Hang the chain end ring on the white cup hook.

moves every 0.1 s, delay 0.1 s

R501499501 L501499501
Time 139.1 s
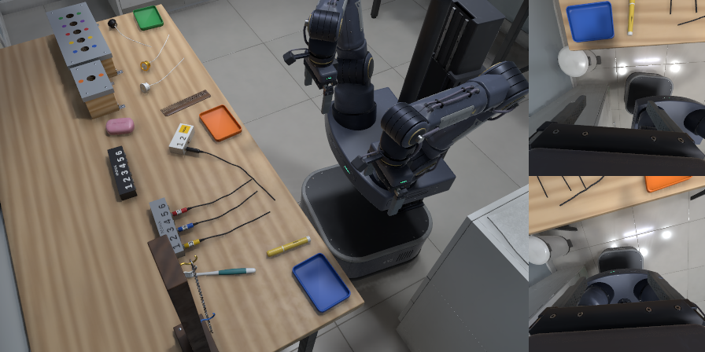C553 R535723486500600500467500594110e555673561 L567723404500600500467500594110e633676445

R501498501 L501498501
R500495501e500496500 L500495501e500495500
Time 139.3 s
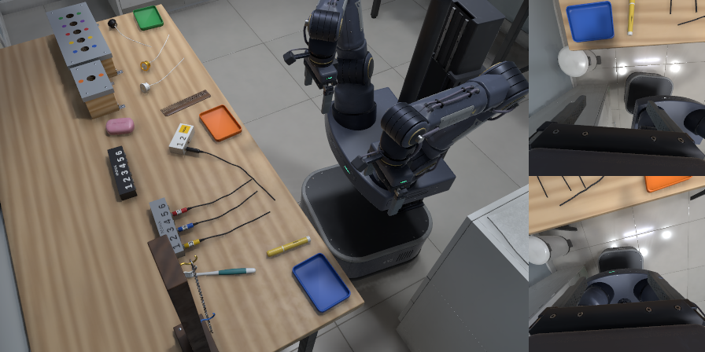C553 R535723486500600500467500594110e555673561 L567723404500600500467500594110e633676445

R500491501e500490500 L500490501e500490500
R500486501e500485500 L500485501e500485500
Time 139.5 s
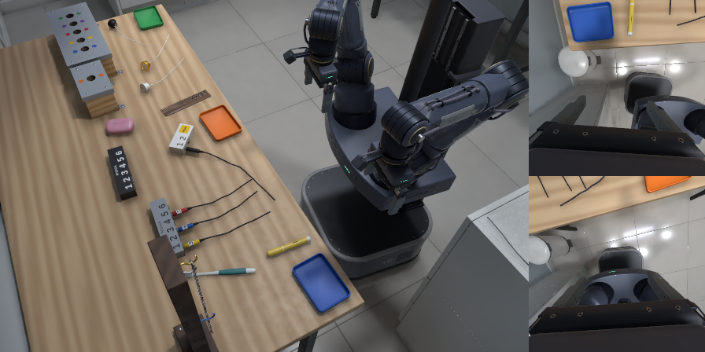C553 R535721486500600500467500594110e555672561 L567721404500600500467500594110e633675445

R501482501e500482500 L501482501e500482500
R501478501e500480500 L501478501e500480500
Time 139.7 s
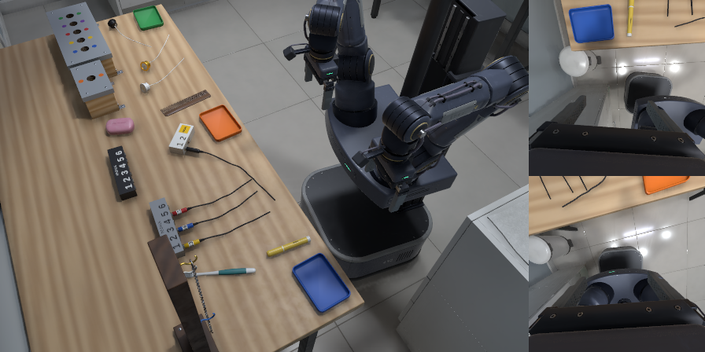C553 R535718486500600500467500594110e555669561 L567718404500600500467500594110e633672445

R501474501e500478500 L501474501e500478500
R501473501e500478500 L501473501e500478500
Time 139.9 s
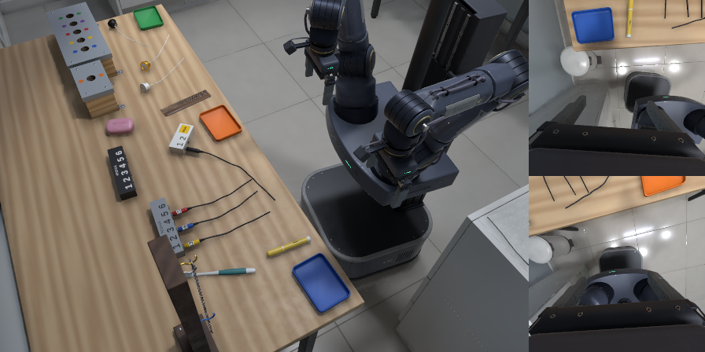C553 R535715486500600500467500594110e555665561 L567715404500600500467500594110e633668445

R500476501e500478500 L500475501e500478500
R500477501e500478500 L500476501e500478500
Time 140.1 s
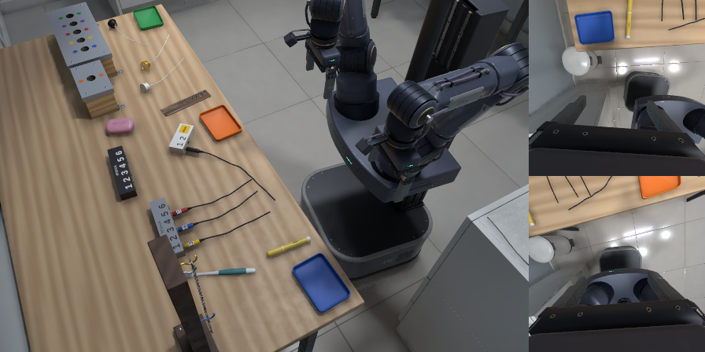C553 R535708486500600500467500594110e555661561 L567708404500600500467500594110e633664445

R500477501e500478500 L500477501e500478500
R501477501e500478500 L501477501e500478500
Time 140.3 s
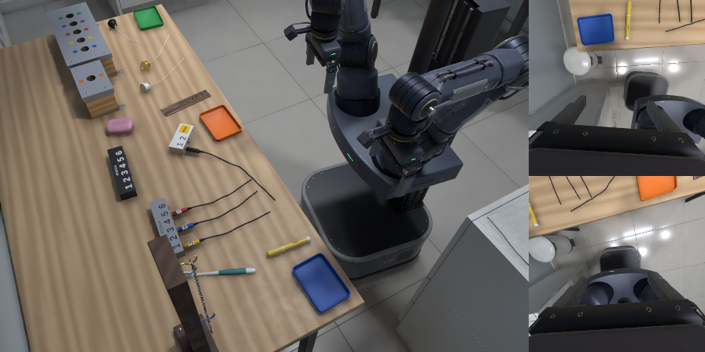C553 R535704486500600500467500594110e555656561 L567704404500600500467500594110e633659445

R501478501e500478500 L501479501e500478500
R501479501e500479500 L501479501e500479500
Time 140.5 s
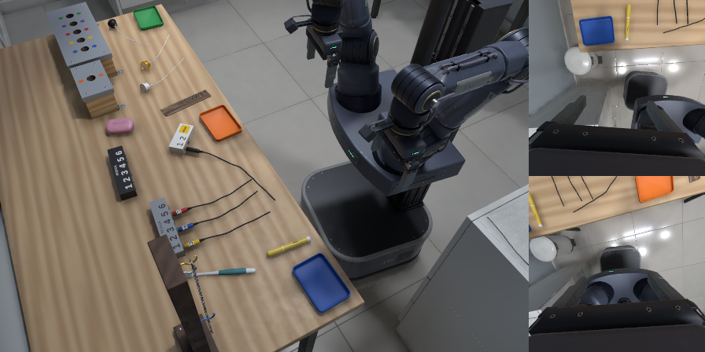C553 R535698486500600500467500594110e555651561 L567698404500600500467500594110e632654445

R500479501e500479500 L500479501e500479500
R500478501e500479500 L500477501e500479500
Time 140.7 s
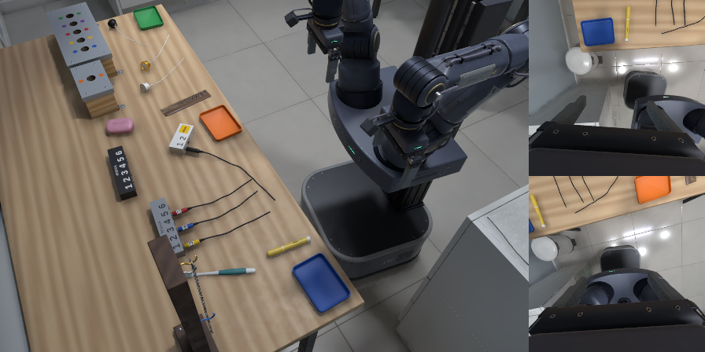C553 R535694486500600500467500594110e555647561 L567694404500600500467500594110e633650445

R501478501e500479500 L500478501e500479500
R501478501e500479500 L501478501e500479500
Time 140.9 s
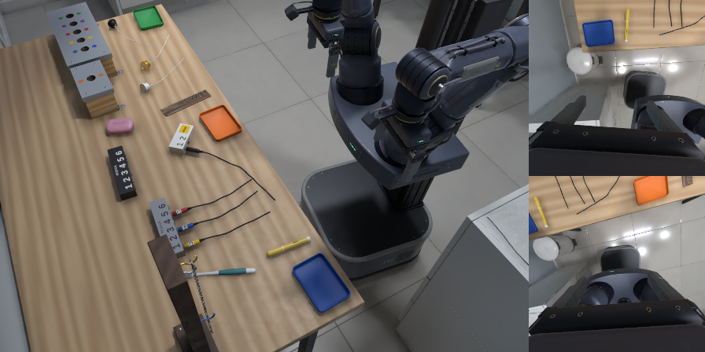C553 R535689486500600500467500594110e555643561 L567689404500600500467500594110e632645445

R501480501e500479500 L501480501e500479500
R500478501e500478500 L501478501e500478500
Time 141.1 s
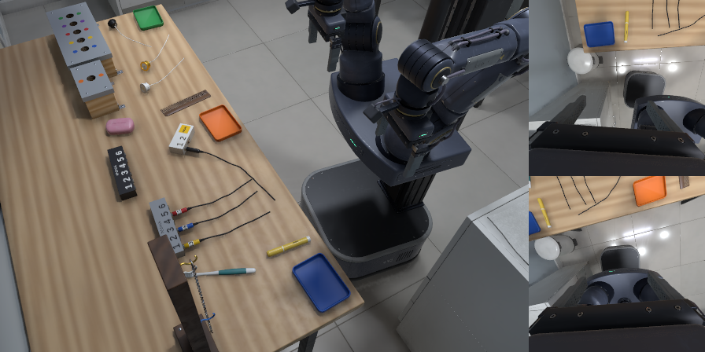C553 R535685486500600500467500594110e555638561 L567685404500600500467500594110e632641445

R500478501e500479500 L501477501e500479500
R501479501e500479500 L501478501e500479500
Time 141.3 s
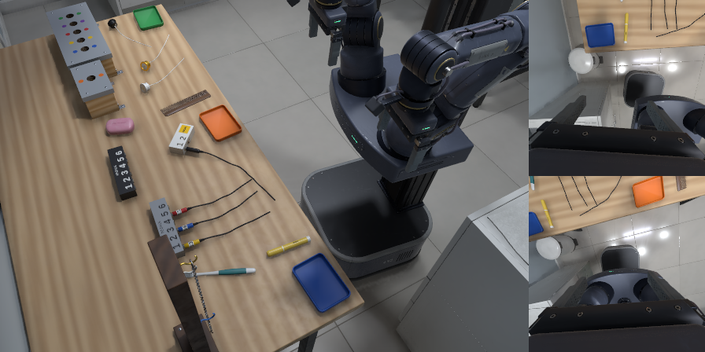C553 R535682486500600500467500594110e555634561 L567682404500600500467500594110e632636445

R501479501e500479500 L500479501e500479500
R501478501e500478500 L500478501e500478500
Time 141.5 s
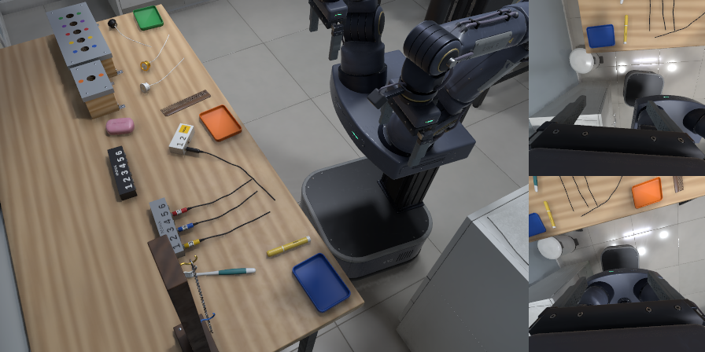C553 R535676486500600500467500594110e555629561 L567676404500600500467500594110e633632445

R500479501e500478500 L501478501e500478500
R501479501e500478500 L501478501e501478500
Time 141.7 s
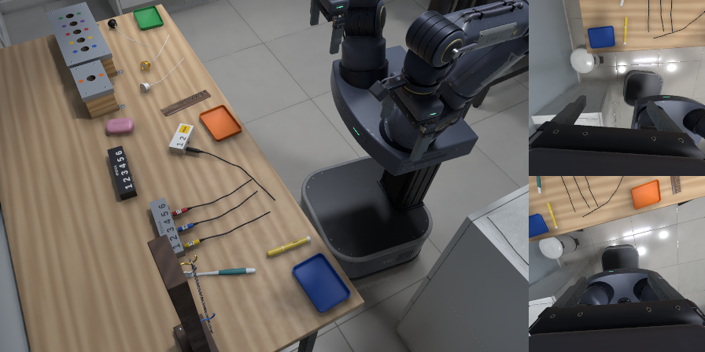C553 R535673486500600500467500594110e555625561 L567673404500600500467500594110e632628445

R501477501e500478500 L501478501e500478500
R501476501e500478500 L500477501e500478500
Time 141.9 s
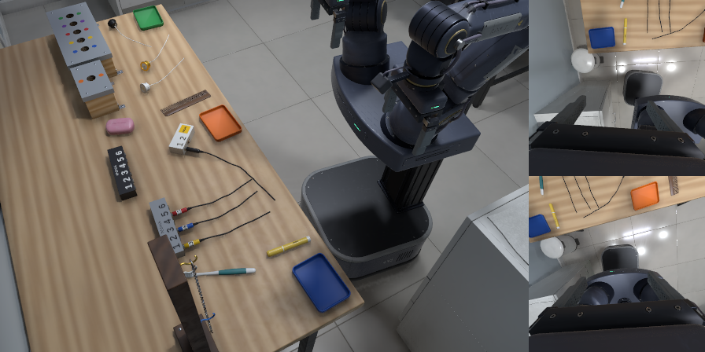C553 R535668486500600500467500594110e555620561 L567668404500600500467500594110e633623445

R500478501e500478500 L500477502e500478500
R500480501e500479501 L501479502e500479500
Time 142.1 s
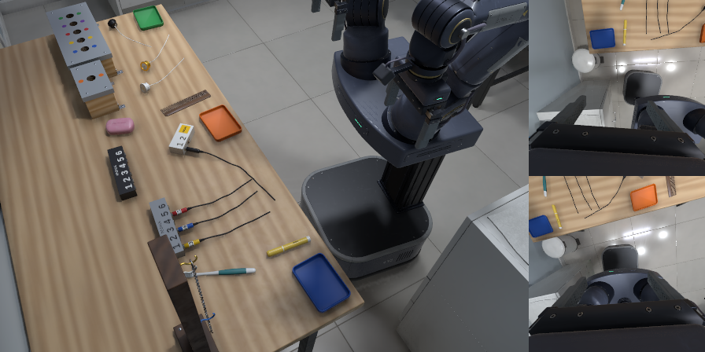C553 R535663486500600500467500594110e555615561 L567663404500600500467500594110e633618445

R501481501e500478501 L501481501e501478501
R501486502e500480501 L501486501e501480501
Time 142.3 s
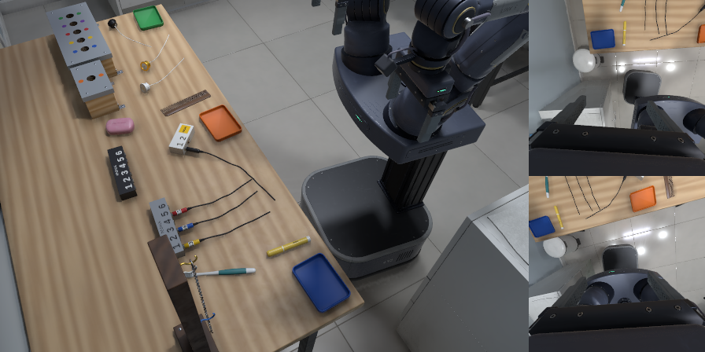C553 R535659486500600500467500594110e554611561 L567659404500600500467500594110e633614445

R501490502e500486501 L501490501e501486501
L501495501
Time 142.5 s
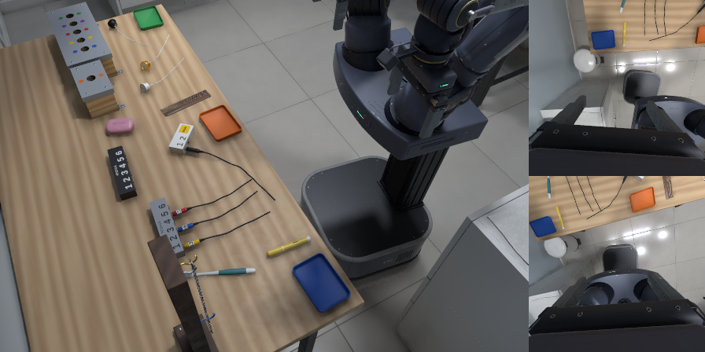C553 R535656486500600500467500594110e554607561 L567656404500600500467500594110e633610445

hold
R500498501
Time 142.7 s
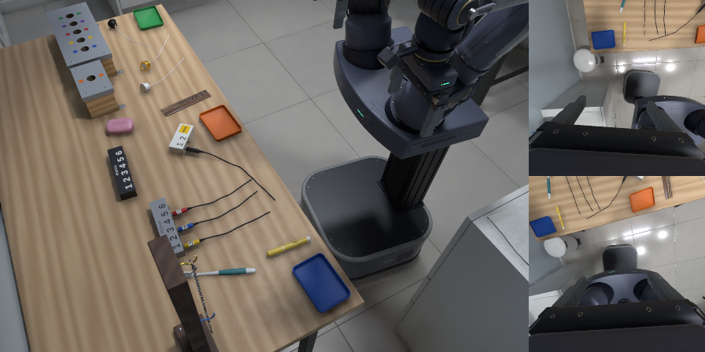C553 R535656486500600500467500594110e554605561 L567656404500600500467500594110e633608445

hold
hold
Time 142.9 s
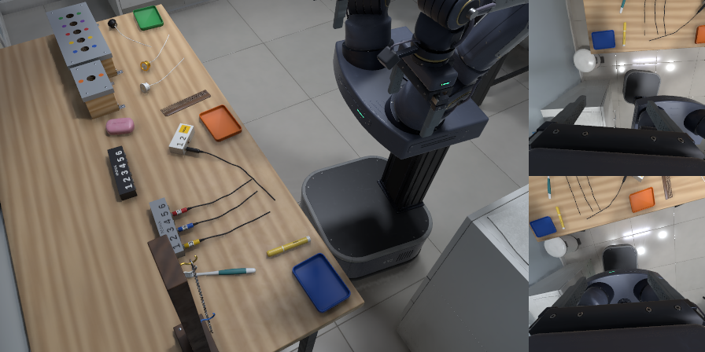C553 R535655486500600500467500594110e554605561 L567656404500600500467500594110e633608445

hold
B507501500
B520502500
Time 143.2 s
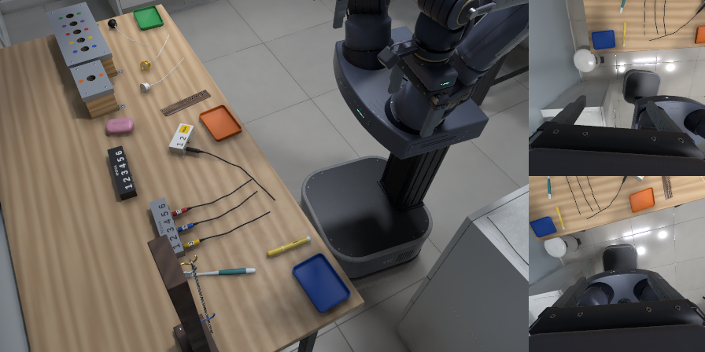C553 R535655486500600500467500594110e554605561 L567656404500600500467500594110e633608445

B533503500
B535503500
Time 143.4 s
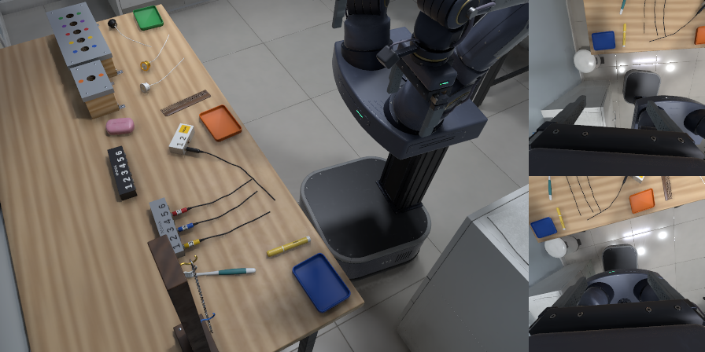C553 R534655485500600500467500594110e551605560 L567655404500600500467500594110e630608444

B525502500
hold
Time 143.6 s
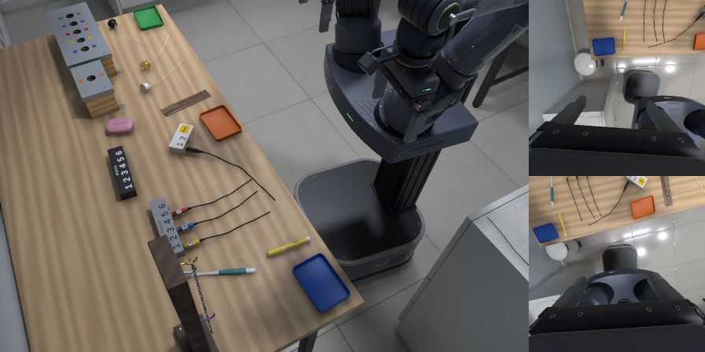C553 R527655482500600500467500594110e544605556 L559655400500600500467500594110e623608441

hold
hold
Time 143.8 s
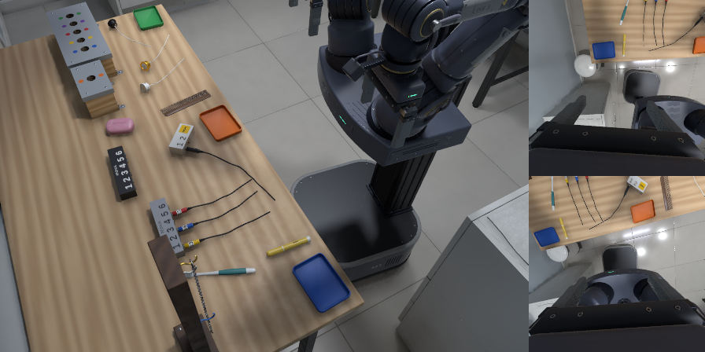C553 R521656479500600501467500594110e542605555 L553656398501600500467500594110e620608440

L499499501
hold
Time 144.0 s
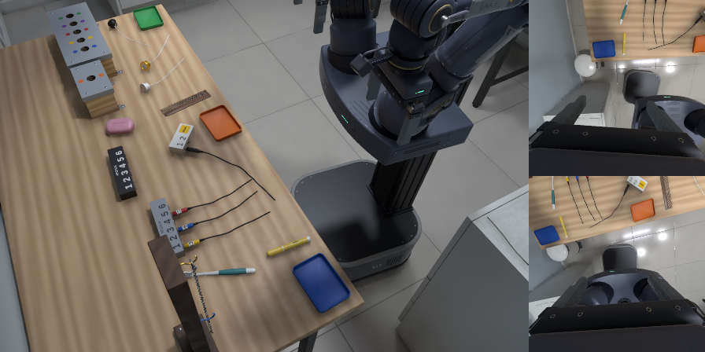C553 R524655481500600500467500594110e542605556 L556655399500600500467500594110e621608440

R499500500
hold
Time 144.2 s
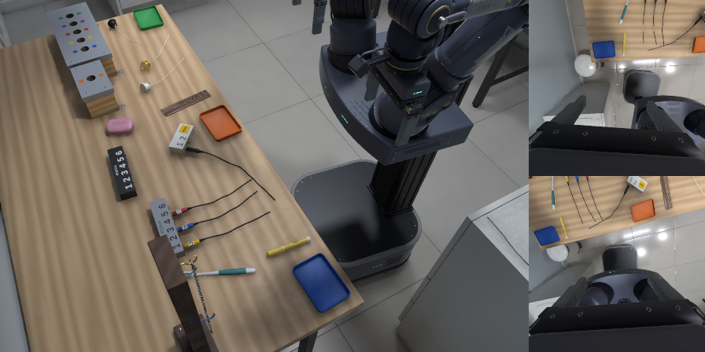C553 R523655480500600500467500594110e542605555 L555655399500600500467500594110e620608440

hold
hold
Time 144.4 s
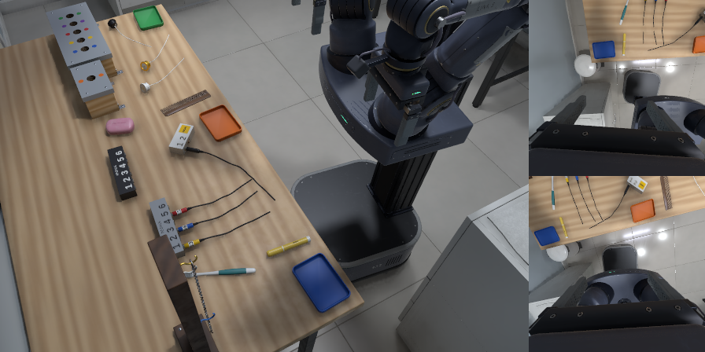C553 R522655480500600500467500594110e542605555 L554655399500600500467500594110e620608440

hold
L500499501
L497500499499500501500
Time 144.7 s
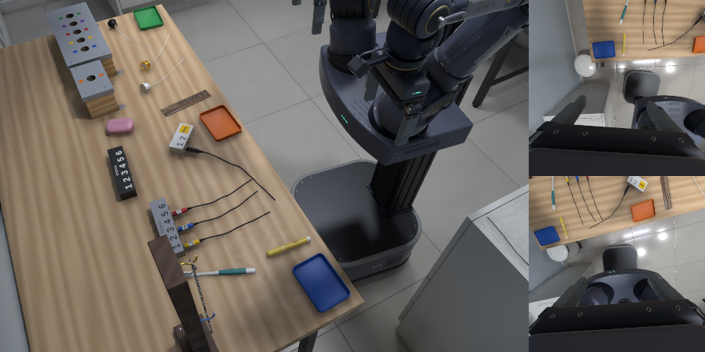C553 R523655480500600500467500594110e542605555 L555655399500600500467500594110e620608440

L490503495497500502500
L482506489495500504500
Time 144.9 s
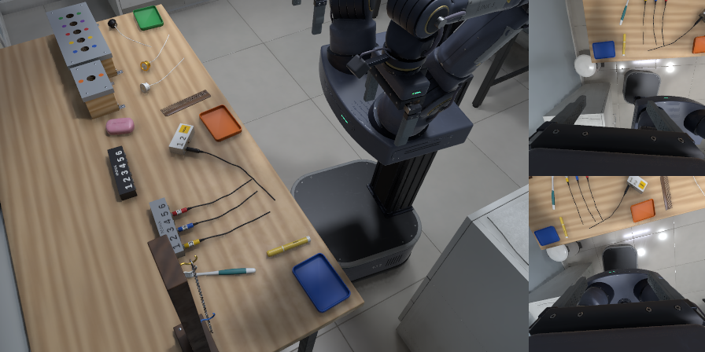C553 R523655480500600500467500594110e542605555 L554655399500600500467500594110e620608439

L473509483494500506500e486497495
L465511477492500508500e482497494
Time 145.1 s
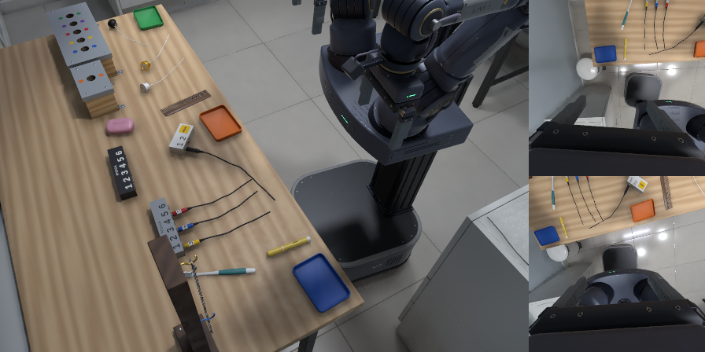C553 R523655480500600500467500594110e542605555 L550657396497600497467502594110e618608438

L459514473490500510500e481498491
L452516469489500513500e480500487
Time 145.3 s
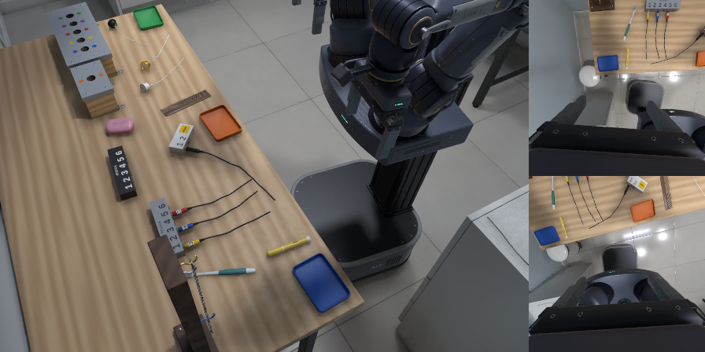C553 R523655480500600500467500594110e542605555 L543659392492599492467505594110e615607437

L448516466489500515500
L446517464490501517500
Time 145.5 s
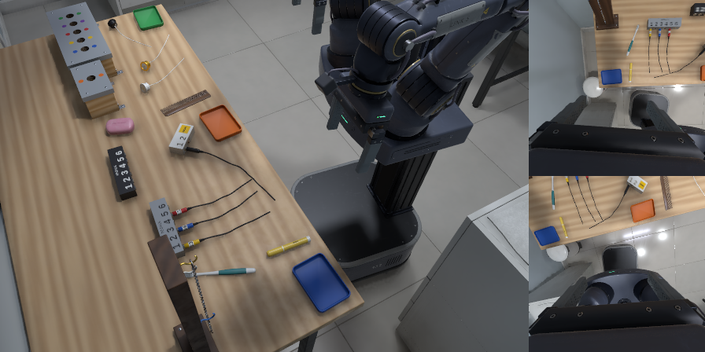C553 R523655480500600500467500594110e542605555 L534663385484597484466509594110e610607434

L445516463490501519500
L446515463490501521500e483508475
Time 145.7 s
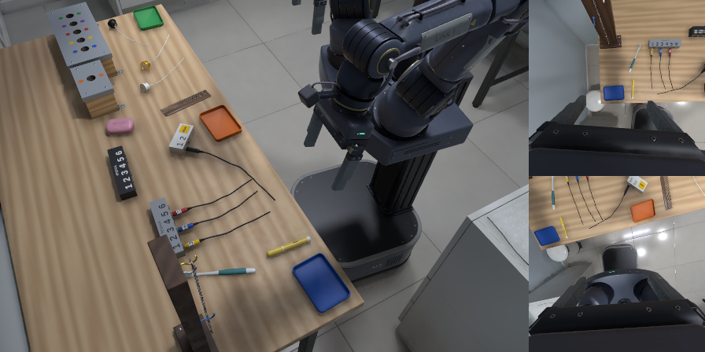C553 R523655480500600500467500594110e542605555 L522666378473594478465512593110e606608430

L450511465491500522500e487511472
L452509463492500524500e490514469
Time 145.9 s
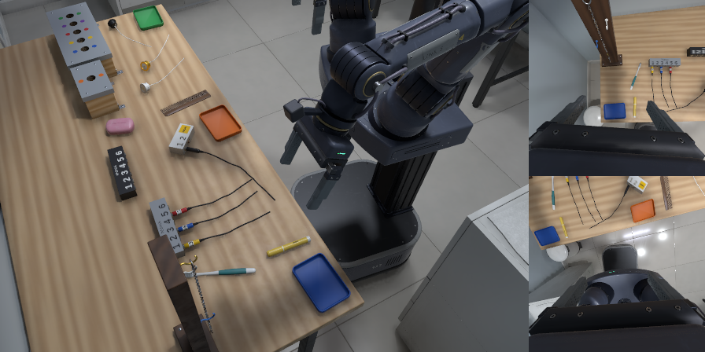C553 R523655480500600500467500594110e542605555 L511670370461588473464513593110e602609426

L458505466493500524500e493514471
L467500469494499523500e497514475
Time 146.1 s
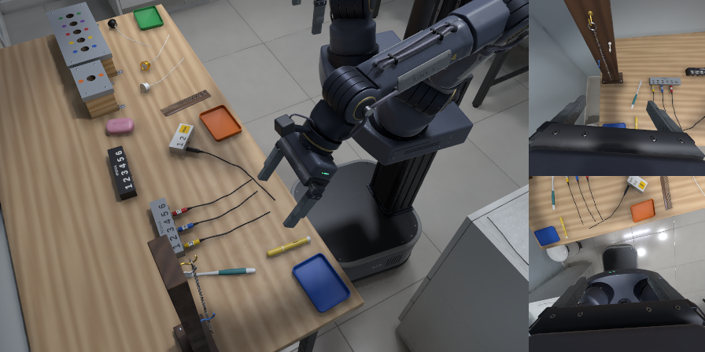C553 R523655480500600500467500594110e542605556 L501672362447579468462512592110e599612419

L474496471495498523500e500515476
L480492474495497522500e502515478
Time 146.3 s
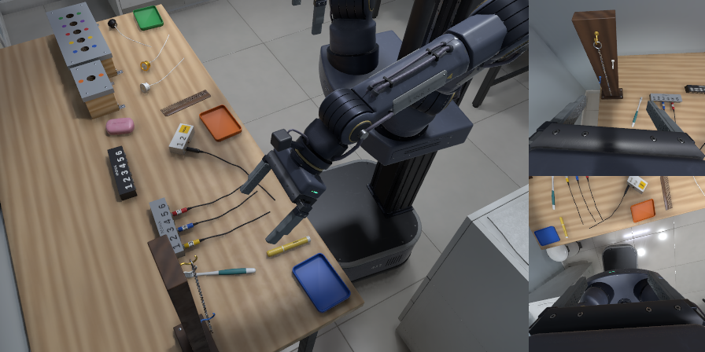C553 R523655480500600500467500594110e542605556 L494673356436569465460509591110e598615414

L487490478496497519500
L492491481497498516500
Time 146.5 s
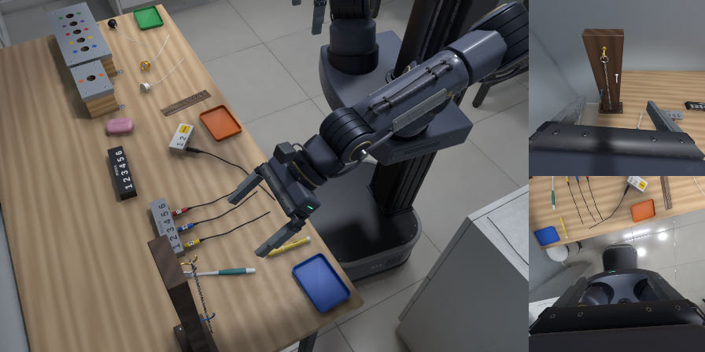C553 R523655480500600500467500594110e542605556 L490672351429560463458506591110e598618409

L496492486497498512500
L498494491498498508500
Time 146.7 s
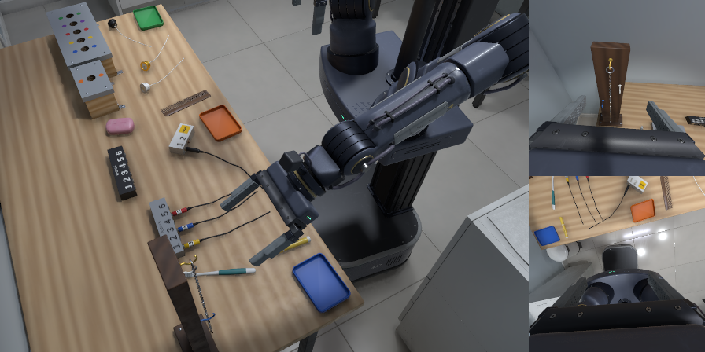C553 R523655480500600500467500594110e542605556 L487670346422547460455502589110e599621406

L500495496499499504500
hold
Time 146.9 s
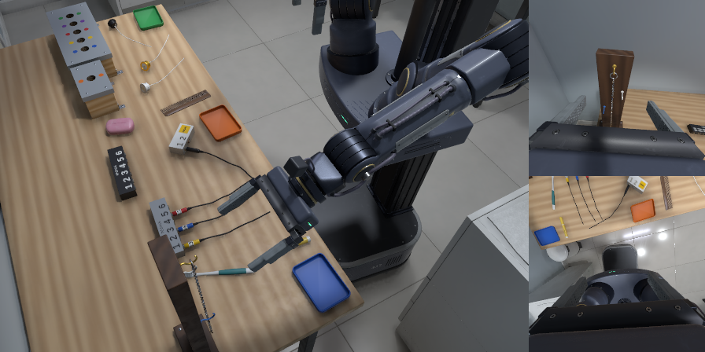C553 R523655480500600500467500594110e542605556 L486669343420542458454501589110e599622404

hold
hold
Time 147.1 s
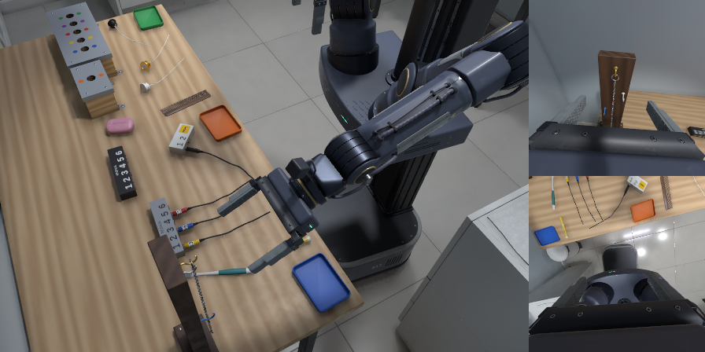C553 R523655480500600500467500594110e542605556 L487669343419541458454500589110e600622404

L500499502
hold
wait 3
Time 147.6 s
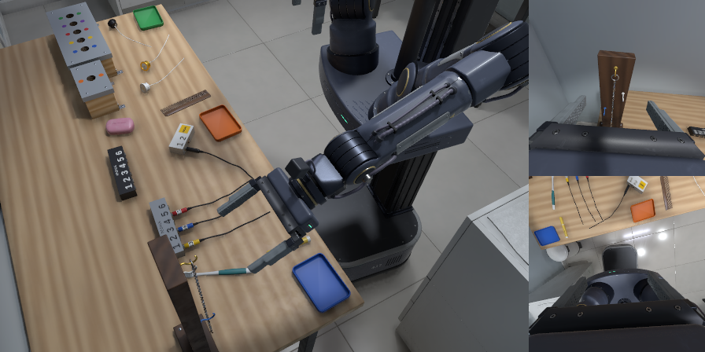C553 R523655480500600500467500594110e542605556 L486669343419541458454500589110e600622404

hold
L496499498497500506460
L490499494494500511460
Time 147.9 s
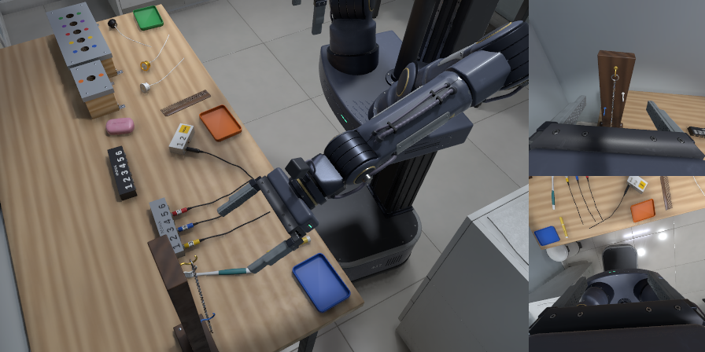C553 R523655480500600500467500594110e542605556 L486669343419540458454500589110e600622404

L485500491493499513460
L482500489493499512460
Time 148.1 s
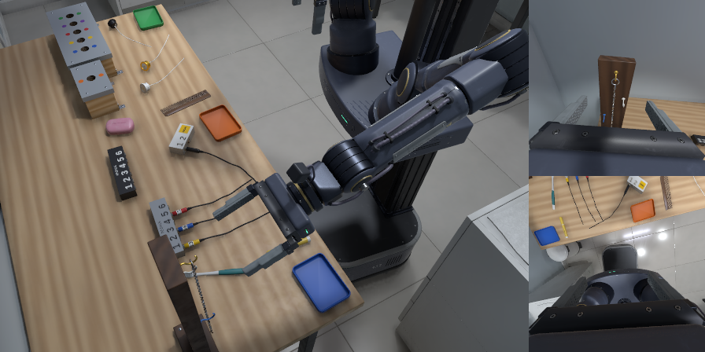C553 R523655480500600500467500594110e542605556 L484669341416531456454500589099e599624402

L479499487493499513460
L478499486493500513460e482523480
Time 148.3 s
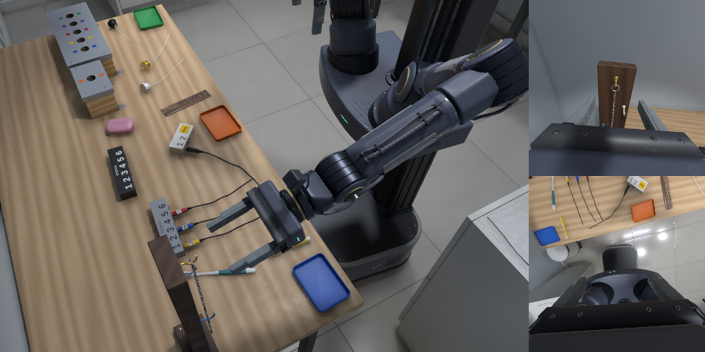C553 R523655480500600500467500594110e542605555 L479669338414521454453500588070e596627399

L479499487493500513468e481524480
L480499490493500512500e483525481
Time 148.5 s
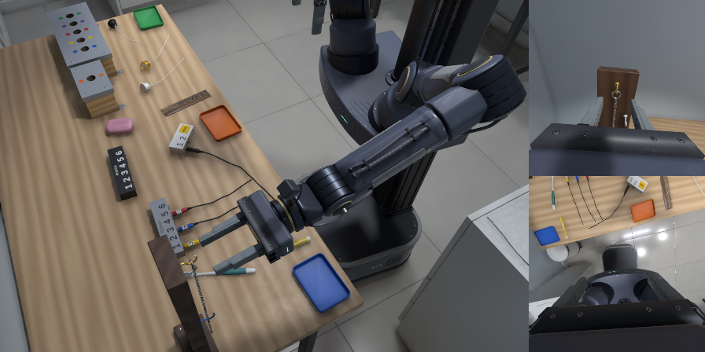C553 R523655480500600500467500594110e542605556 L474669335412511453453500588041e592631394

L486498493496499508500
L491498496
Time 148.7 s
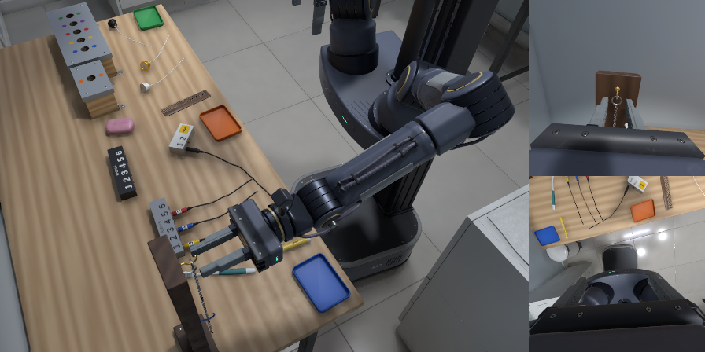C553 R523655480500600500467500594110e542605556 L470670333412502453453500588031e589637390

L496498499
L499499501
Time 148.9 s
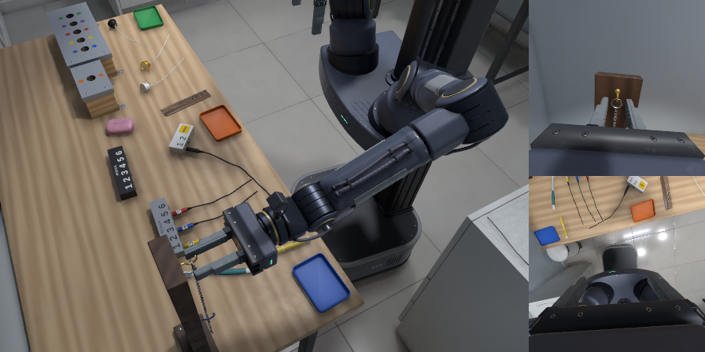C553 R523655480500600500467500594110e542605556 L469669331412500452452500588031e587639389

hold
L501498501499500500485
hold
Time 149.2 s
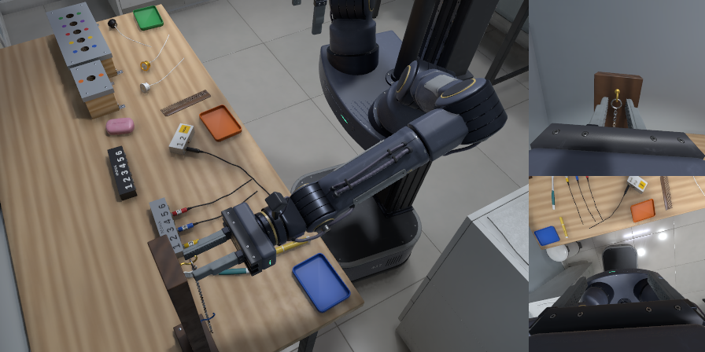C553 R523655480500600500467500594110e542605556 L468669331412500452452500588031e586639389

L501499501500500500500
hold
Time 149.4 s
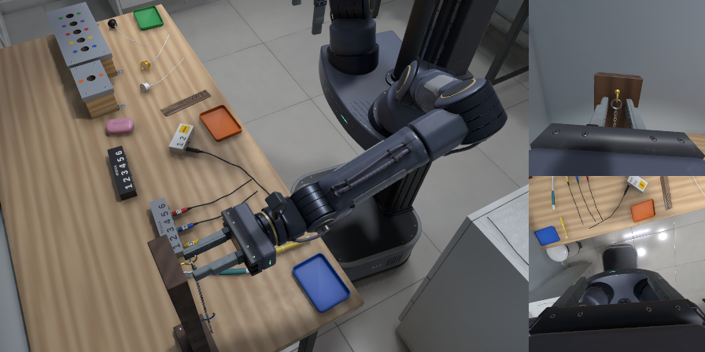C553 R523655480500600500467500594110e542605556 L468669331412500452452500588031e586639389

hold
hold
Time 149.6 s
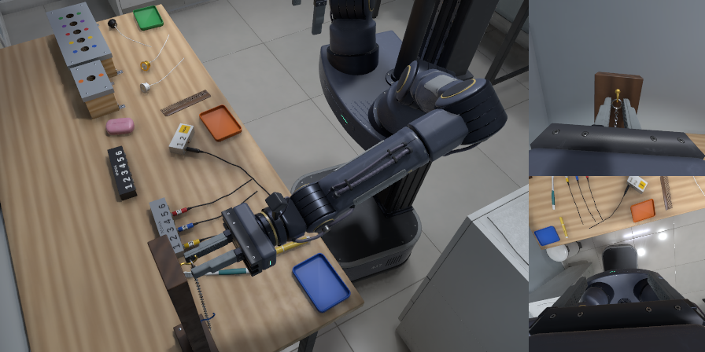C553 R523655480500600500467500594110e542605556 L468669331412500452452500588019e586639389

hold
hold
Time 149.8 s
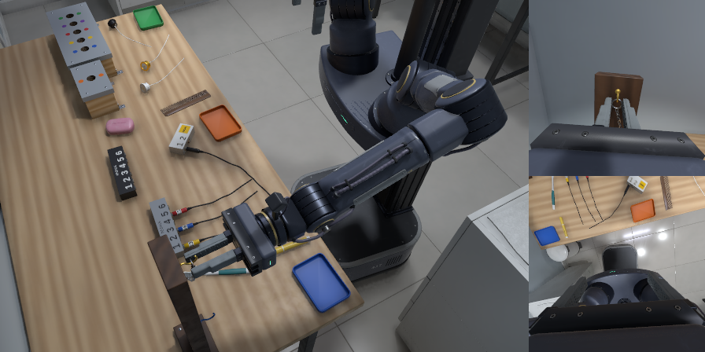C553 R523655480500600500467500594110e542605556 L468669331412500452452500588019e586639389

hold
L501498502
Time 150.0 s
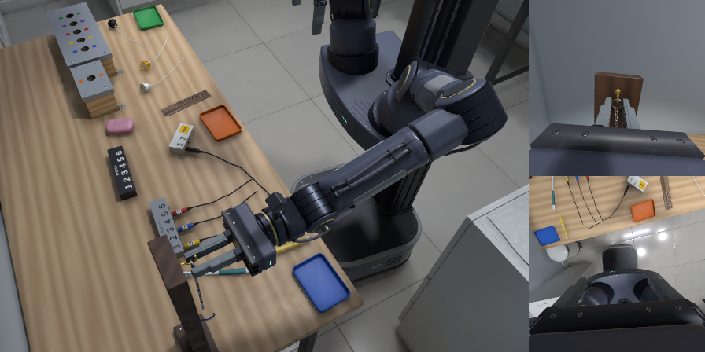C553 R523655480500600500467500594110e542605556 L468669331412500452452500588019e586639389

L501497503
L501497503
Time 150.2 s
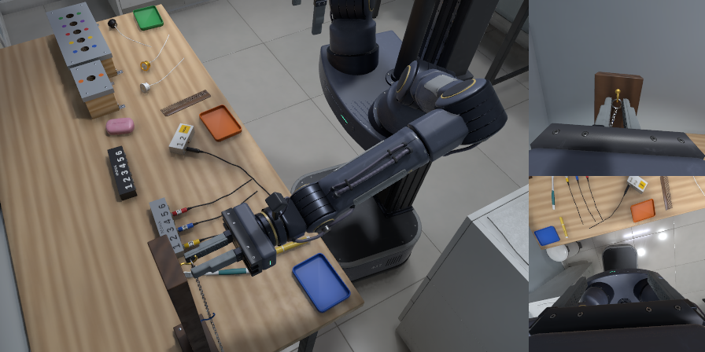C553 R523655480500600500467500594110e542605556 L468669331412500452452500588019e586639389

hold
hold
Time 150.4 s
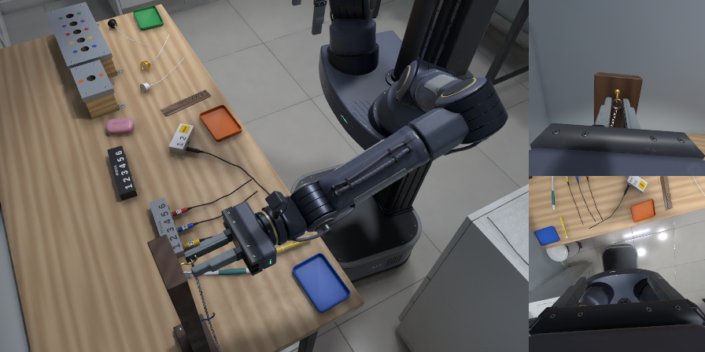C553 R523655480500600500467500594110e542605556 L469669332412500452452500588019e586639389

hold
hold
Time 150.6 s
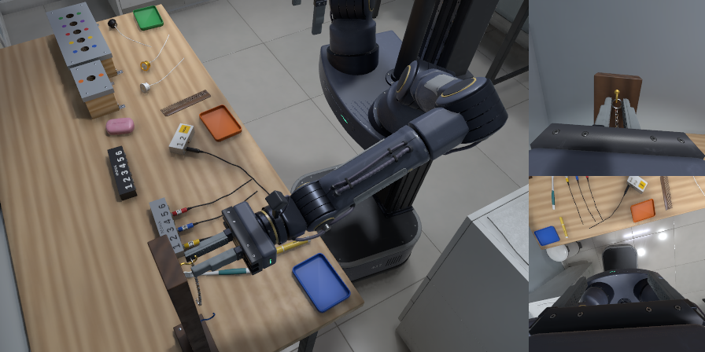C553 R523655480500600500467500594110e542605556 L468669332412500452452500588019e586639389

hold
hold
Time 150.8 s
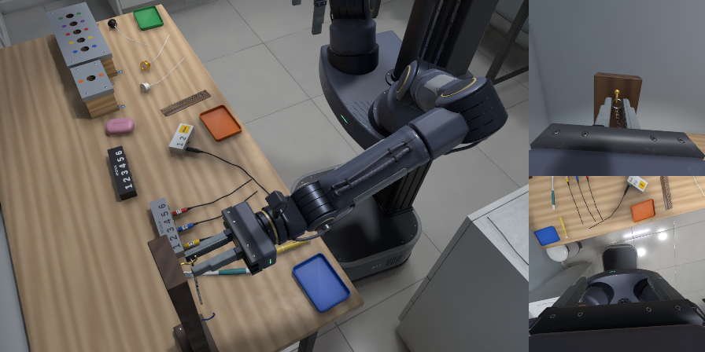C553 R523655480500600500467500594110e542605556 L468669332412500452452500588019e586639389

hold
hold
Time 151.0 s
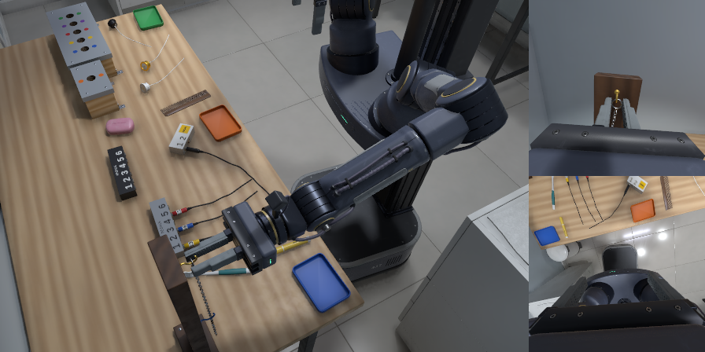C553 R523655480500600500467500594110e542605556 L468669332412500452452500588019e586639389

hold
hold
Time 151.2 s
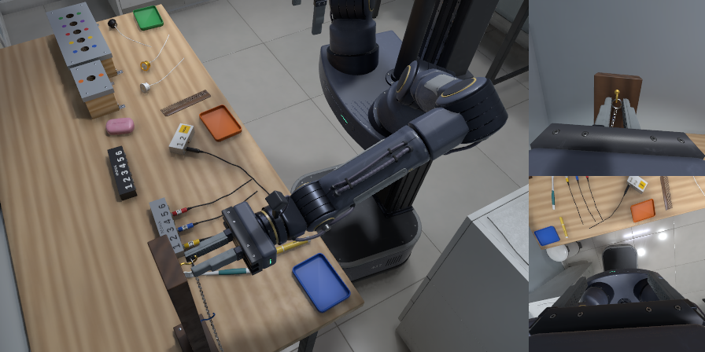C553 R523655480500600500467500594110e542605556 L469669332412500452452500588019e586639389

hold
hold
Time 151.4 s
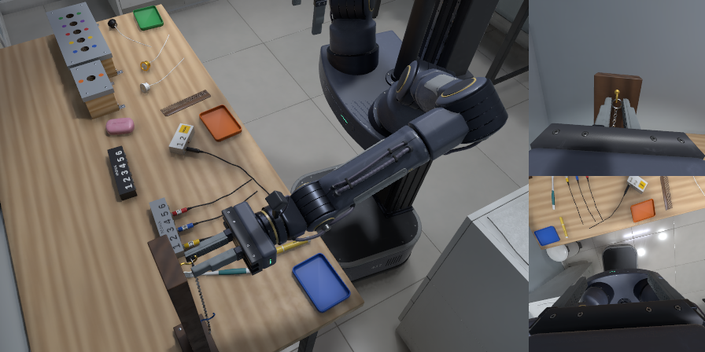C553 R523655480500600500467500594110e542605556 L469669332412500452452500588019e586639389

L501497501502500496500
L501496500505501491500
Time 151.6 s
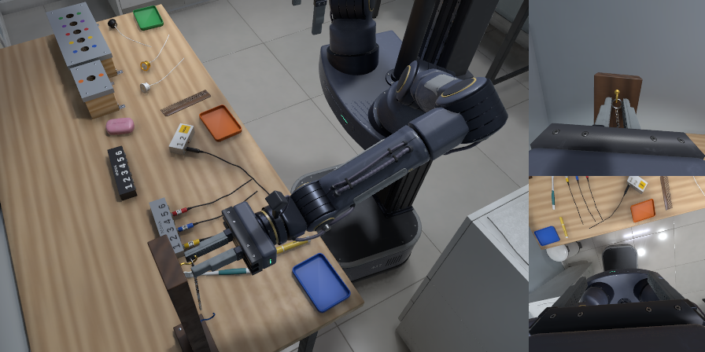C553 R523655480500600500467500594110e542605556 L468669332412500452452500588019e586639389

L501496501507501487500
L502498501508500485500
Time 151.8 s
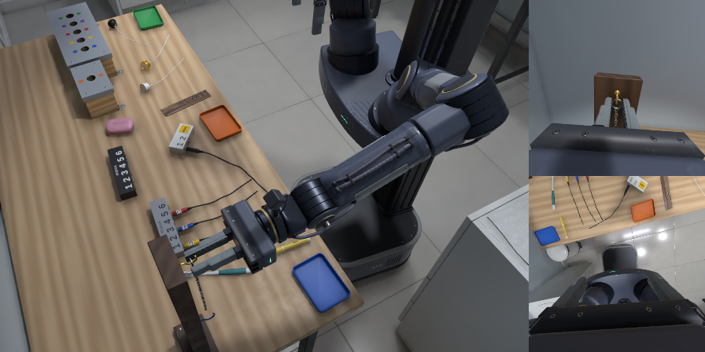C553 R523655480500600500467500594110e542605556 L468668332412507453453500588019e587637391

L502497502509500483500
L502497503510500482500
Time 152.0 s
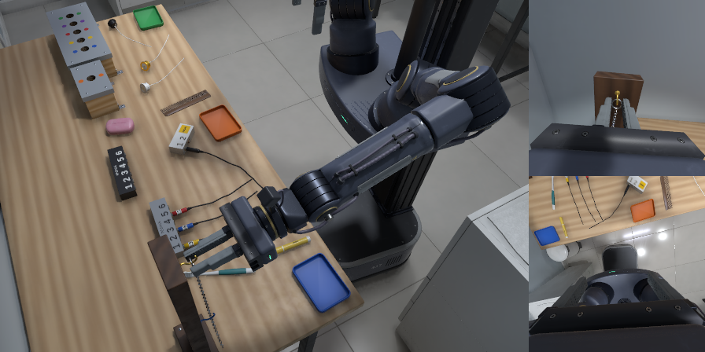C553 R523655480500600500467500594110e542605556 L469668331413519454453500588019e586634393

L503498503510500482500
L503498503509500482500
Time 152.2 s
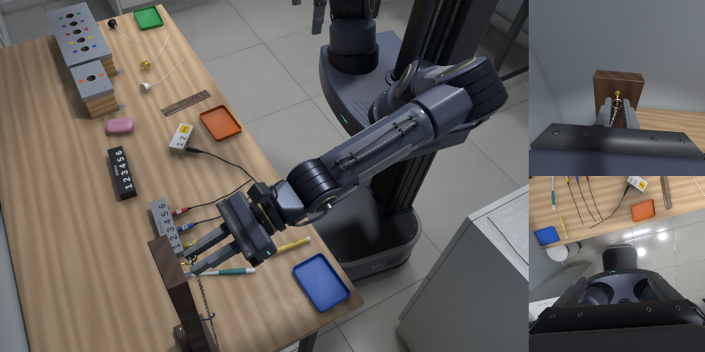C553 R523655480500600500467500594110e542605556 L469668332416533456453500588019e585632395

L503498502509500482500
L503498502509500482500
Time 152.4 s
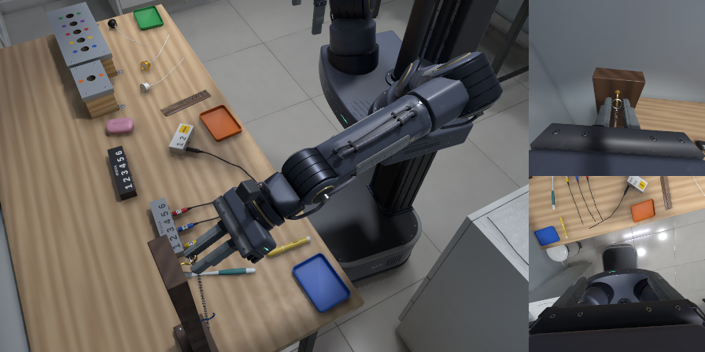C553 R523655480500600500467500594110e542605556 L469668332422546459453500588019e582631396

L503497503509499483500
L503496504508499485500
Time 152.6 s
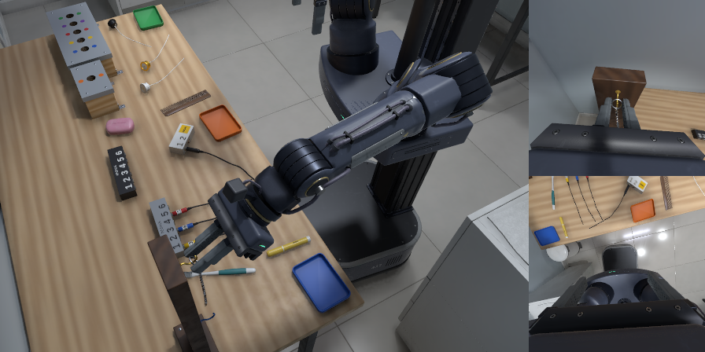C553 R523655480500600500467500594110e542605556 L470668332428558462453500588019e578632397

L504494504505500490500
L504494503
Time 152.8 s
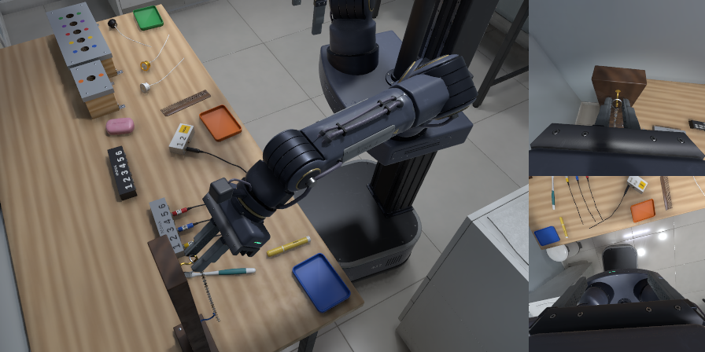C553 R523655480500600500467500594110e542605556 L470667332435568465453500588019e573633397

L505494503
L505495504
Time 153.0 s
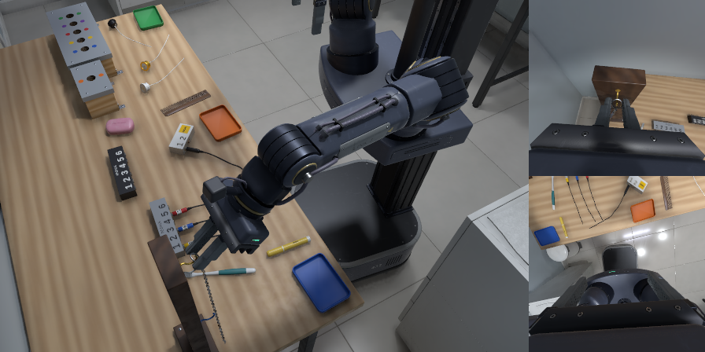C553 R523655480500600500467500594110e542605556 L471666333438571467453500588019e571634397

L506496505
L507498506
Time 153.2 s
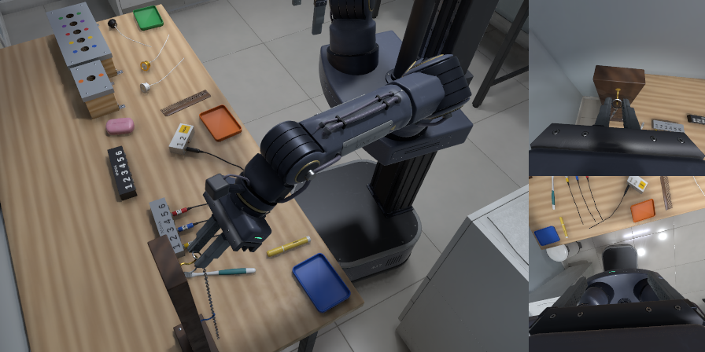C553 R523655480500600500467500594110e542605556 L472665333438571467453500588019e572633398

L510501507
L511506509
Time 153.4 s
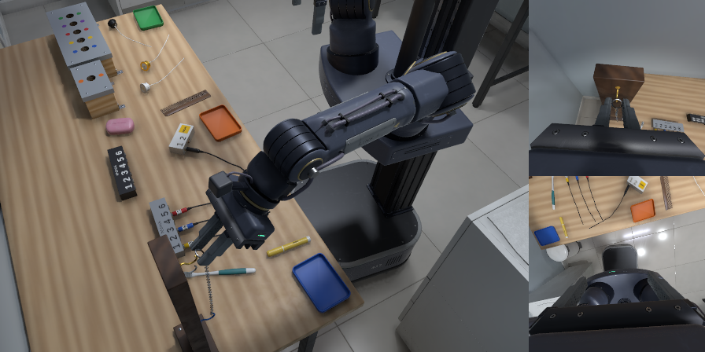C553 R523655480500600500467500594110e542605556 L473665334438571466453500588019e574631398

L509513511
L506520514
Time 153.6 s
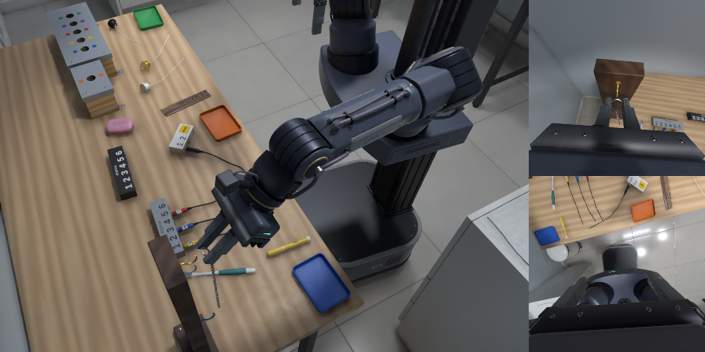C553 R523655480500600500467500594110e542605556 L475666335438571466453501588019e577630399

L503526513
L500529512
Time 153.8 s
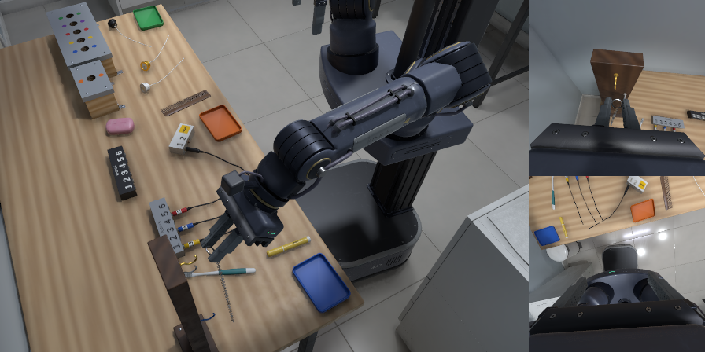C553 R523655480500600500467500594110e542605556 L476669337438571466453500588019e579628400

L496529510
L493527508
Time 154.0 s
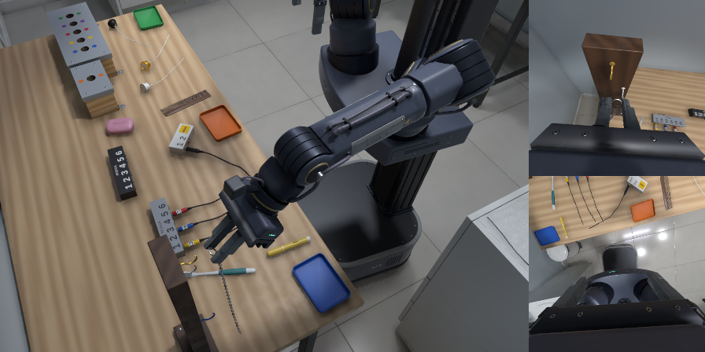C553 R523655480500600500467500594110e542605556 L476677340438571466453500588019e580628400

L490522505
L489516503
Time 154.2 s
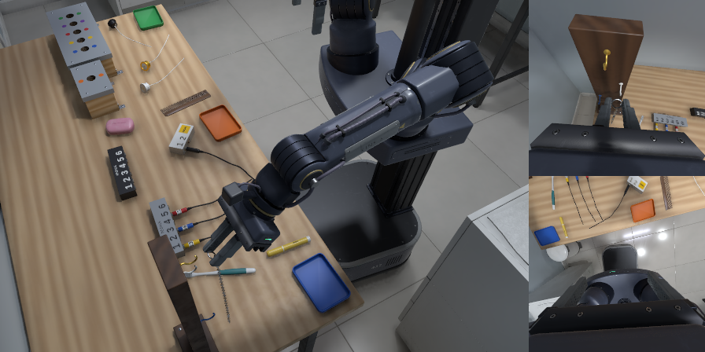C553 R523655480500600500467500594110e542605556 L475682341438571467453500588019e579628399

L491508501
L496502499
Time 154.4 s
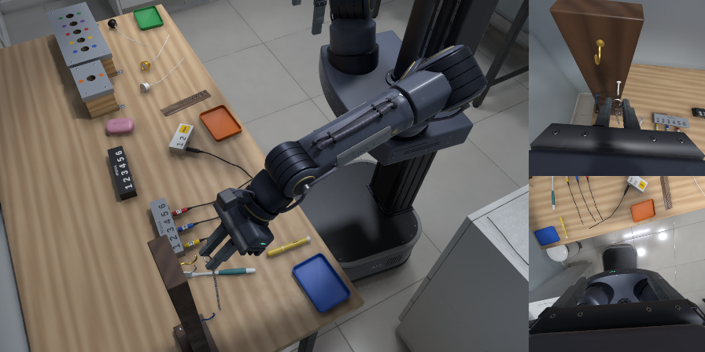C553 R523655480500600500467500594110e542605556 L472687342438571467453500588019e577630399

L499499500
hold
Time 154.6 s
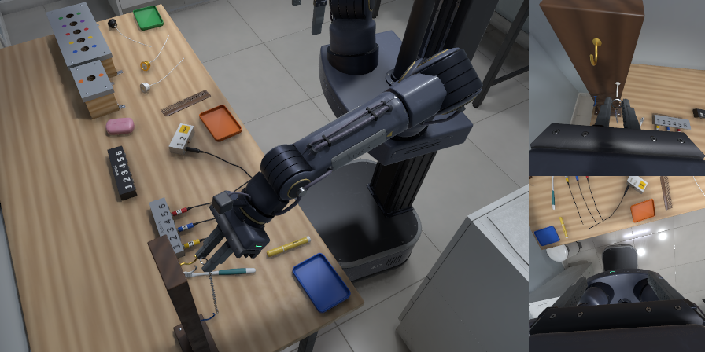C553 R523655480500600500467500594110e542605556 L471687341438571467453500588019e575631398

hold
hold
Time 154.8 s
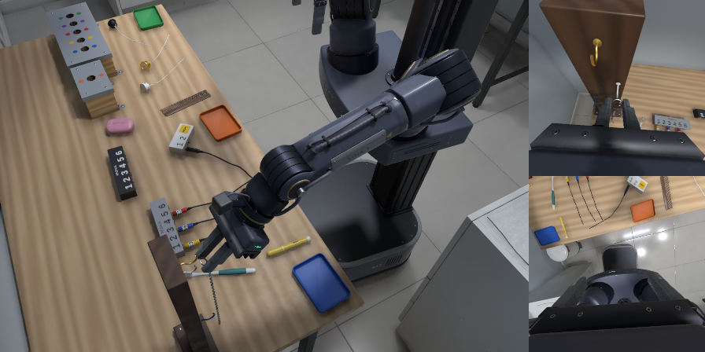C553 R523655480500600500467500594110e542605556 L471687341438571467453500588019e575631398

hold
hold
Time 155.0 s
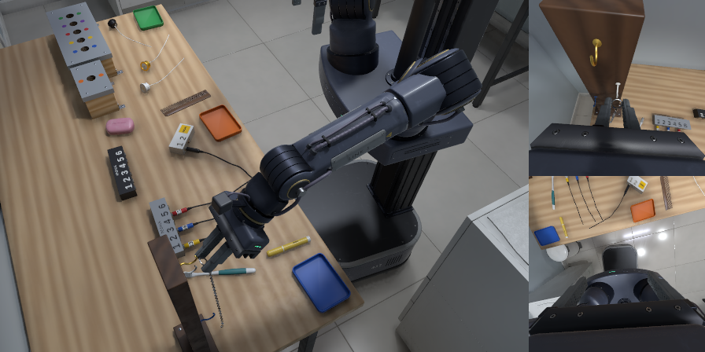C553 R523655480500600500467500594110e542605556 L471687341438571467453500588019e575631398

hold
hold
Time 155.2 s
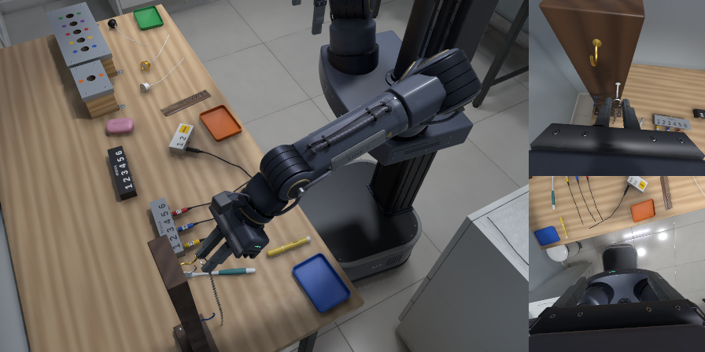C553 R523655480500600500467500594110e542605556 L471687341438571467453500588019e575631398

hold
hold
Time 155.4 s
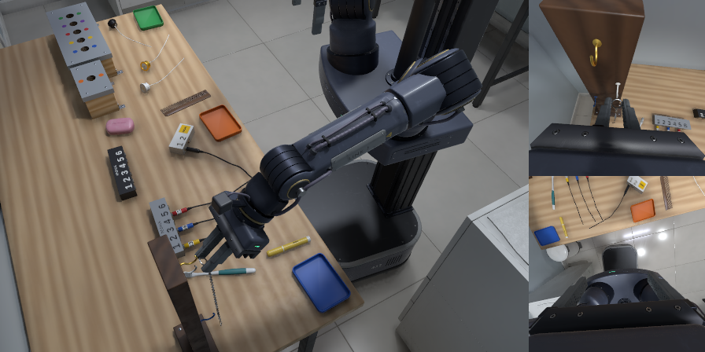C553 R523655480500600500467500594110e542605556 L471687341438571467453500588019e575631398

hold
hold
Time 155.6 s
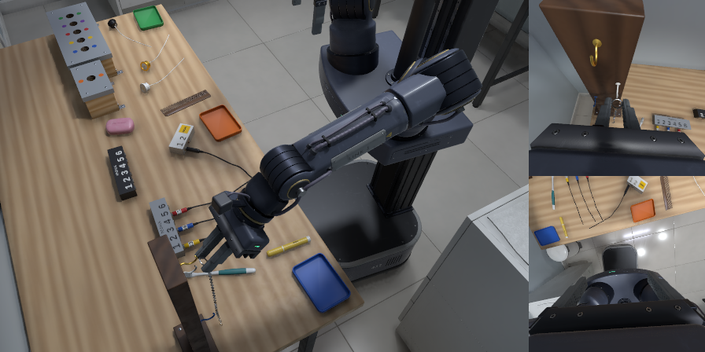C553 R523655480500600500467500594110e542605556 L471687341438571467453500588019e575631398

hold
hold
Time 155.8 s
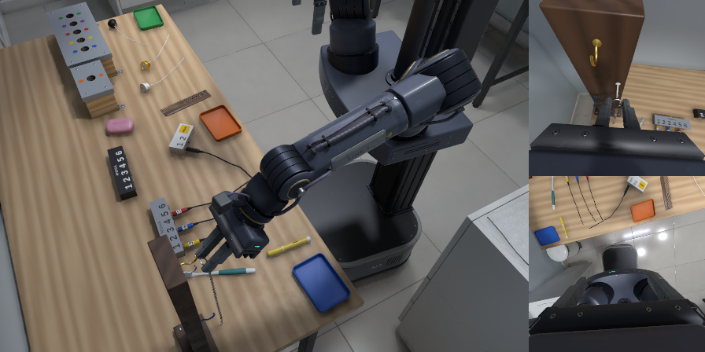C553 R523655480500600500467500594110e542605556 L471687341438571467453500588019e575631398

L498498501
L496498499
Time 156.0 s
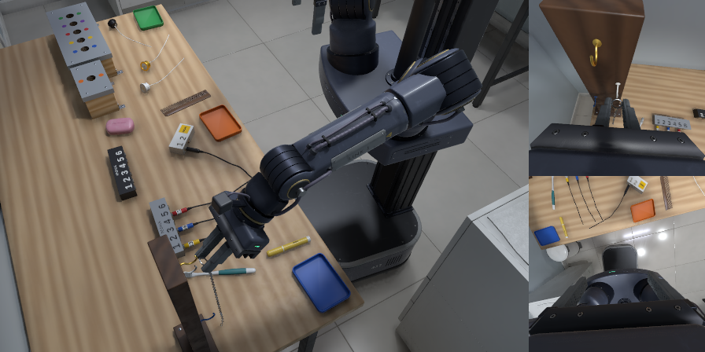C553 R523655480500600500467500594110e542605556 L471687341438571467453500588019e575631398

L494499498
L495500498
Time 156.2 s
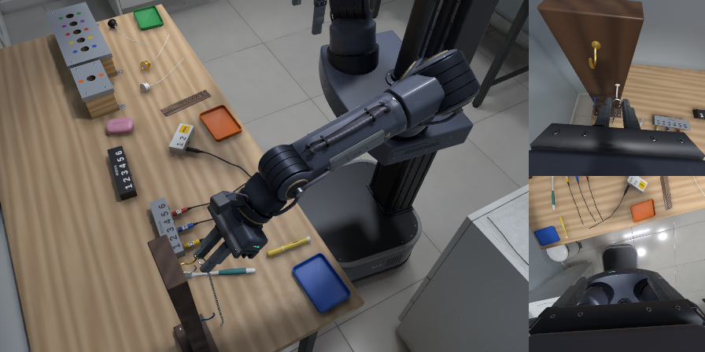C553 R523655480500600500467500594110e542605556 L470687341438571467453500588019e574632398

L495500499
L496501499
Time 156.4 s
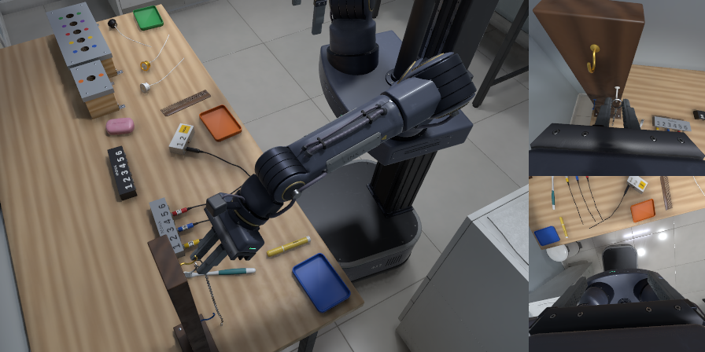C553 R523655480500600500467500594110e542605556 L469687340438571467453500588019e573633397

L497502500
L498503500
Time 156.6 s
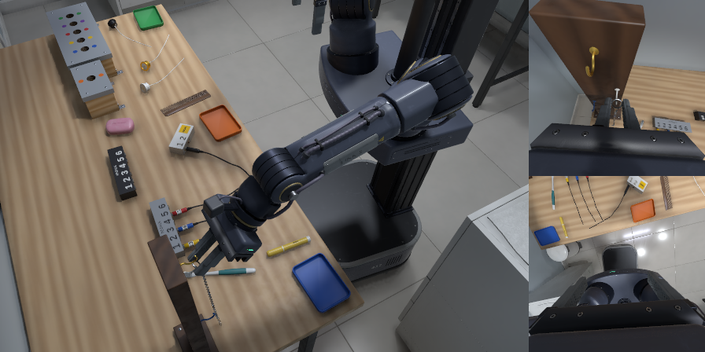C553 R523655480500600500467500594110e542605556 L468688340438571467453500588019e572633397

L499504500
L499504500
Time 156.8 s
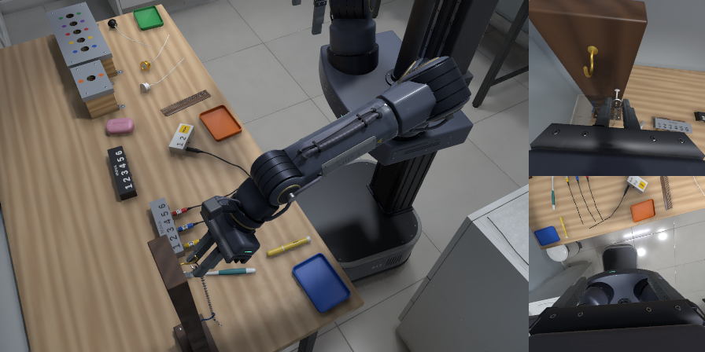C553 R523655480500600500467500594110e542605556 L467689339438571467453500588019e572634397

L500504501
L500504501
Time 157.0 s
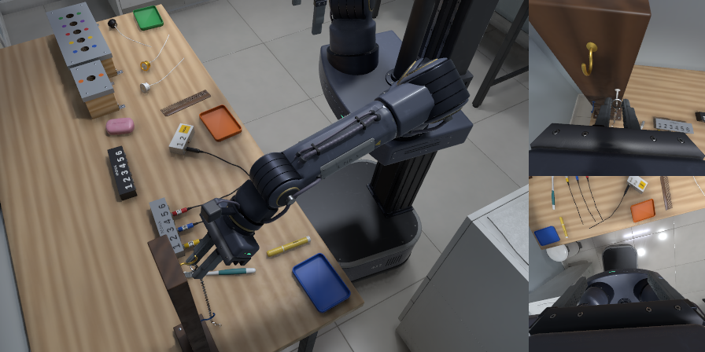C553 R523655480500600500467500594110e542605556 L467690339438571467453500588019e571635396

L500504502
L501503501
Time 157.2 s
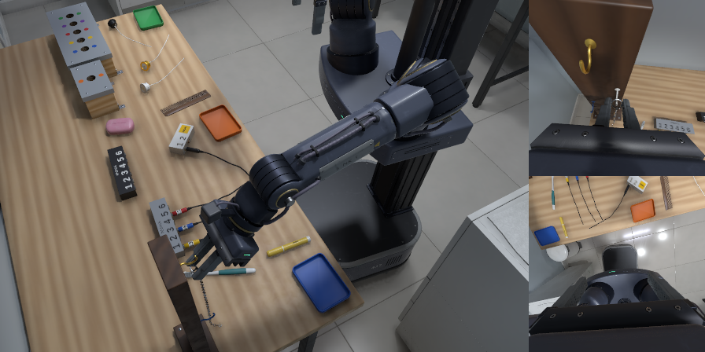C553 R523655480500600500467500594110e542605556 L467691339438571467453500588019e571635396

hold
hold
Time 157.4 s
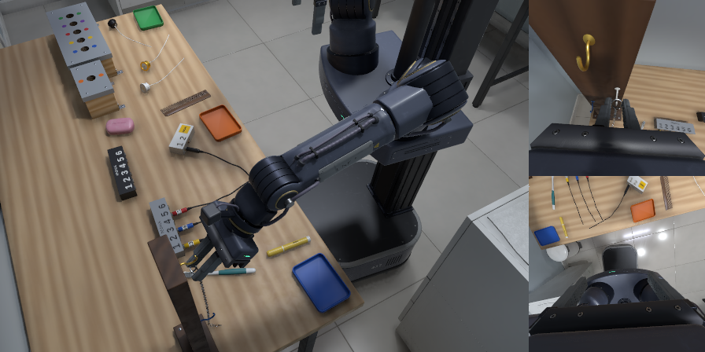C553 R523655480500600500467500594110e542605556 L467692339438571467453500588019e571635396

hold
L500499502500500500515
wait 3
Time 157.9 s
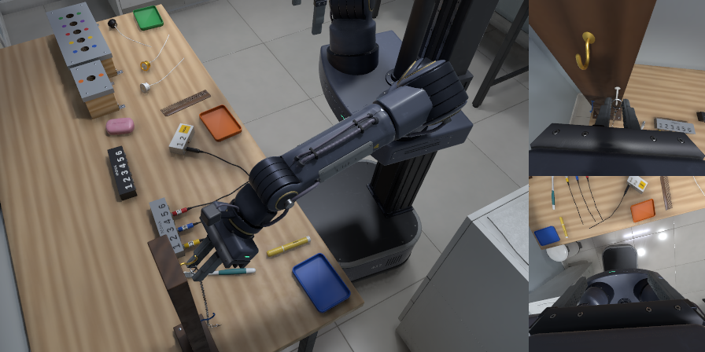C553 R523655480500600500467500594110e542605556 L467692339438571467453500588019e571635396

hold
hold
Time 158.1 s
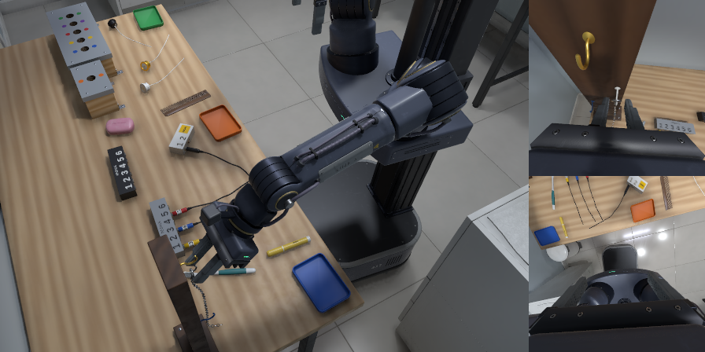C553 R523655480500600500467500594110e542605556 L467692339438571467453500588034e571635396

L507497504
L517493510
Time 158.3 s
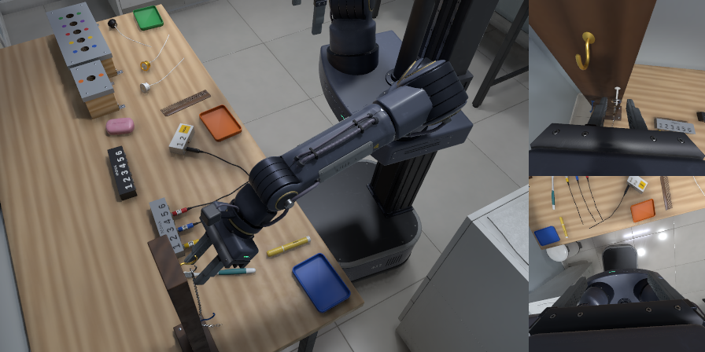C553 R523655480500600500467500594110e542605556 L467692339438571467453500588034e571635396

L526489515
L531487518
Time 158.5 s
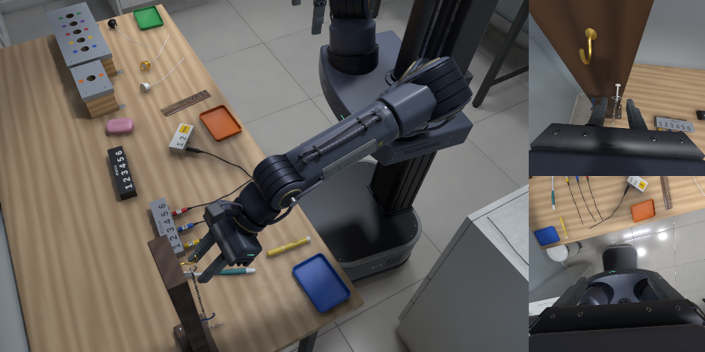C553 R523655480500600500467500594110e542605556 L469691341438571467453500588034e573633397

L532488519
L532489519
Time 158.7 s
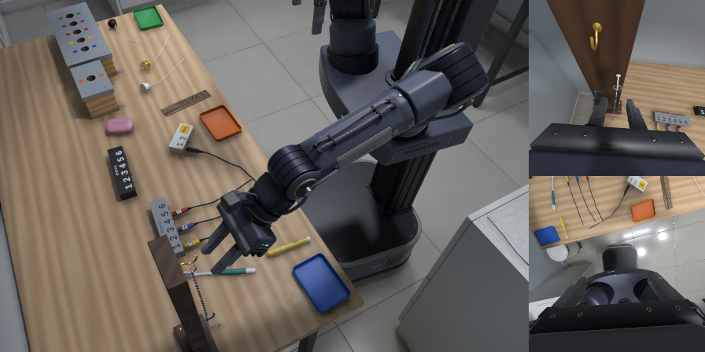C553 R523655480500600500467500594110e542605556 L474690343438571466453500588034e579628400

L529489517
L522491513
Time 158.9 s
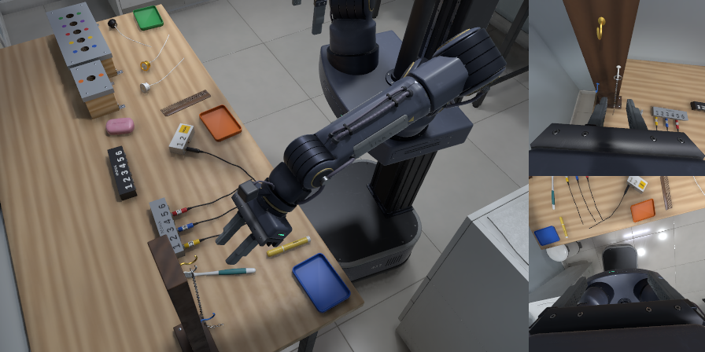C553 R523655480500600500467500594110e542605556 L481687347438571466453500588034e585623404

L514495508
hold
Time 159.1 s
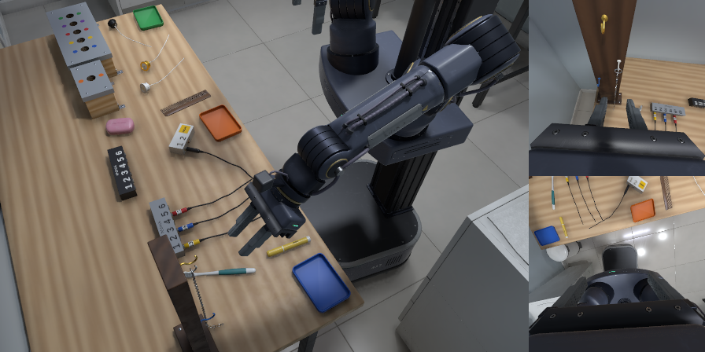C553 R523655480500600500467500594110e542605556 L486685350438571466453500588034e589620406

hold
hold
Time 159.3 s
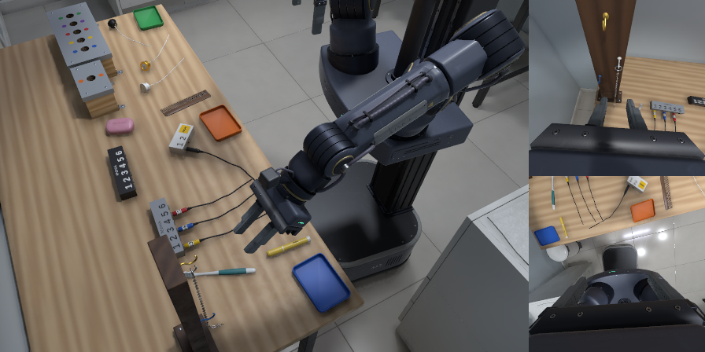C553 R523655480500600500467500594110e542605555 L489685351438571466453500588034e591620407

hold
L501498502
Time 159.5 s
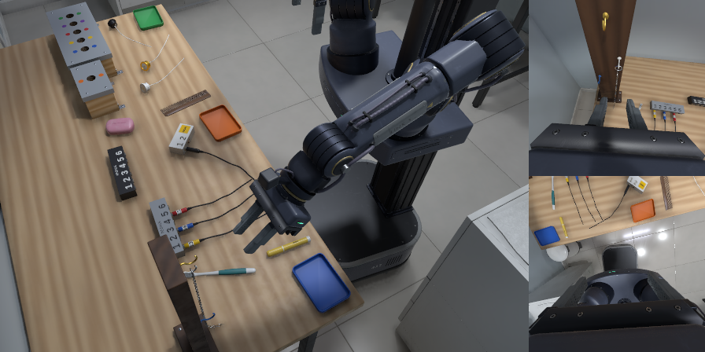C553 R523655480500600500467500594110e542605555 L489685351438571467453500588034e591620407

hold
hold
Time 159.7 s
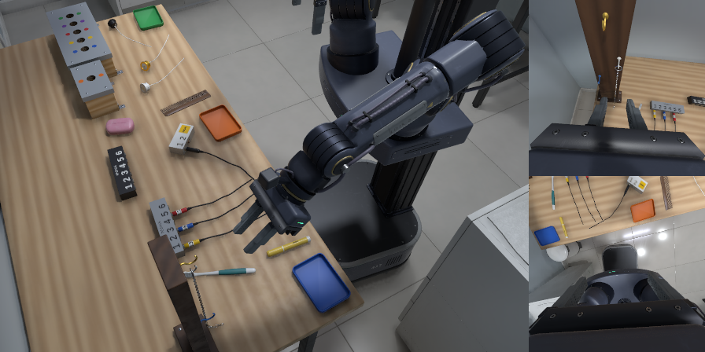C553 R523655480500600500467500594110e542605556 L489685351438571467453500588034e591620407

hold
hold
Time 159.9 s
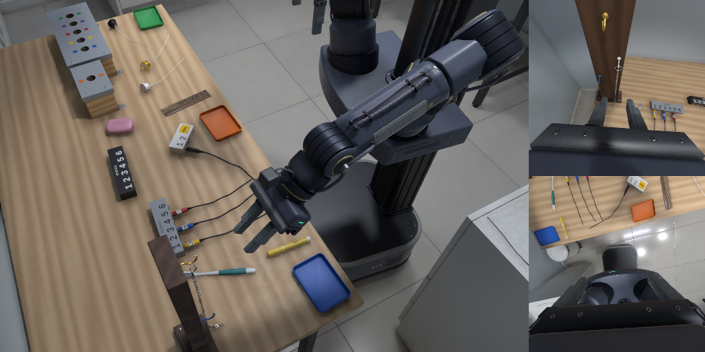C553 R523655480500600500467500594110e542605556 L489685351438571467453500588034e591620407

hold
hold
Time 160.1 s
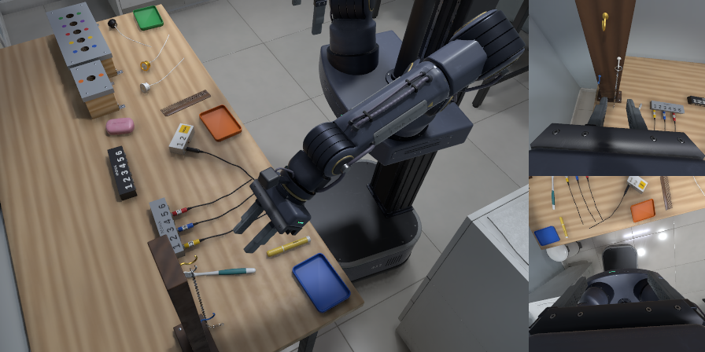C553 R523655480500600500467500594110e542605556 L489685351438571467453500588034e591620407

hold
hold
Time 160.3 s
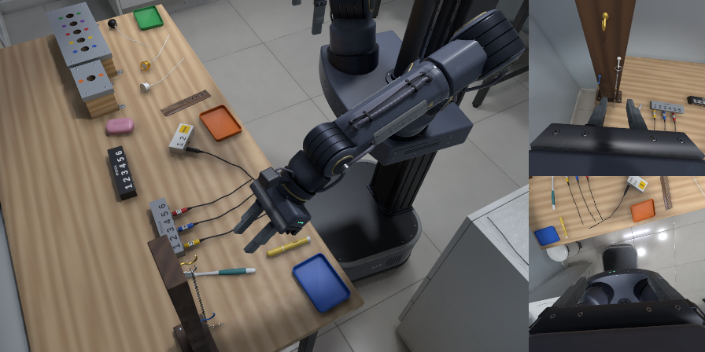C553 R523655480500600500467500594110e542605556 L489685351438571467453500588034e591620407

done
